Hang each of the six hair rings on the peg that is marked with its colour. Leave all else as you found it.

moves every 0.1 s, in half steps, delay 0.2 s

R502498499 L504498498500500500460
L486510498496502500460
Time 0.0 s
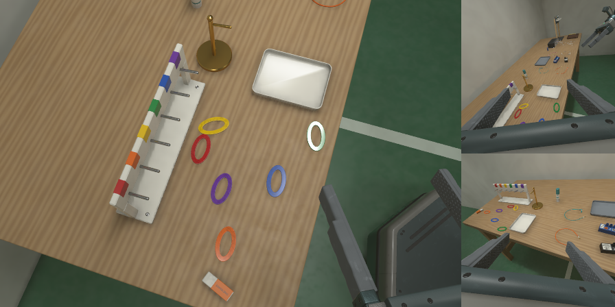C571 R600641405419555478494530595128e717660409 L539607277480535592598512516128e539661184

L459526493488504499460
L429548489479508499466
L407566486472510497500
L398582484468512497500
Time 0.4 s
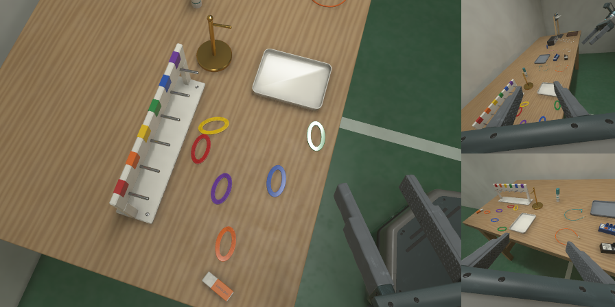C571 R600641405419555478494530595128e717660409 L535610277482538591598512515056e539661184

L393592484465512496500
L398600484463512497500
L403606486462512498500
L410612487460512499500
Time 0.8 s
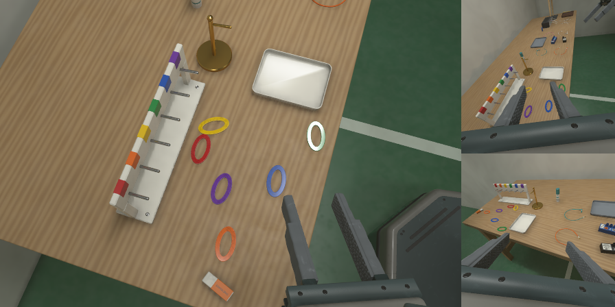C571 R600641405419555478494530595128e717660409 L516625274490556582599512504054e540662183

L414618487460512499500
L423624487459512497500
L432630487459512497500
L442634489459512497500
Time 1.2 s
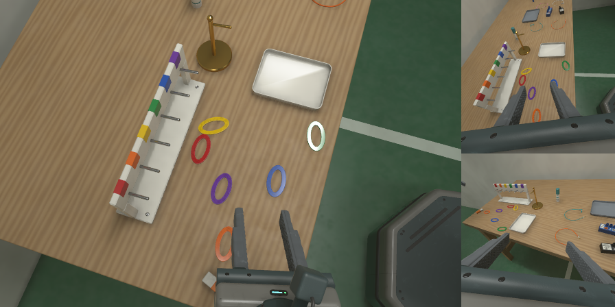C571 R600641405419555478494530595128e717660409 L504641273496570571599510495054e540658181

L452638492460514499500
R504498500 L461638492460514499500e486428493
L471636496460514499500e484410494
L482624495464512499500e486370489
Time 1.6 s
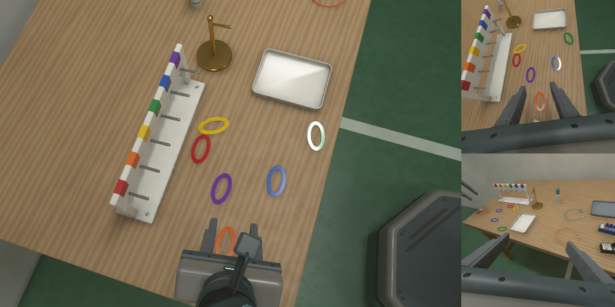C571 R600641405419555478494530595128e717660409 L494662272503584554599506486054e539652180

L490600493473508499500e487336495
L494578492478506501500e492312506
L497558493485504500500e492338521
L500538496e492394526
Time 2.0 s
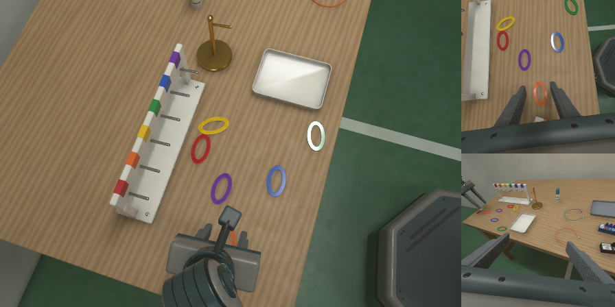C571 R600641405419555478494530595128e717660409 L491682272508593537597501478054e536634178

Le495448518
R502498499
hold
hold
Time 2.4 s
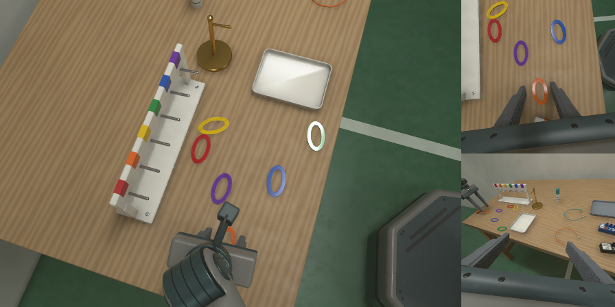C571 R600641405419555478494530595128e717660409 L490689271508594532597500476054e535614181

hold
hold
L504496498
L505494497
L507494497
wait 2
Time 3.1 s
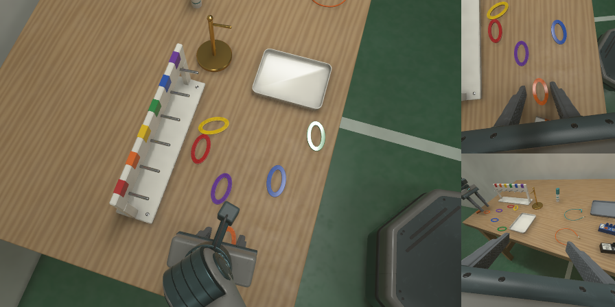C571 R600641405419555478494530595128e717660409 L490688271508594532597500476054e535614181

hold
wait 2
L503502496500498500500
L503506496
L502510495
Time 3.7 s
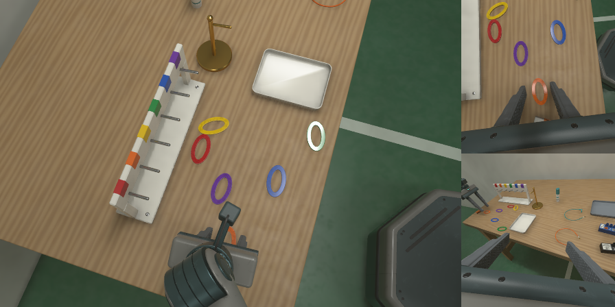C571 R600641405419555478494530595128e717660409 L491688271508594532597500476054e535614181

L502512495500498500500
L503512496
L503512496498496501500
L503512496
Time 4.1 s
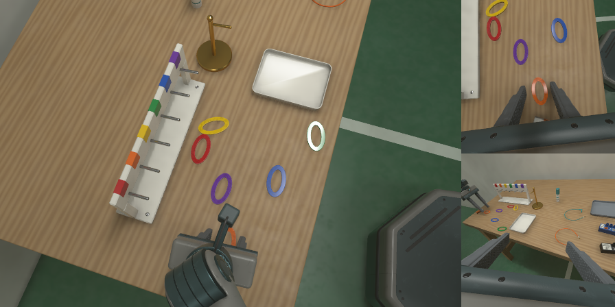C571 R600641405419555478494530595128e717660409 L491691271508594532597500478054e535615181

L503512496
L503512496501498502500
L501510497
L503510496
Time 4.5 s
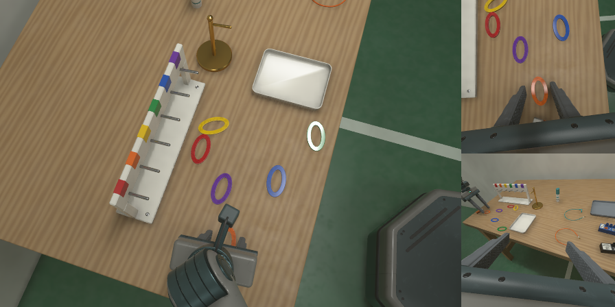C571 R600641405419555478494530595128e717660409 L490693270507595531598500479054e535616181

L503508496
L505508496
L504508498
L504506498
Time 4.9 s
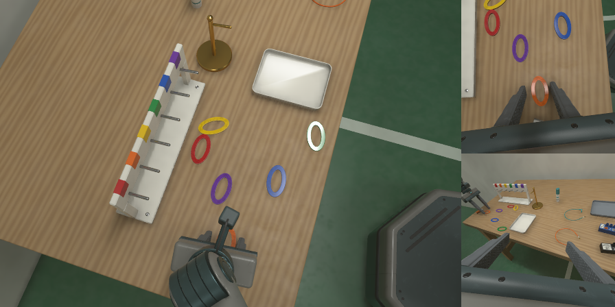C571 R600641405419555478494530595128e717660409 L490695270506595532598500480054e535617180

L504506498
L504506498
L504496498
hold
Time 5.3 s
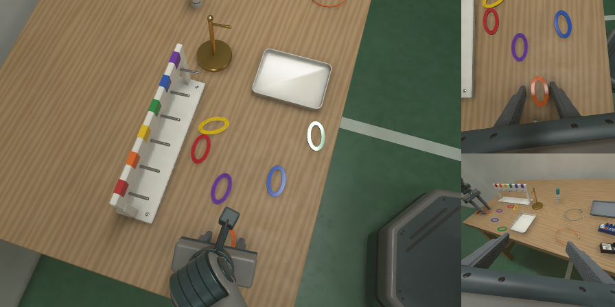C571 R600641405419555478494530595128e717660409 L490696270506595532598500480054e535617181

hold
hold
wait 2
L503498496500500500476
hold
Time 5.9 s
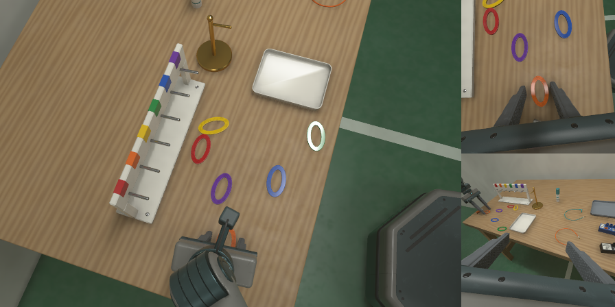C571 R600641405419555478494530595128e717660409 L490696270506595532598500480054e535617181

hold
hold
hold
hold
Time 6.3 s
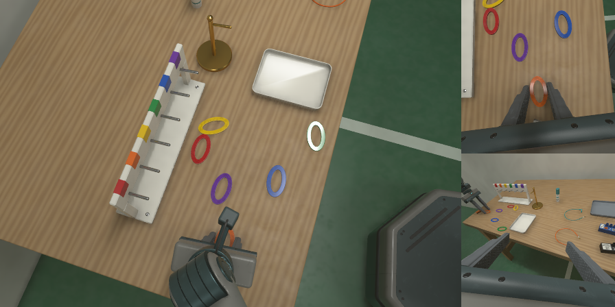C571 R600641405419555478494530595128e717660409 L490696270507595532598500480039e535617181

L503482501504494503500e503492496
L502466504506488504500e507478492
L497452508510478507500e517456483
L493446510515470508500e524434480
L489446514518462511500e526428481
L485448520521458512500
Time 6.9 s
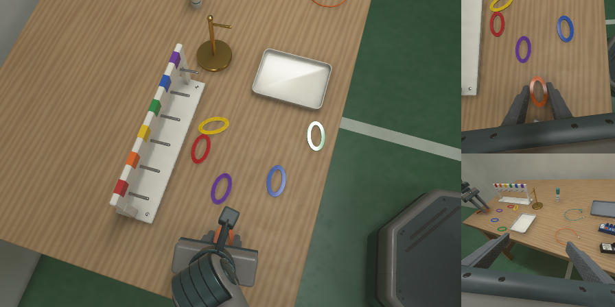C571 R600641405419555478494530595128e717660409 L489691271502594535599503487039e537611179

L481450525523456511500
L479452530524456513500
L474454534524454513500
L473456537522454514500
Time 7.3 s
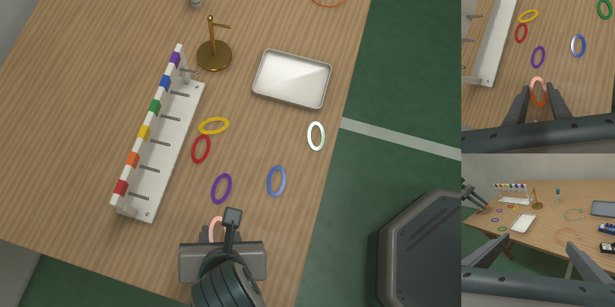C571 R600641405419555478494530595128e717660409 L487684274489590543599509507039e541602177

L472458540522456514500
L473458541522456514500
L471462542524456513500
L472464544524456513500
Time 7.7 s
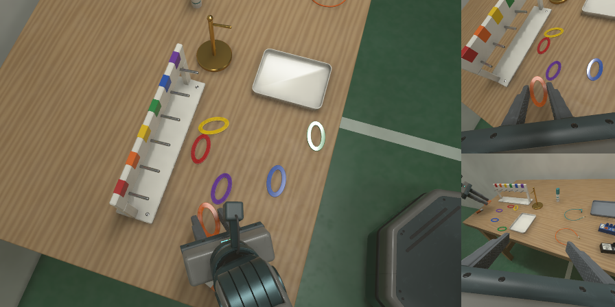C571 R600641405419555478494530595128e717660409 L482678280471583548593513533039e543593178

L471468542524456513500
L468470541524456513500
L467470538524454513500
L467472533524454513500e464582521
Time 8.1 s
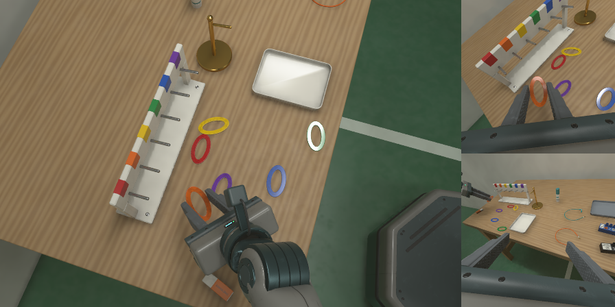C571 R600641405419555478494530595128e717660409 L478673287454574549582514556039e541592181

L469476528524454513500e468538539
L470478525523454516500
L474482525523456516500
L475484523522456514500
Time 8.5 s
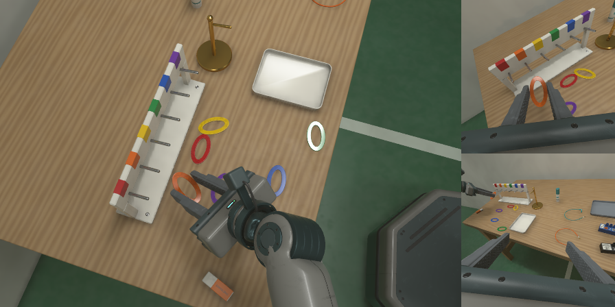C571 R600641405419555478494530595128e717660409 L471669293436564542562510578039e535605185

L480488518522458514500
L484490514520464510500
L491494509515472508500
L495494504510484507500
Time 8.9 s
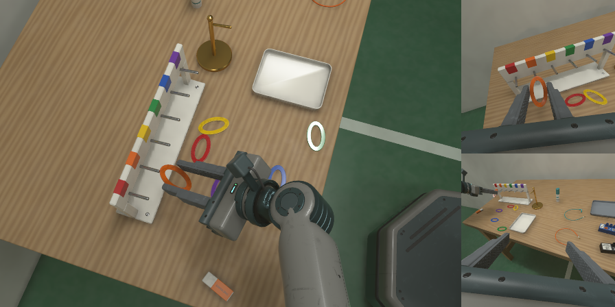C571 R600641405419555478494530595128e717660409 L467667296424555533543505590039e531602194

hold
hold
hold
hold
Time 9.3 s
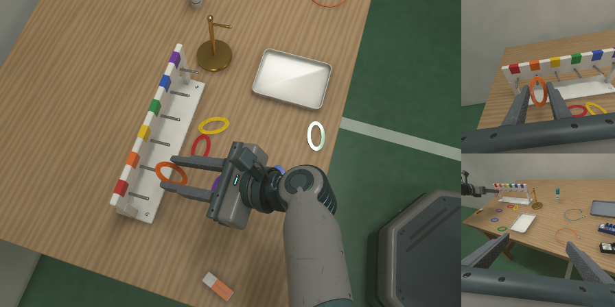C571 R600641405419555478494530595128e717660409 L466666297418550527532500595039e529600200

hold
hold
L502498499
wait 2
L487506501
L474514506
L462516509
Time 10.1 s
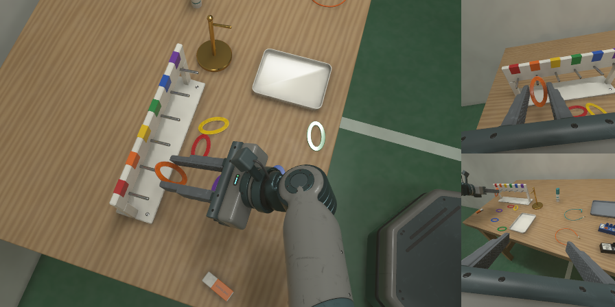C571 R600641405419555478494530595128e717660409 L466667297418550527532500595039e529600200

L461516511500500500500
L469514510
L481512507
L493508503
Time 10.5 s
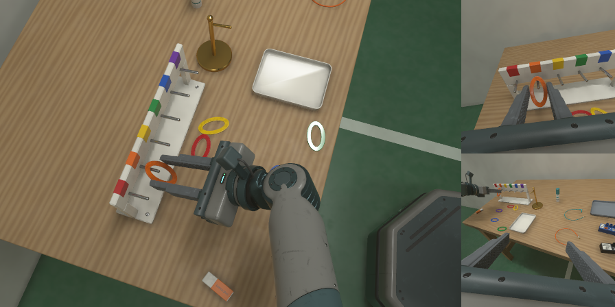C571 R600641405419555478494530595128e717660409 L460670299418550527531500595039e528600203

L500504500500500500515
hold
hold
L502498499
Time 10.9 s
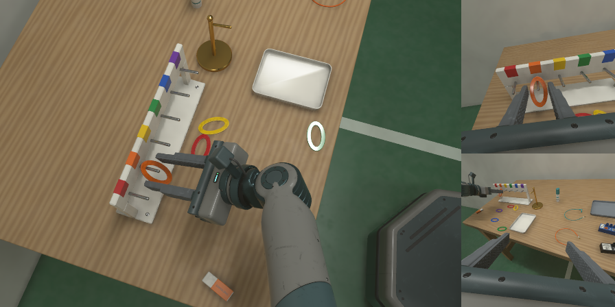C571 R600641405419555478494530595128e717660409 L458672299418550527531500595054e527600205

hold
hold
hold
hold
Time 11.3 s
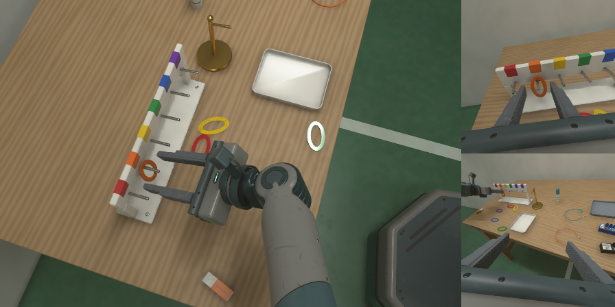C571 R600641405419555478494530595128e717660409 L458672299418550527531500595054e527600206

hold
hold
hold
hold
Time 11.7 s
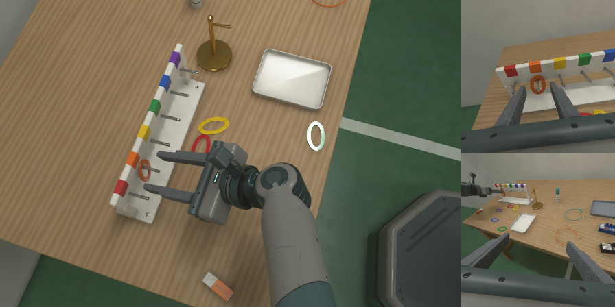C571 R600641405419555478494530595128e717660409 L458672299418550527531500595054e527600206

hold
hold
L529494500500496496500
L554492501499492489500
L572492517499484478500
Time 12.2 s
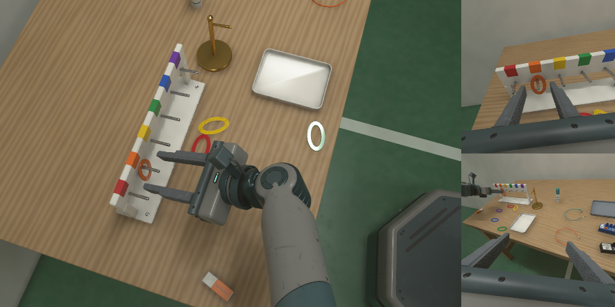C571 R600641405419555478494530595128e717660409 L459672299418551527531500595054e527600206

L575496533499476470500
L570504556498472463500
L567512573497470460500
L558520586497468460500
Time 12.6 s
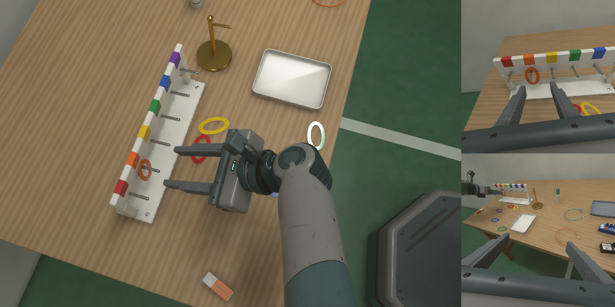C571 R600641405419555478494530595128e717660409 L469671303423562518521497598054e527593215

L552528593498468459500
L544536594498468459500
L537542593498470457500
L530550583500470458500
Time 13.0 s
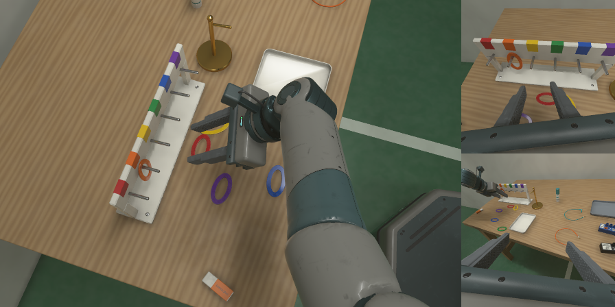C571 R600641405419555478494530595128e717660409 L477676317437577504502496600054e528585238

L524554570500470458500
L517556550500472462500
L511550533501478469500
L508534516501486479500
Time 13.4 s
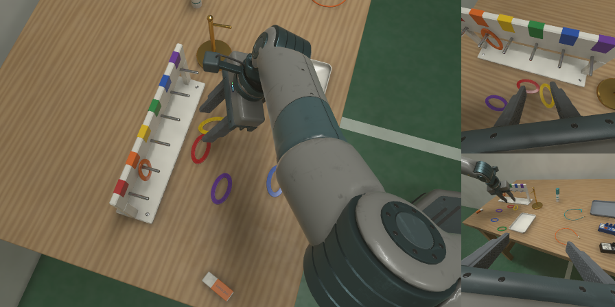C571 R600641406419555478494530595128e717660409 L481684329456590494484499599054e528589256

hold
hold
hold
hold
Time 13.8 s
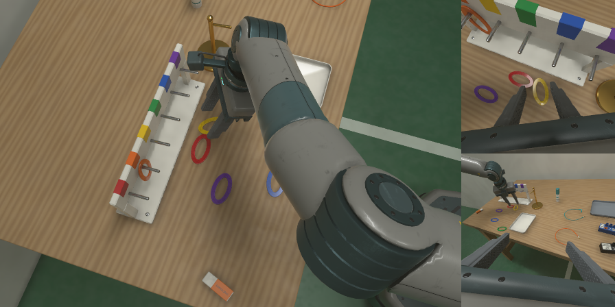C571 R600641405419555478494530595128e717660409 L482689331465593492478500598054e528593261

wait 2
L498514501500498500500
L497528504500496500500
L497536504
L499532503
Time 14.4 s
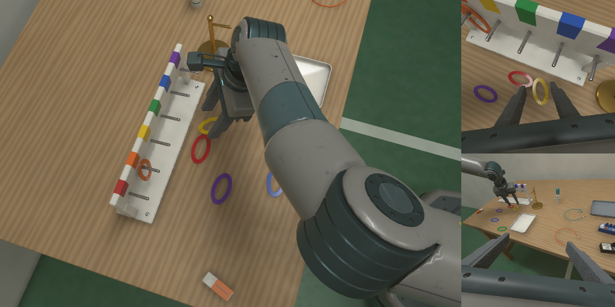C571 R600641405419555478494530595128e717660409 L482689332465593492478500598054e528593261

L500524500
L502514499
L502506499
L502502499
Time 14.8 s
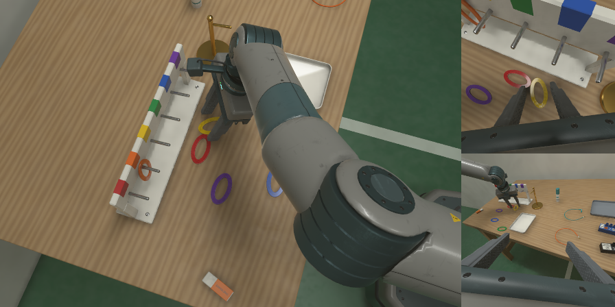C571 R600641405419555478494530595128e717660409 L481695332466594491477500597054e528596263

hold
L502502499500500500476
hold
hold
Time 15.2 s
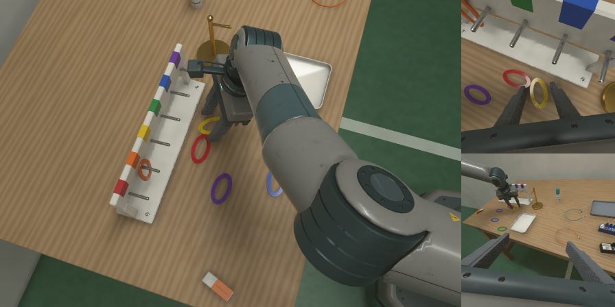C571 R600641405419555478494530595128e717660409 L481696332465593492477500597052e528596263

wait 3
L499476494499504507500
L499450487500510515500
L495426476501518526500e506450455
L496414462500524533500e506444438
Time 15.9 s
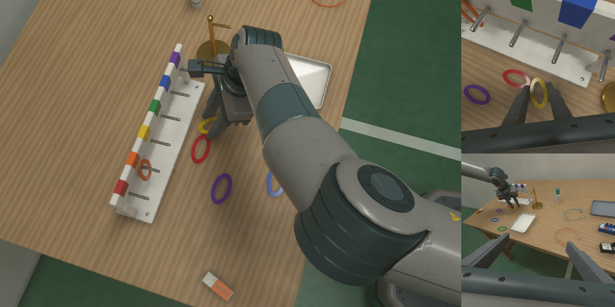C571 R600641405419555478494530595128e717660409 L481695332465593492477500597039e528596263

L490416450500528538500e504450423
L486422442500528542500
L481432436500530542500
L479440432502530541500
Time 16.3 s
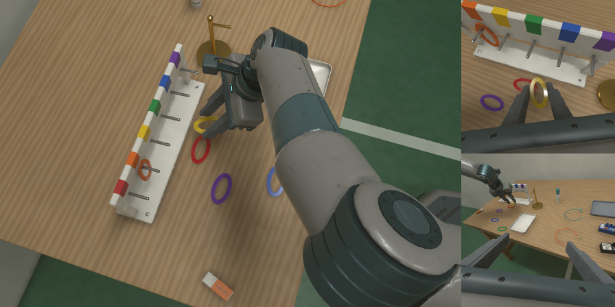C571 R600641405419555478494530595128e717660409 L480682326447585498491496600039e529585250

L478446433502530541500
L478454438502530541500
L475462447501530544500
L474470459502530543500
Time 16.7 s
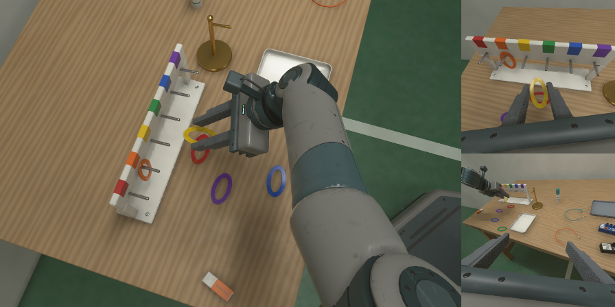C571 R600641405419555478494530595128e717660409 L476673317432572508507495600039e529583237

L475480474503528539500
L480486485502524532500
L487492495501516522500
L495494498
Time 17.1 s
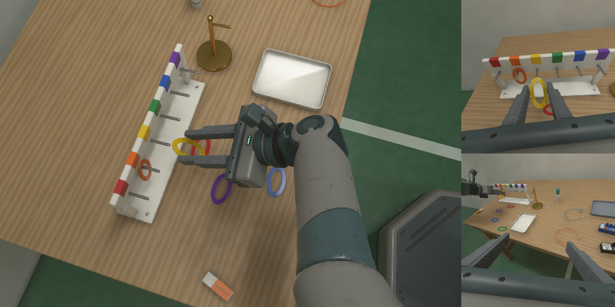C571 R600641405419555478494530595128e717660409 L471668309418553522525498597039e528588221

hold
hold
hold
hold
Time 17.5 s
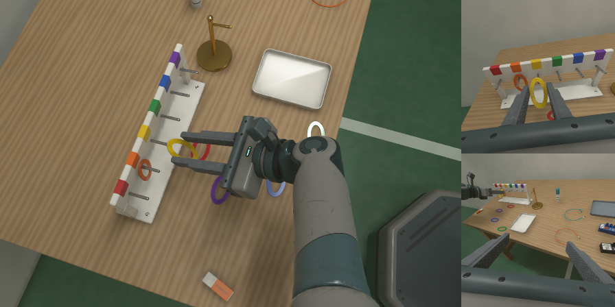C571 R600641405419555478494530595128e717660409 L470668309416547527531500595039e527590219

L486498507
L472498515
L460502519
L462508518
L470510512
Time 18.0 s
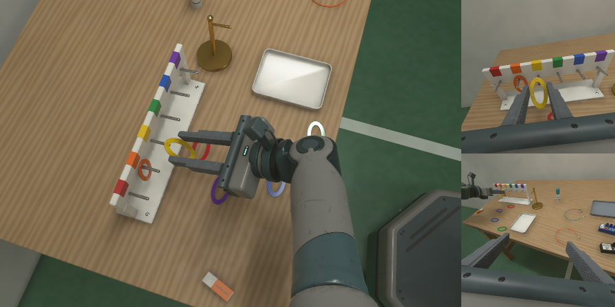C571 R600641405419555478494530595128e717660409 L468668310416547527530500595039e527590220

L481512507
L492510502
L498506501501500502515
hold
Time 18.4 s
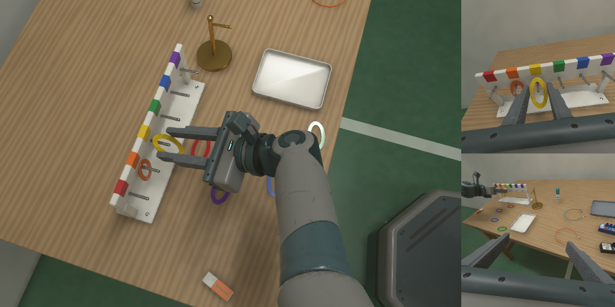C571 R600641405419555478494530595128e717660409 L462670312416547527530500595039e526592223

hold
hold
hold
hold
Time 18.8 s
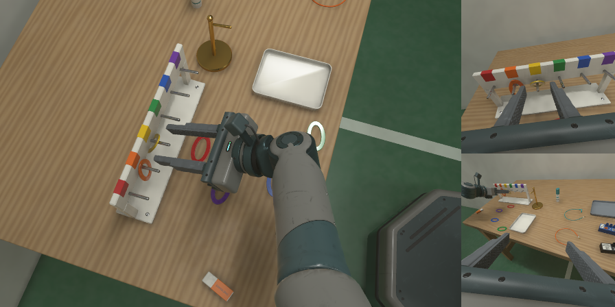C571 R600641405419555478494530595128e717660409 L462671313416547527530500595054e526592223

hold
hold
hold
hold
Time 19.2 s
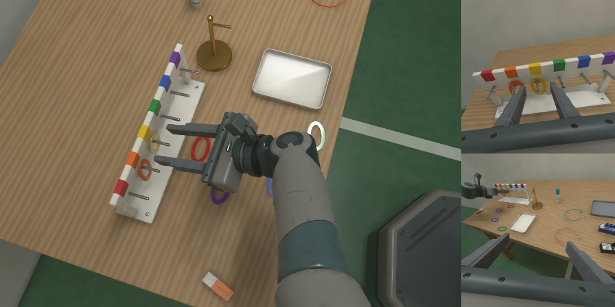C571 R600641405419555478494530595128e717660409 L462671313416547527530500595054e526592223

hold
hold
L505496497499500498500
L528494494497500495500
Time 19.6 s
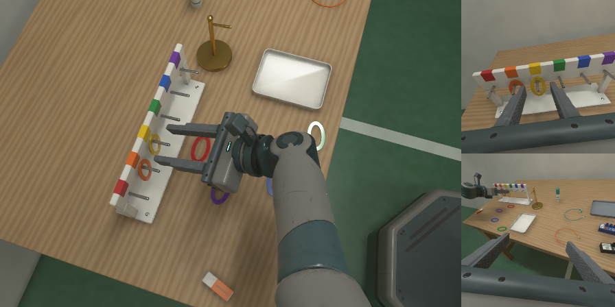C571 R600641405419555478494530595128e717660409 L462671313416547527530500595054e526592223

L552494489496500486500
L565496492493498475500
L564502499488498464530
L553512509486498456500
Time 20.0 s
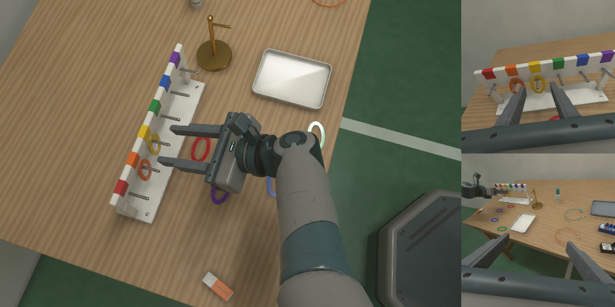C571 R600641405419555478494530595128e717660409 L466671312418551526530500595054e527590222

L542522518484498452500
L527532525485498449500
L516542530485498449500
L507554530487498449500
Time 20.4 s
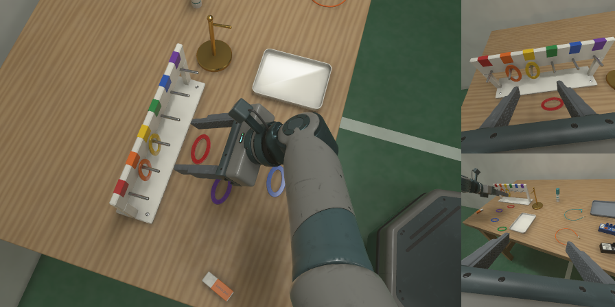C571 R600641405419555478494530595128e717660409 L473673312429567521529501596084e529584224

L504562527488498450500
L501564522489498457500
L502558514492498464500
L503540507495498476500
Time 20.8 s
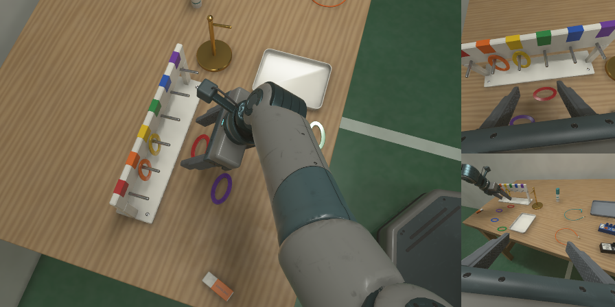C571 R600641405419555478494530595128e717660409 L475681317450586514528501596084e529583235

hold
hold
L502498499499500498500
hold
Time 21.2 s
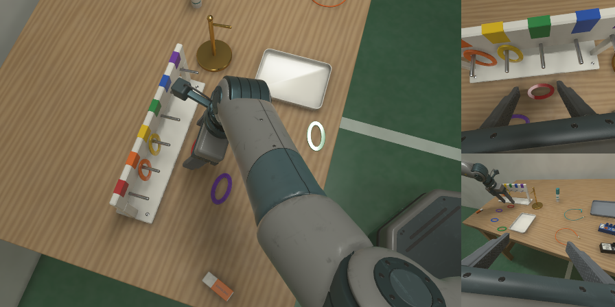C571 R600641405419555478494530595128e717660409 L475689319465593510527500596084e527588241

hold
hold
L504512503500498500500
L505528506500496500500
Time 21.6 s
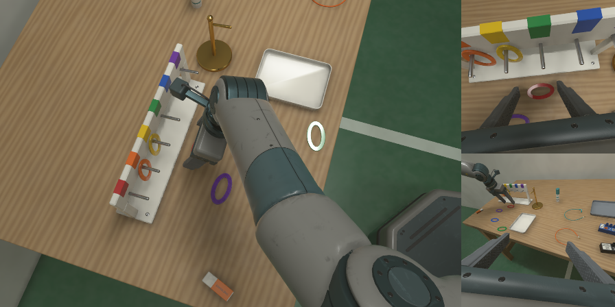C571 R600641405419555478494530595128e717660409 L475689319466594509527500596084e527588241

L505536506
L504532503
L503522501
L502514499
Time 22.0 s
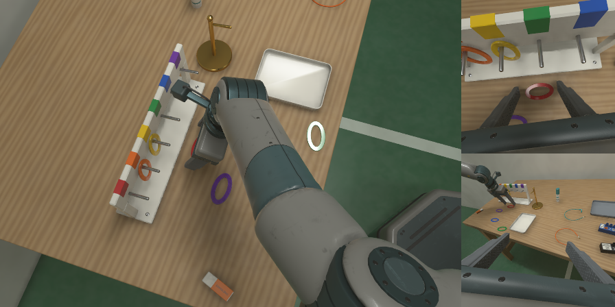C571 R600641405419555478494530595128e717660409 L475693320466594509526500597084e527589244

L502506499
hold
hold
L501502497500500500476
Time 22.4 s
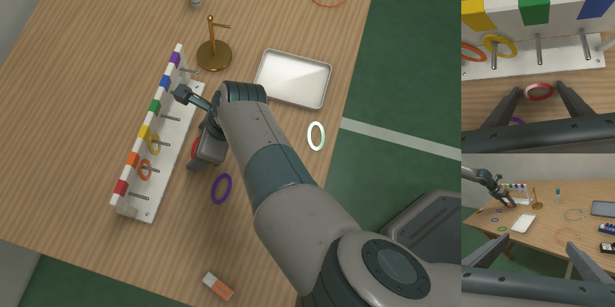C571 R600641405419555478494530595128e717660409 L475696320466594509526500597084e526590245

hold
hold
L502502499
hold
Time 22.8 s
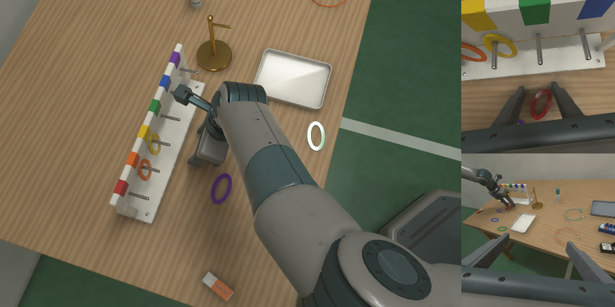C571 R600641405419555478494530595128e717660409 L475696320466594509525500597060e526590244

hold
hold
hold
L526484494500500500494
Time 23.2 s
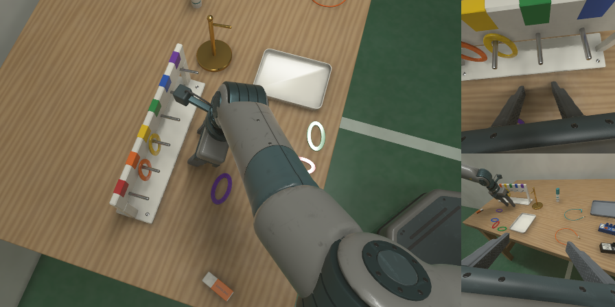C571 R600641405419555478494530595128e717660409 L475696320466594509526500597060e526590244

L552468489
L581446484500498500500
L599434480
L611430477499498498500
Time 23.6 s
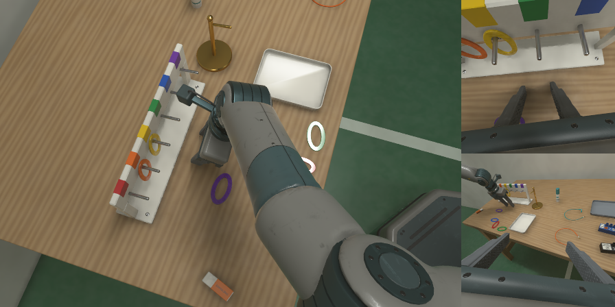C571 R600641406419555478494530595128e717660409 L478694319466594509526500597054e527588243

L617432476498498496500e523448465
L621438475e525452468
L622444474498496496500e526454475
L627456474498496496500e525458484
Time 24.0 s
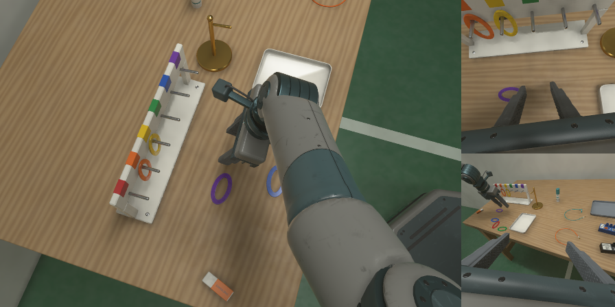C571 R600641405419555478494530595128e717660409 L496683316466594509525500597054e532577235

L629472473497496495500
L621508475497496495500
L604542478497496495500
L576568482497496495500
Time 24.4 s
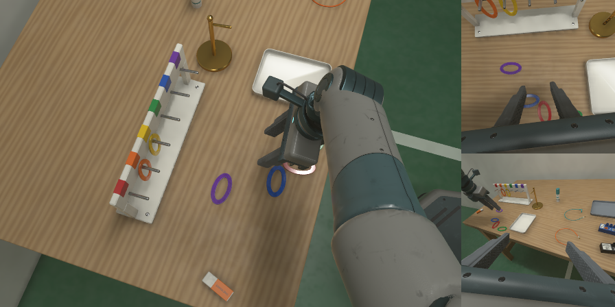C571 R600641405419555478494530595128e717660409 L516677311467594508523500597054e535571232

L546574490497496495500
L523556493
hold
hold
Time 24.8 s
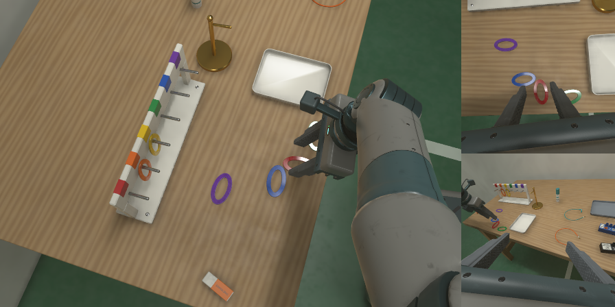C571 R600641405419555478494530595128e717660409 L527685309469595506521500598054e535572236

hold
hold
hold
hold
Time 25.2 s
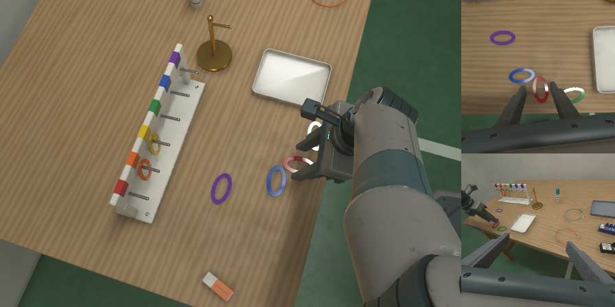C571 R600641405419555478494530595128e717660409 L528689309470595506520501598054e534574238

hold
L500498500
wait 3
L502514504
L503528505500502500500
L503534505
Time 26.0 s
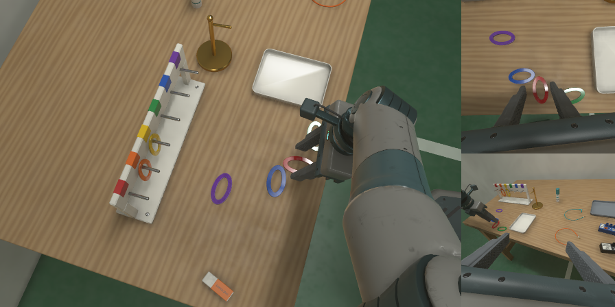C571 R600641405419555478494530595128e717660409 L528689309470595506520500598054e534574238

L502532504
L501522502
L502516499
hold
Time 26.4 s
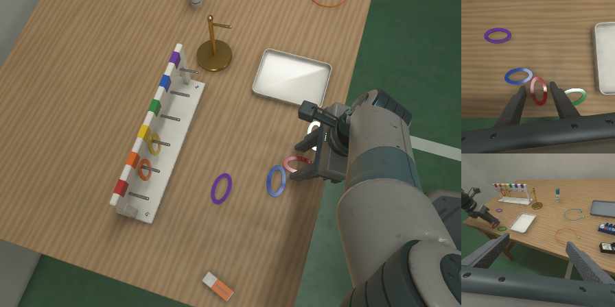C571 R600641406419555478494530595128e717660409 L528694310470595506521501598054e532577242

hold
hold
L502502499500500500476
hold
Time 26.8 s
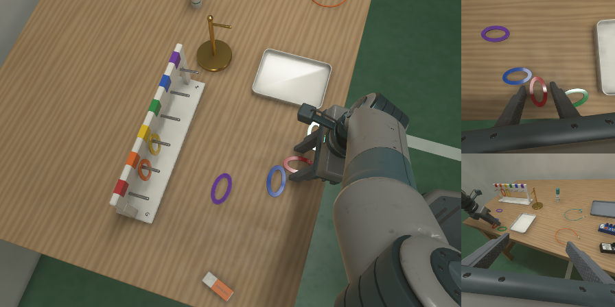C571 R600641405419555478494530595128e717660409 L528696310470595506521500598054e532577242

hold
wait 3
L491476491501498506500
L477450484500496515500
L450426473504496527500
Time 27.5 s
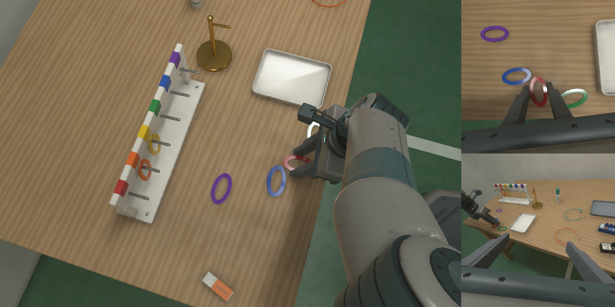C571 R600641405419555478494530595128e717660409 L528696310470595506521500598039e532577242

L424416460504494538500
L401422449505494540500
L388432444505492540500
L380442441504492538500
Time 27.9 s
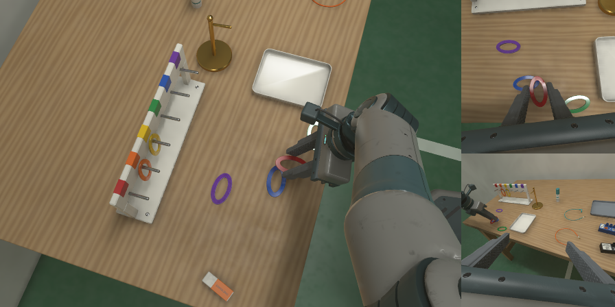C571 R600641405419555478494530595128e717660409 L519685306457590507519501598039e534572233

L377450440504492538500
L375454441503494536500
L374458442503494536500e495524443
L372462443503494536500e494528450
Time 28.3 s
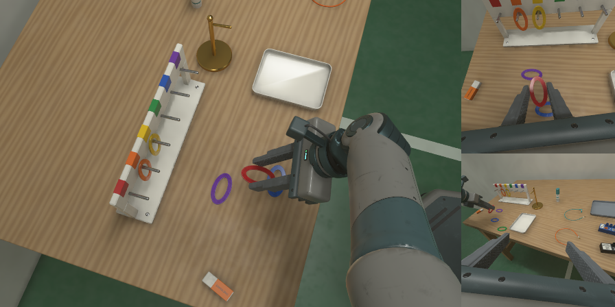C571 R600641405419555478494530595128e717660409 L500676297440579508515501599039e534574221

L371466445504494538500e491532458
L371470450506492541500e487540467
L376474456505492544500
L399480468504492542500
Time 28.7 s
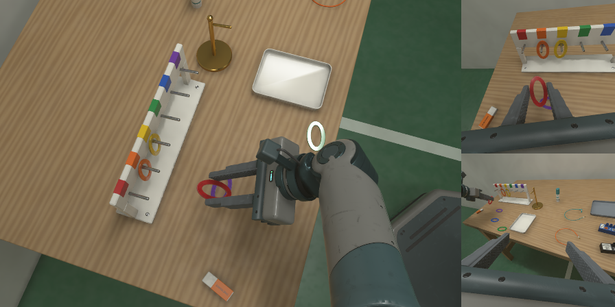C571 R600641405419555478494530595128e717660409 L480671289425566508511501599039e534579212

L425486482504494538500
L456488492504496527500
hold
L493494499
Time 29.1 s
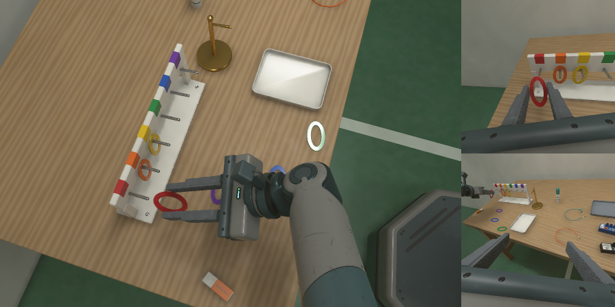C571 R600641405419555478494530595128e717660409 L463668284413549506507501600039e531585212

hold
hold
hold
L490500507
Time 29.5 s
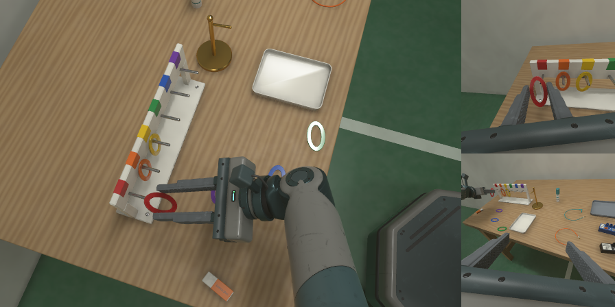C571 R600641405419555478494530595128e717660409 L462668284411545506506500600039e530586212

L477504513
L468508517
L466510516
L473512513
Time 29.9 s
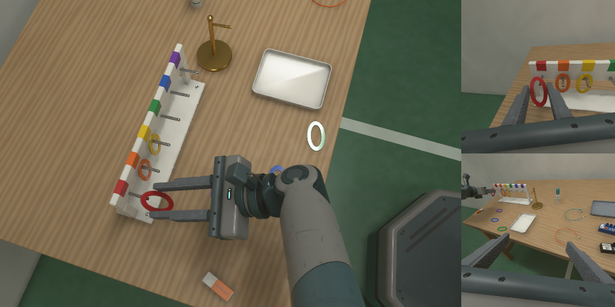C571 R600641405419555478494530595128e717660409 L459668285411545505506500600039e530586213

L482512508
L494510505
L499506503500500500515
hold
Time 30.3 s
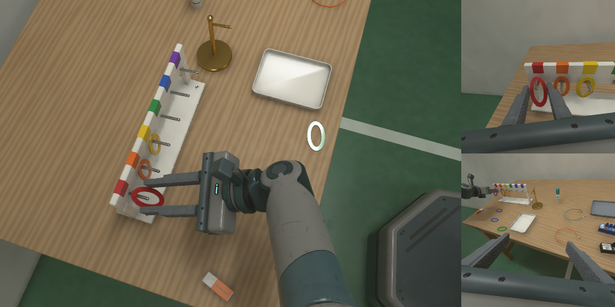C571 R600641405419555478494530595128e717660409 L455671287411545506506500600039e528588217

hold
hold
hold
hold
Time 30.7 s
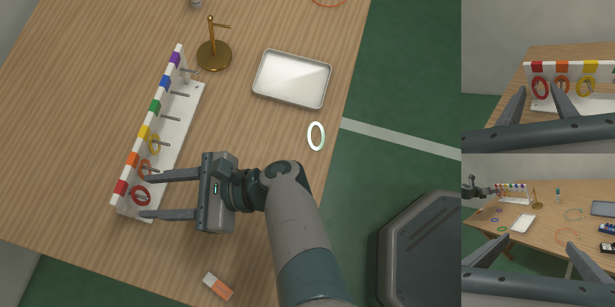C571 R600641405419555478494530595128e717660409 L455672287411545505506500600054e528588218

hold
hold
L504496498
hold
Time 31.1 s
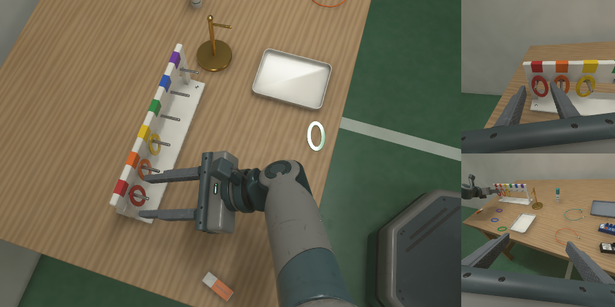C571 R600641405419555478494530595128e717660409 L455672287411545505506500600054e528588218

hold
hold
hold
hold
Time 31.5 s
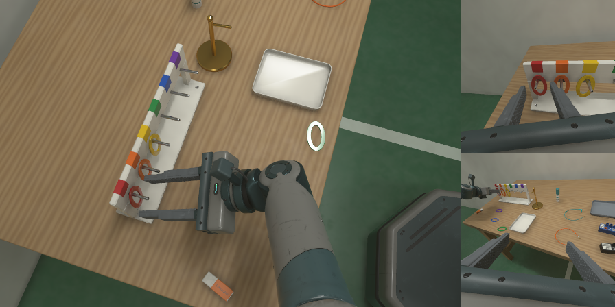C571 R600641405419555478494530595128e717660409 L455672287411545505506500600054e528588218

hold
hold
L506496499e501494511
L526494494502496499500e502490510
L549492491505490496500
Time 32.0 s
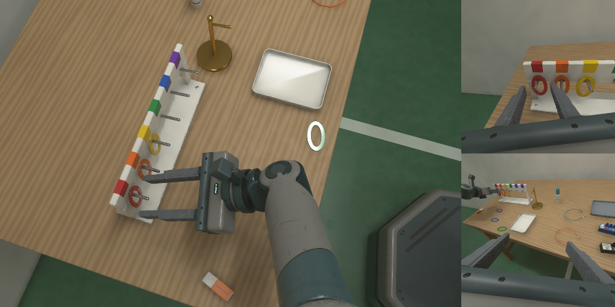C571 R600641405419555478494530595128e717660409 L455672287411545505506500600054e528588218

L561492489507478488500
L563494493511468482500
L558498497514460478500
L556502502515456475500
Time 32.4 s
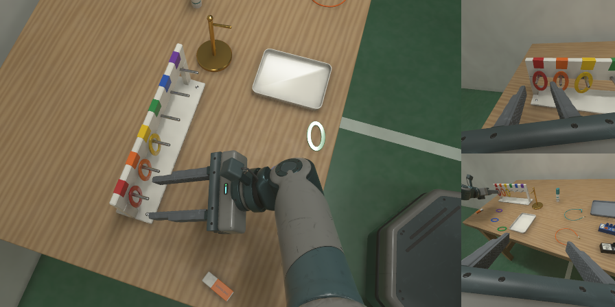C571 R600641405419555478494530595128e717660409 L461671286412548501499497600054e529586219

L554504506515456475500
L553506509515456475500
L550508512517456475500
L549512515517456475500
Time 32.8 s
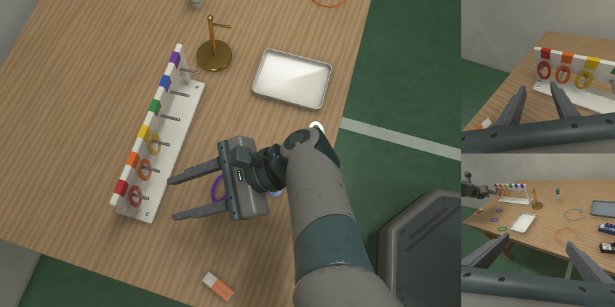C571 R600641405419555478494530595128e717660409 L469672286420558487479491597054e529583225

L546514518517456475500
L544516519517456475500
L542520520517458475500
L539522517517458475500
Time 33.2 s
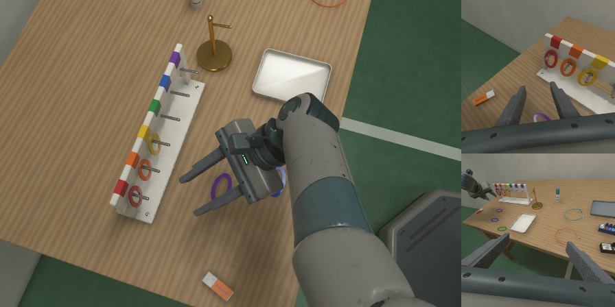C571 R600641405419555478494530595128e717660409 L476674288433570475454488588054e529582232

L534526517515458475500
L533528518515456475500
L528532518515456475500
L525534515517456475500
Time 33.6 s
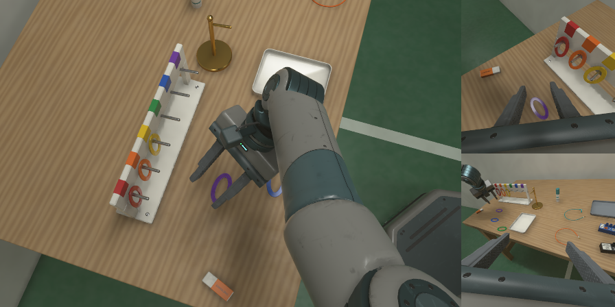C571 R600641405419555478494530595128e717660409 L482677291450581468433488574054e529583238

L521536512518458476500
L517538508518458476500
L513536505517462479500
L510530502513468481500
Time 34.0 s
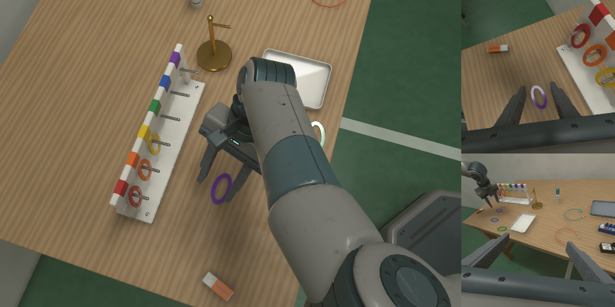C571 R600641405419555478494530595128e717660409 L486683294470589465416493554054e527587242

L507520501507478488500
hold
hold
hold
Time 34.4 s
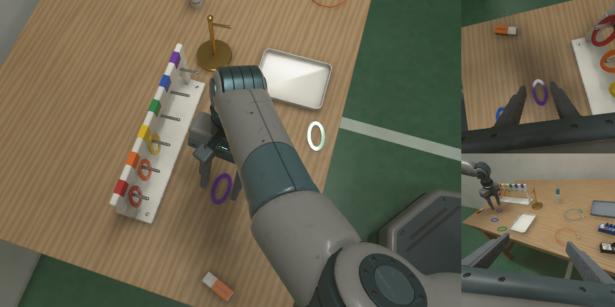C571 R600641405419555478494530595128e717660409 L488689295488594468407500536054e525592243

hold
L501514502500498500500
L500530504500496500500
L500536504
L499532503
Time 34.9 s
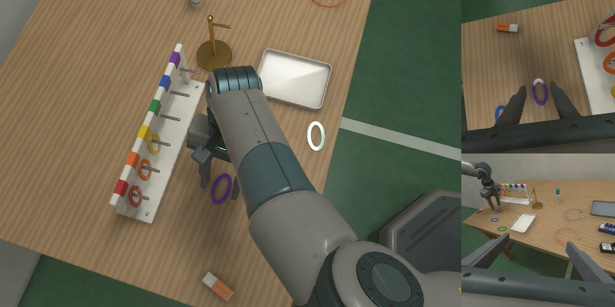C571 R600641405419555478494530595128e717660409 L488689295488594468406500535054e525593243

L501522502e495520504
L502514499e495516504
hold
hold
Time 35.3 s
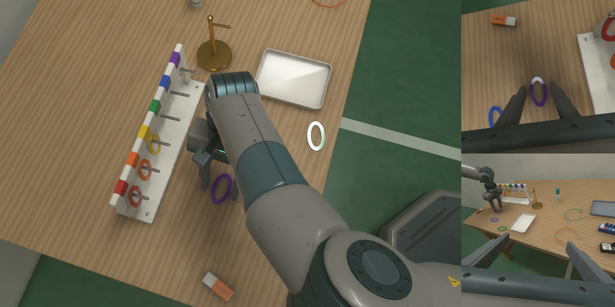C571 R600641405419555478494530595128e717660409 L487695296489594468406501534054e524596245

hold
L502502499500500500476
hold
hold
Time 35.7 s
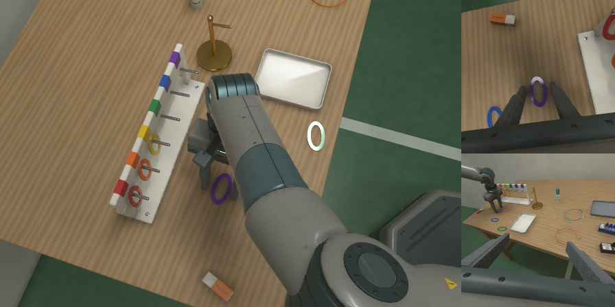C571 R600641405419555478494530595128e717660409 L487696296489594468406500534054e524596245

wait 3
L503484501499506503500
L501468506498516505500
L500454515496528511500
L501450522495538513500
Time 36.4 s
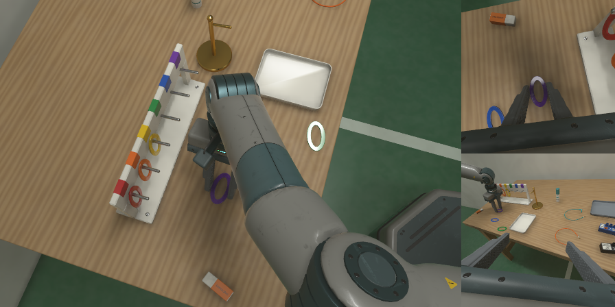C571 R600641405419555478494530595128e717660409 L487696296488594468406500534039e524596245

L503452530494542516500
L502454537493546519500
L502456543493546519500e514472520
L502458547493546519500
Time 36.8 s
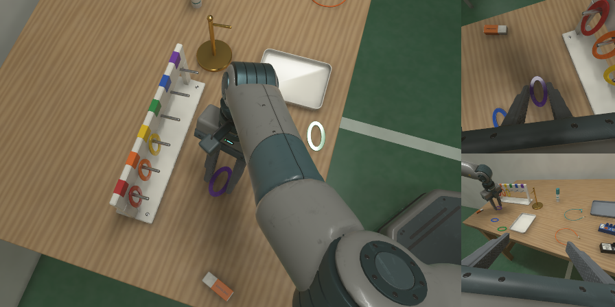C571 R600641405419555478494530595128e717660409 L487688300475592470415494553039e527589246

L502460552493546519500
L502462556493548519500
L501464559493548519500
L503466563493548519500
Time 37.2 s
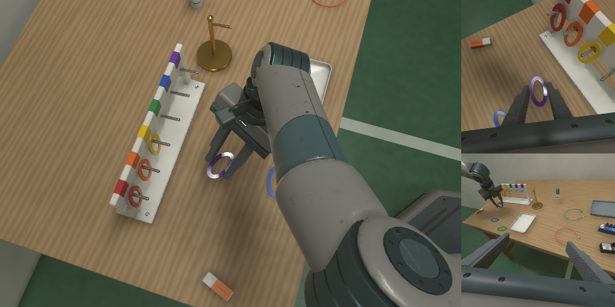C571 R600641405419555478494530595128e717660409 L487682306460588474430489571039e528586248

L501468564496548520500
L500468566496548520500
L500470566496548520500
L500472566493546519500e507494523
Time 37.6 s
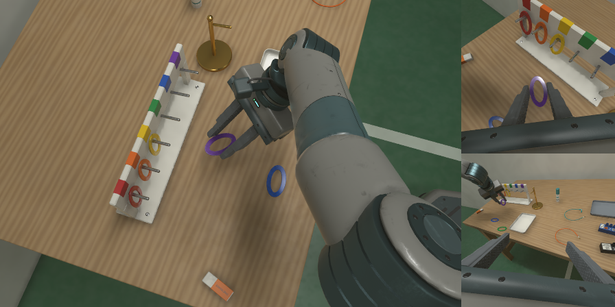C571 R600641405419555478494530595128e717660409 L487677316446582483453486587039e531581252

L500476566493546519500
L499478564493546519500
L498480563493548519500
L497480561493548519500e494512501
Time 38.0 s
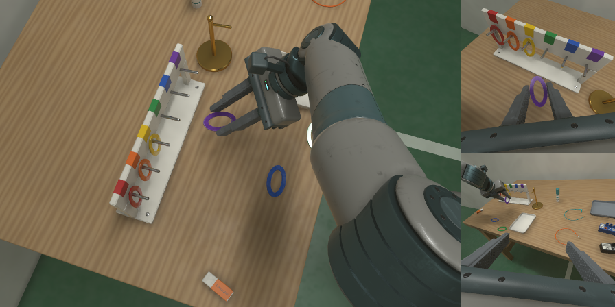C571 R600641405419555478494530595128e717660409 L487673327435576496478486596039e532579255

L496480557495548518500e486524489
L494484554495548518500e483526483
L490486549496548520500
L490486544496548520500
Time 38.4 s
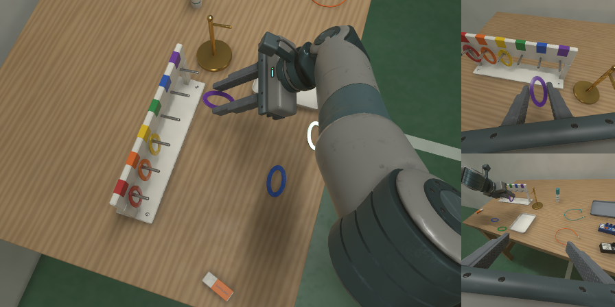C571 R600641405419555478494530595128e717660409 L487670337428569511505489599039e532580255

L489490538494548520500
L488490532493546519500
L489494523494542516500
L490494516495536513500
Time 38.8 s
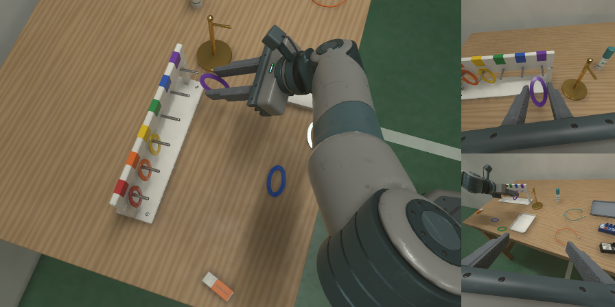C571 R600641405419555478494530595128e717660409 L485668344427562529532494595039e530582252

L493496508498524510500
hold
hold
hold
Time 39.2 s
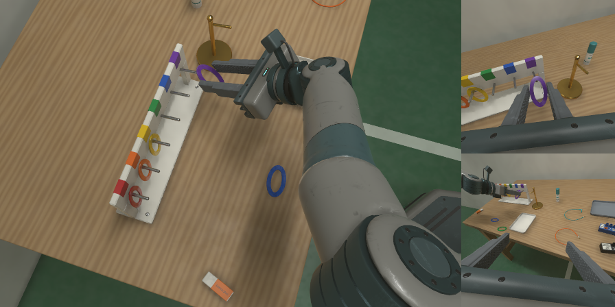C571 R600641405419555478494530595128e717660409 L483668348429557542551500586039e529584247

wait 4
L501498497
hold
hold
L487500506
L475502512
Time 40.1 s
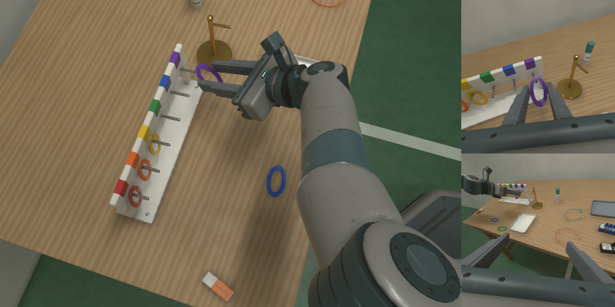C571 R600641405419555478494530595128e717660409 L482668348430556543552500585039e528585246

L465506514
L466508512
L474510506
L483510501
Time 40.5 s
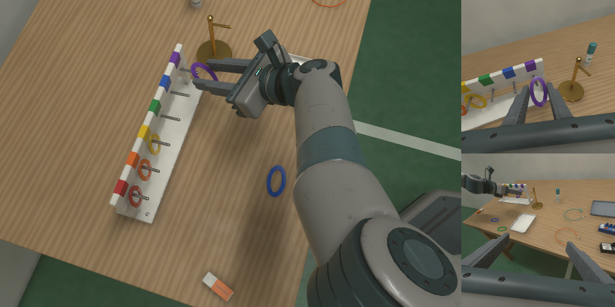C571 R600641405419555478494530595128e717660409 L479668349430557543552500585039e528585247

L493508499
L498506496500500500515
hold
hold
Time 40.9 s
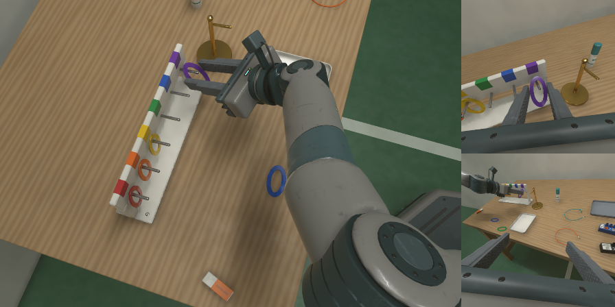C571 R600641405419555478494530595128e717660409 L475670350430556543552500585039e528587248

hold
L502498499
hold
hold
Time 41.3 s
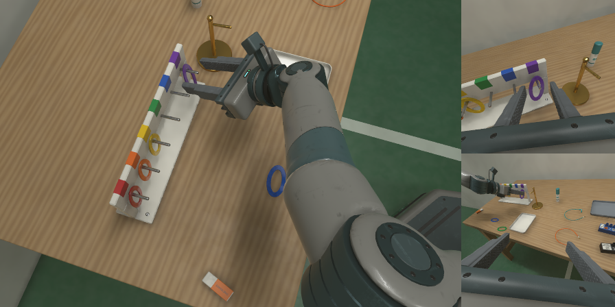C571 R600641405419555478494530595128e717660409 L475671350430557543552500585054e528588248

hold
hold
hold
hold
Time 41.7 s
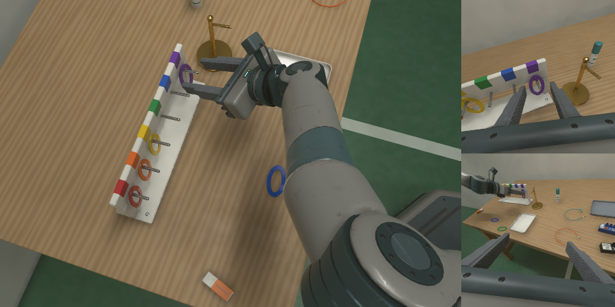C571 R600641405419555478494530595128e717660409 L475671350430557543552500585054e528588248

hold
hold
hold
L529494491497504499500
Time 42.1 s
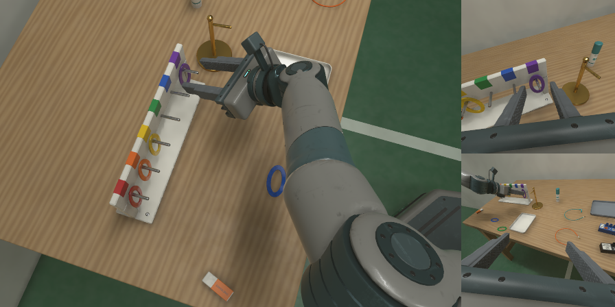C571 R600641405419555478494530595128e717660409 L475671350430557543552500585054e528588248

L555492481495510498500
L580492474489520494500
L591496468482530491500
L599500467479536488500e518456458
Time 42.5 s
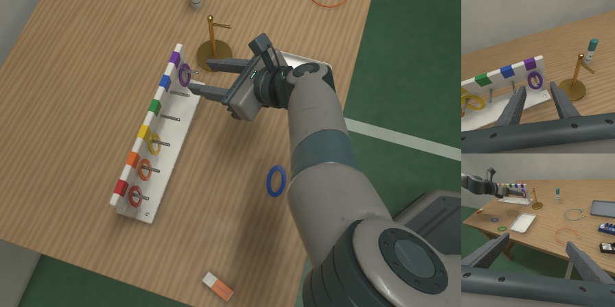C571 R600641405419555478494530595128e717660409 L482671348432558545556502583054e528586245

L605504464476540487500
L608508463475542485500
L609510460475542485500
L611514459475542485500
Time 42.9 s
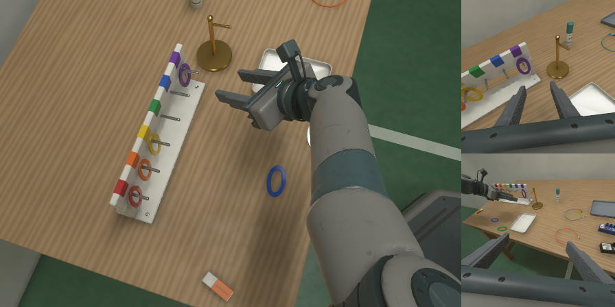C571 R600641405419555478494530595128e717660409 L497671342446568550572507569054e531579237

L609518460474542486500e524458485
L608522461474542486500e519466489
L604524463474542486500e512480488
L599528462475542485500e507490492
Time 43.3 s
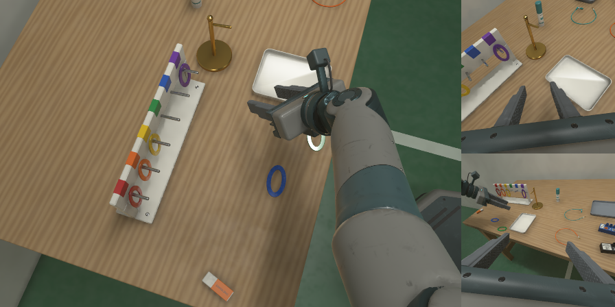C571 R600641405419555478494530595128e717660409 L512673337461577550585509552054e534574233

L594532465475542485500e506488504
L584534467475540485500e503494512
L575538472474542488500e495506518
L564542477474542486500e489518523
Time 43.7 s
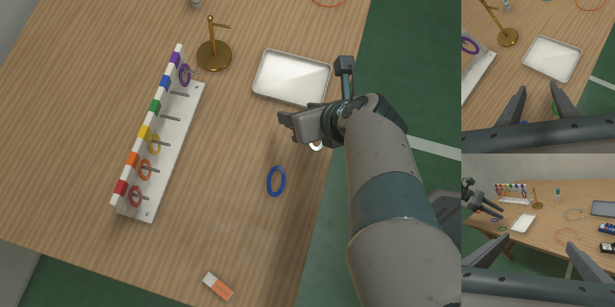C571 R600641405419555478494530595128e717660409 L529679330480587545596508527054e535571231

L552544480476540487500e487522528
L538540487478536486500
L525534493482532489500
L515524495488522493500
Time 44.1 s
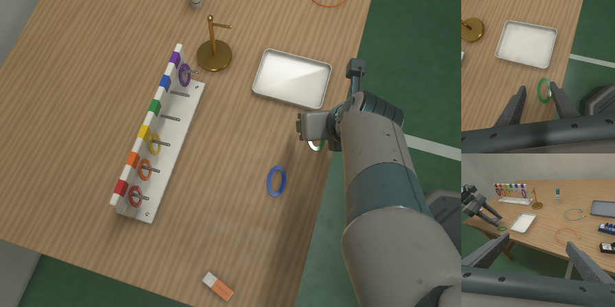C571 R600641405419555478494530595128e717660409 L537685327493593537600504507054e534572233

hold
hold
hold
L502498499
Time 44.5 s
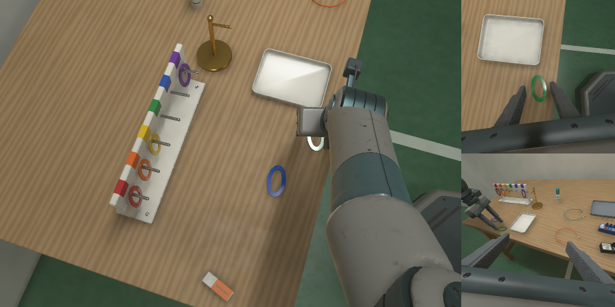C571 R600641405419555478494530595128e717660409 L539689327501595530600500495054e532576236

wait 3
L501514502
L503528505
L503536505
L502532504
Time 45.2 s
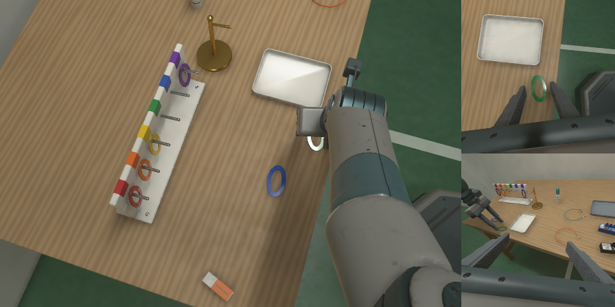C571 R600641405419555478494530595128e717660409 L539689327501595530600500495054e532576237

L502524499
L502514499
hold
L502502499
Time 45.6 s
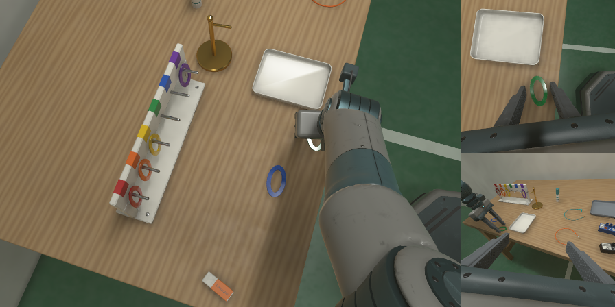C571 R600641405419555478494530595128e717660409 L539695328501595530600500495054e531578241

L502502499500498500476
hold
hold
hold
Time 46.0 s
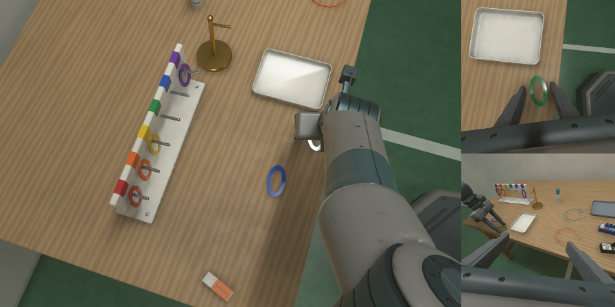C571 R600641405419555478494530595128e717660409 L540696328501595531600500495043e531578241

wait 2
L494482496505494502500
L485462496509488505500
L469442495515478508500
L455436494521470512500
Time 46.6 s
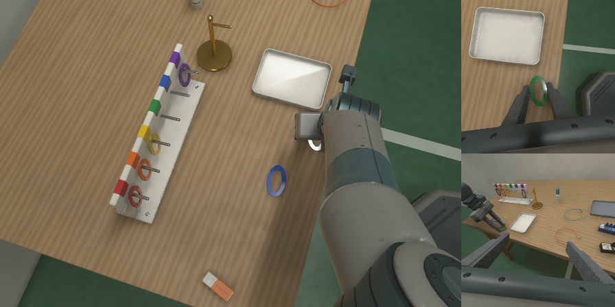C571 R600641405419555478494530595128e717660409 L539696328501595531600500496039e531578241

L437438492524464513500
L423442492526460514500
L409444489526460514500
L399448487526460514500
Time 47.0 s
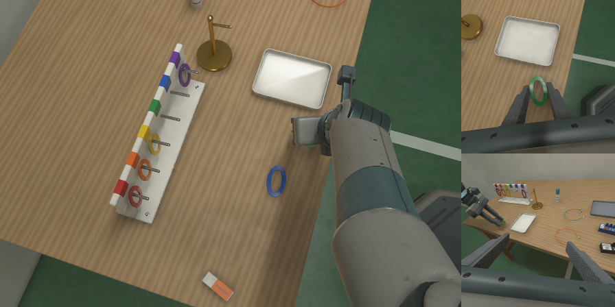C571 R600641405419555478494530595128e717660409 L533687327491591540599505511039e534573232

L390450487526460514500
L386454487525458517500
L382458489525458517500
L381462487525458517500
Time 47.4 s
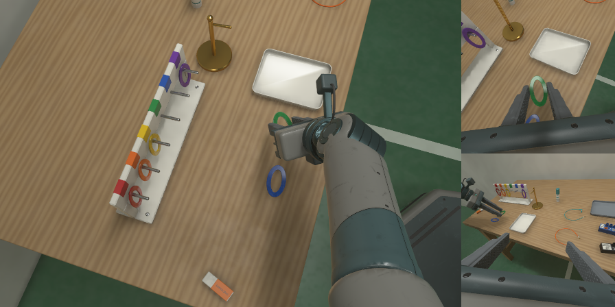C571 R600641405419555478494530595128e717660409 L517679325475584548594509533039e533577220

L381466487527460516500
L386468487527460516500
L393472488527460516500
L403476490527460516500
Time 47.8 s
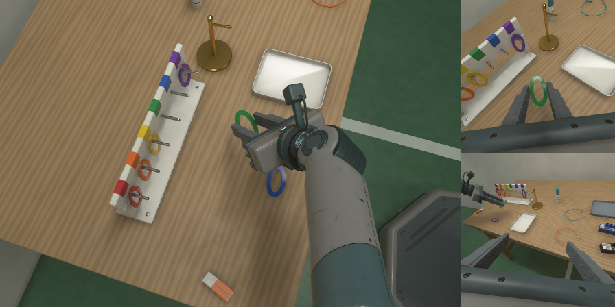C571 R600641405419555478494530595128e717660409 L498673324457574552583510555039e530586212

L414480491527460516500
L427482494526460514500
L446486497524464513500
L462490500521470512500
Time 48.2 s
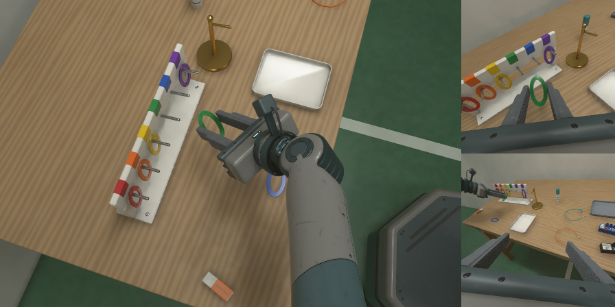C571 R600641405419555478494530595128e717660409 L482669322441563551568506573039e528595209

L480492500513480509500
hold
hold
hold
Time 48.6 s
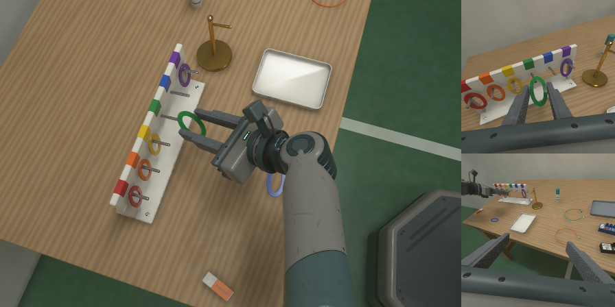C571 R600641405419555478494530595128e717660409 L474668322428552545553501585039e525599213

hold
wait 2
L491502504
L478506510
L469508514
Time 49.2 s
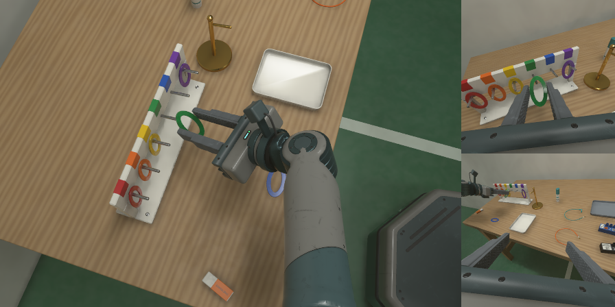C571 R600641405419555478494530595128e717660409 L474668322427552545553500585039e525599214

L468510513
L475510507
L484512503
L491510500
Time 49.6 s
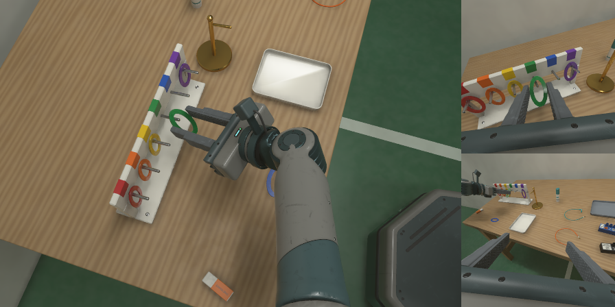C571 R600641405419555478494530595128e717660409 L469669324427552545553500585039e525599216

L499508498500500500515
hold
hold
hold
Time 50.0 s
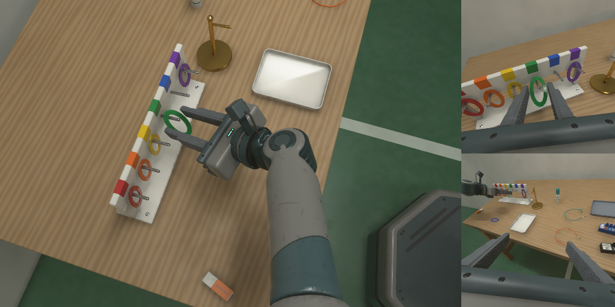C571 R600641405419555478494530595128e717660409 L467672324427552545553500585054e524600217

hold
hold
hold
L502496499
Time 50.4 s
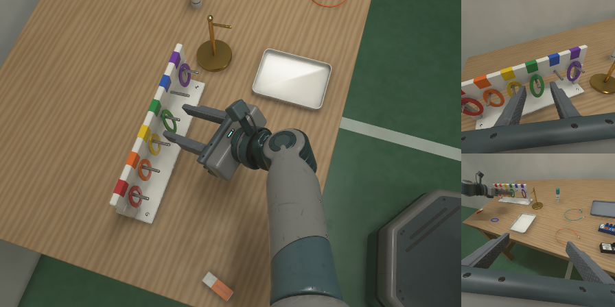C571 R600641405419555478494530595128e717660409 L467672324427552545553500585054e524600217

hold
hold
hold
hold
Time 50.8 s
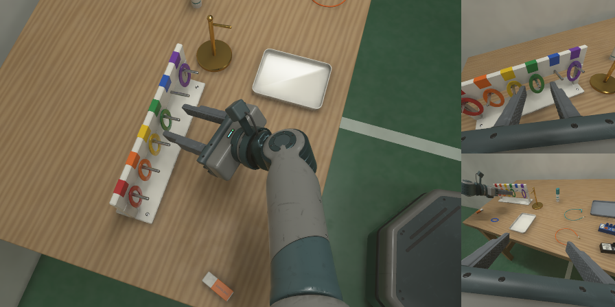C571 R600641405419555478494530595128e717660409 L467672324427552545553500585054e524600217

hold
L526494490497504499500
L551492483495510498500
L570492474489520494500
L575494472483530492500e518482448
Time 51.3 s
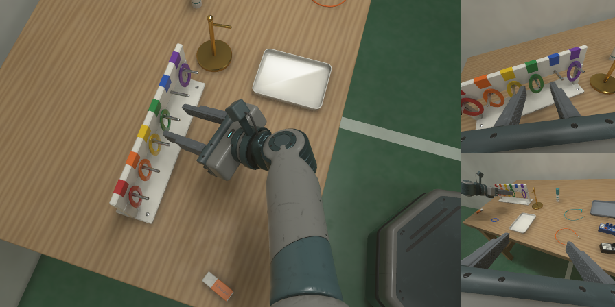C571 R600641405419555478494530595128e717660409 L468672324427552545553501585054e524600217

L575498472478538490500e521478446
L577500471475542489500
L578504468474542488500
L578506468474542488500
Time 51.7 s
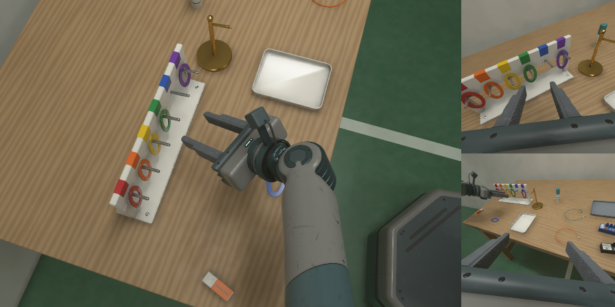C571 R600641405419555478494530595128e717660409 L479671320436558550564505576054e527598208

L577508466474542488500
L577512466475542489500
L574514465475542489500e526440490
L573518464474542488500e527428505
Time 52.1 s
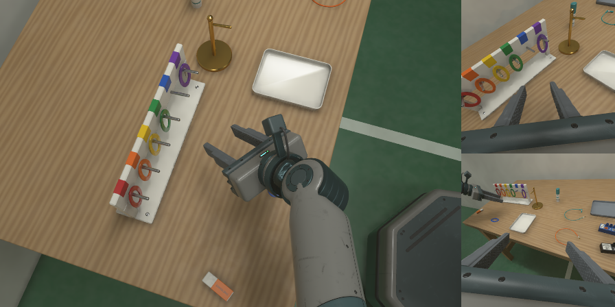C571 R600641405419555478494530595128e717660409 L490672315452569554581510558054e531595199

L570518465474542488500
L566520467474542488500
L561524469474544488500
L557528471474544488500
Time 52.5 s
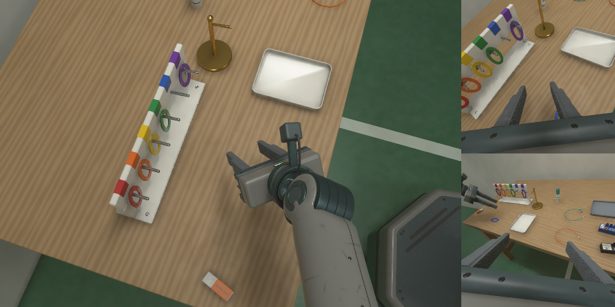C571 R600641405419555478494530595128e717660409 L503676309471580553593512534054e536583198

L552530474475544489500
L546534476475542489500
L540536481475542489500
L533538485474542488500
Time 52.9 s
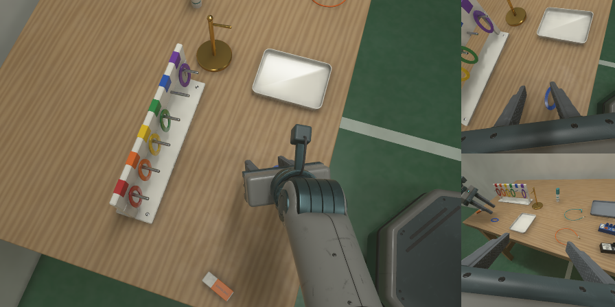C571 R600641405419555478494530595128e717660409 L511680305486587547599509512054e537581200

L525536488477538489500
L518532492481532491500
L512520497489522494500
hold
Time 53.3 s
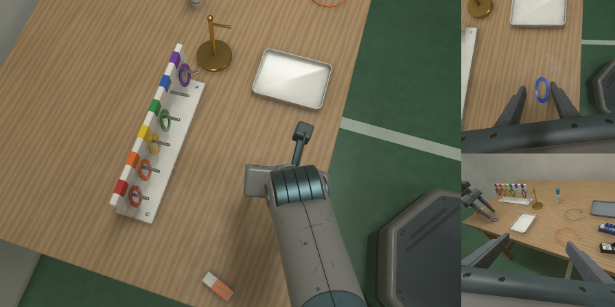C571 R600641405419555478494530595128e717660409 L516686302501593536599503489054e533585204

hold
hold
hold
L502498499
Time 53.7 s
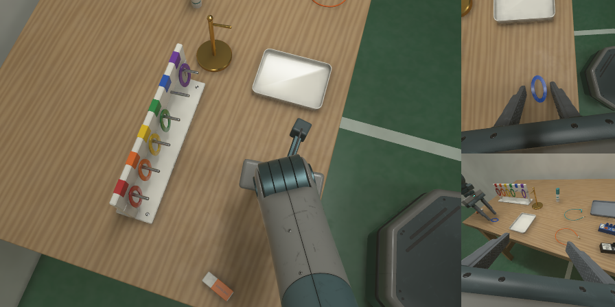C571 R600641405419555478494530595128e717660409 L517689302506595531598500480054e531586207

L502500499
L503514501
L504528503500498500500
L504536503
L503532501
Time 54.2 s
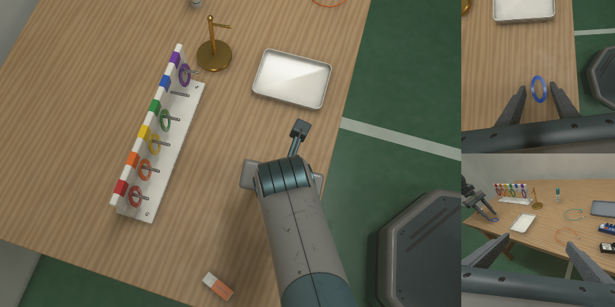C571 R600641405419555478494530595128e717660409 L517690302506595531598500479054e531587207

L502524499
L502514499
hold
L502502499
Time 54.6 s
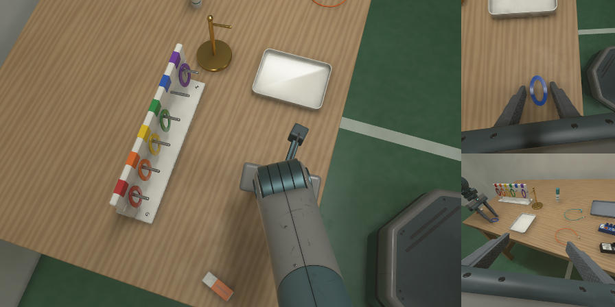C571 R600641405419555478494530595128e717660409 L517696302506595531598500480054e530588210

hold
L502502499500500500476
hold
hold
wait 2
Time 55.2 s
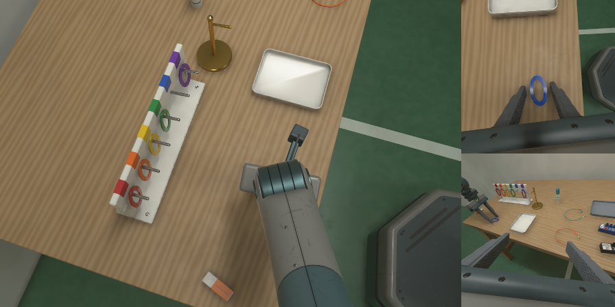C571 R600641405419555478494530595128e717660409 L517696302506595531598500480054e530588210

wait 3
L499484503504492503500
L494466505507484506500
L488450512512474507500
L482442517516466510500
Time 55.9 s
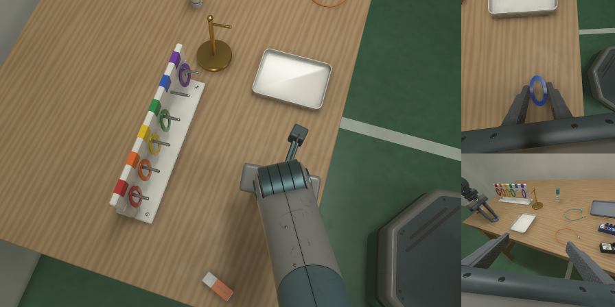C571 R600641405419555478494530595128e717660409 L517696302506595531598500481039e530588210

L474444525518460511500
L468448530521456512500
L461452536522454514500e523438536
L459454539522454514500
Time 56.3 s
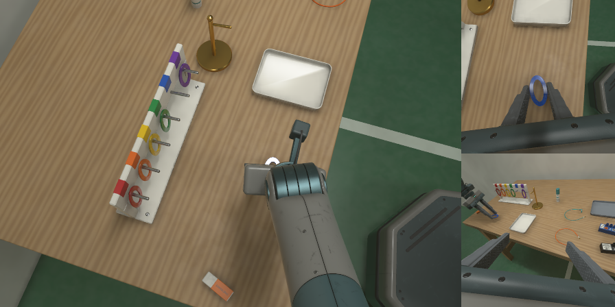C571 R600641405419555478494530595128e717660409 L514688305495592538600506498039e533582207

L456456543522456514500
L453458546522456514500
L450460550524456513500
L447462551524454513500
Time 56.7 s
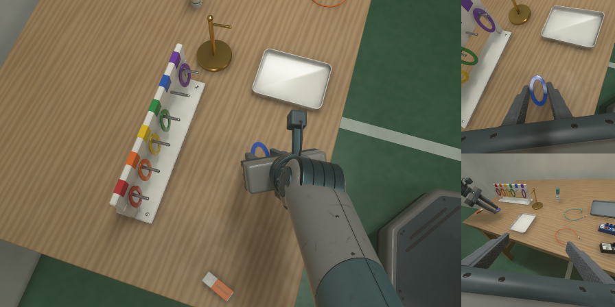C571 R600641405419555478494530595128e717660409 L507681311478587545596512524039e537573213

L444462550525454515500
L443464549525454515500
L443468549525454515500
L445470548525454515500
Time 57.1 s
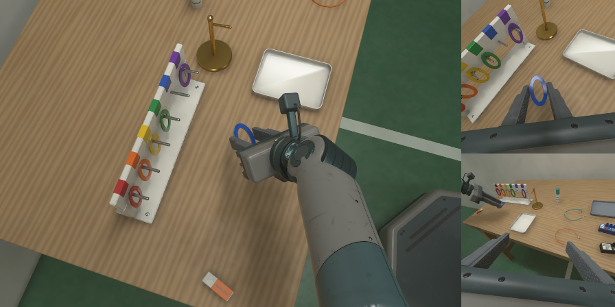C571 R600641405419555478494530595128e717660409 L498675320459578547585514550039e533579216

L447474547524454513500
L450476543524456513500
L454480539524456513500e486514579
L456482534523456516500
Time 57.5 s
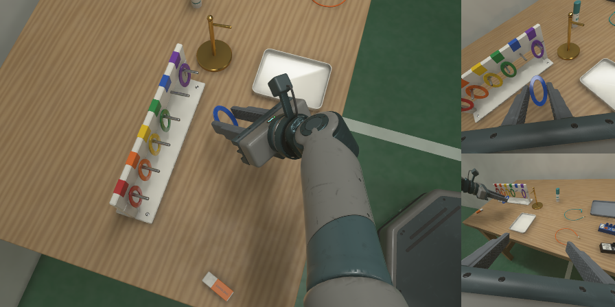C571 R600641405419555478494530595128e717660409 L489671328442568544568512572039e529584224

L463486529523454516500
L466488522522456514500
L475490516519460513500
L480492509516466510500
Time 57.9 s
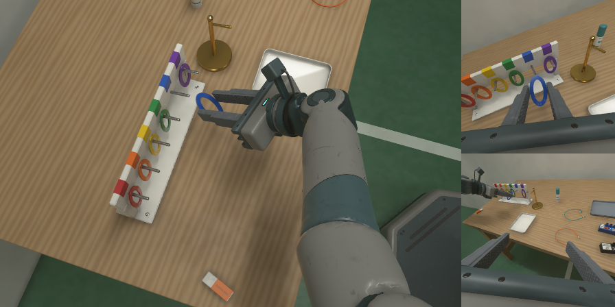C571 R600641405419555478494530595128e717660409 L482669333429560537551507586039e528585234

L489494505511478508500
hold
hold
L501498497
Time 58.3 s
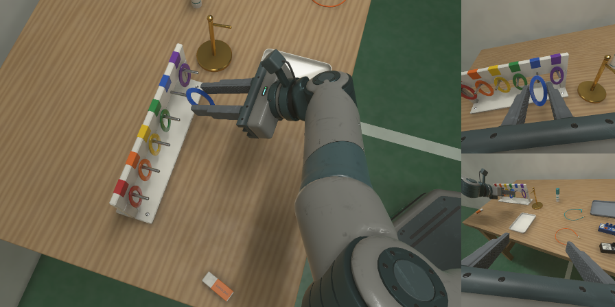C571 R600641405419555478494530595128e717660409 L478668335419552527533501595039e527587244

hold
hold
hold
L489502505
L476506511
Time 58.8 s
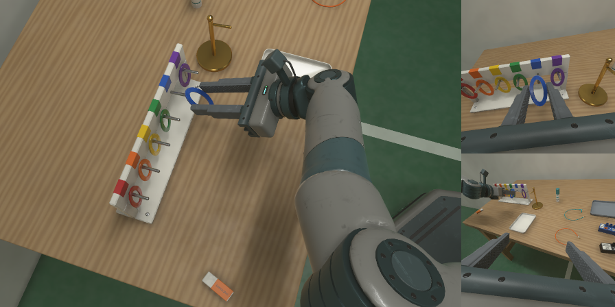C571 R600641405419555478494530595128e717660409 L478668335418551526531501595039e527588245

L466510516
L463512515
L472514511502500499500
L481512507
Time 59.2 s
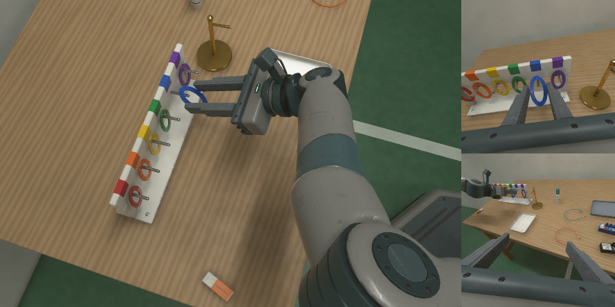C571 R600641405419555478494530595128e717660409 L474669337418551526531501595039e527589246

L492510502
L497506499500500500515
L502502499
L502500499
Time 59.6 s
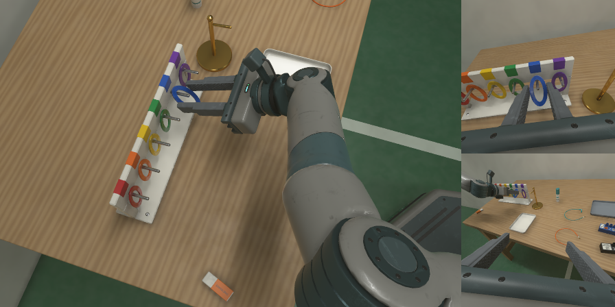C571 R600641405419555478494530595128e717660409 L471672338418552526531500595039e526591248

hold
hold
hold
hold
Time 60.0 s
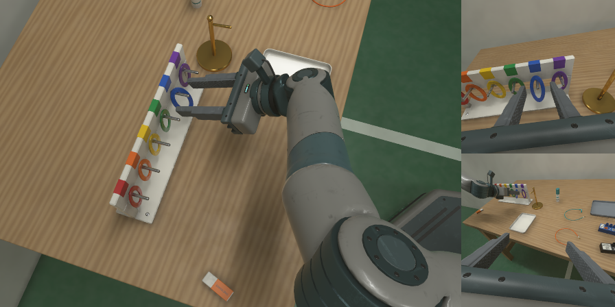C571 R600641405419555478494530595128e717660409 L471672338418552526531500595054e526591248

hold
hold
hold
hold
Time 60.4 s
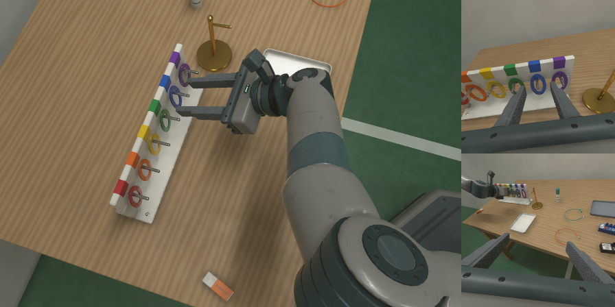C571 R600641405419555478494530595128e717660409 L471672338418552526531500595054e526591248

L526490490497500495500
L551482483496500486500
L577468475493500475500
L588458472489500463500
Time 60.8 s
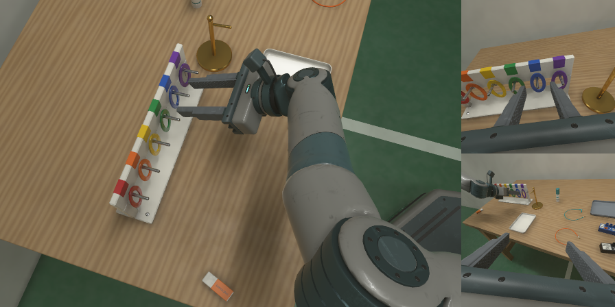C571 R600641405419555478494530595128e717660409 L472672337419553526531500595054e526591248

L593444472487500458500
L593434472485500454540
L583430475487500458540
L569434479488500464540
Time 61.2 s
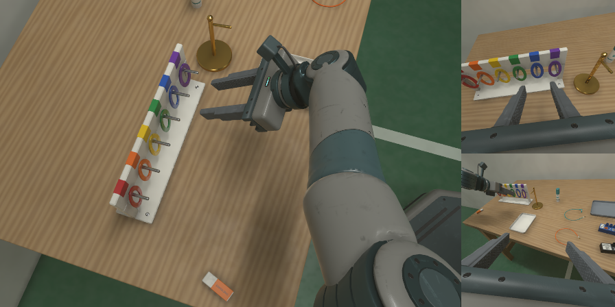C571 R600641405419555478494530595128e717660409 L485665333430568522531500595054e529583242

L549454486493500475535
L527472492495500485500
L512488497
hold
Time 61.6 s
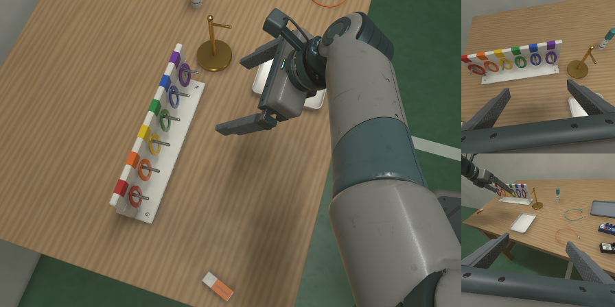C571 R600641405419555478494530595128e717660409 L496656330444581518531500595128e533574237

hold
hold
hold
hold
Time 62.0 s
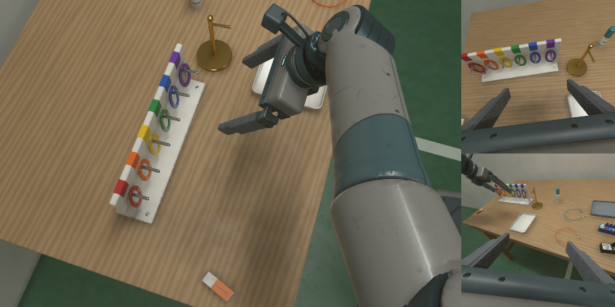C571 R600641405419555478494530595128e717660409 L496655330446582517531500595128e533574237

hold
hold
hold
hold
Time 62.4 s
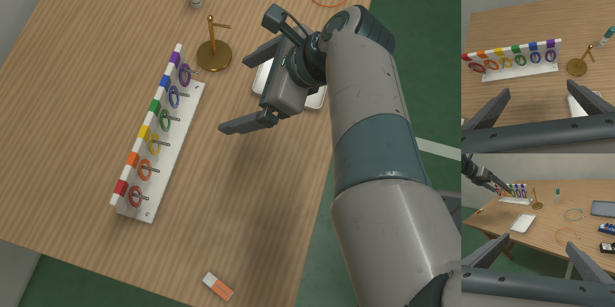C571 R600641405419555478494530595128e717660409 L496655330446582517531500595128e533574237

hold
hold
hold
hold
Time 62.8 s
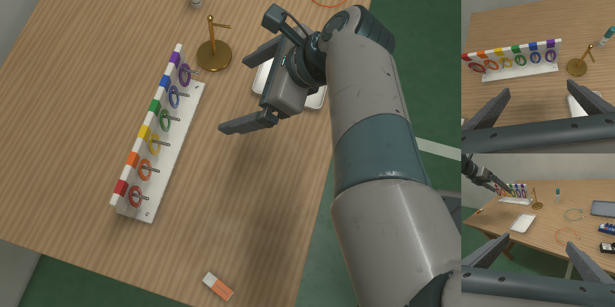C571 R600641405419555478494530595128e717660409 L496655330446582517531500595128e533574237

done
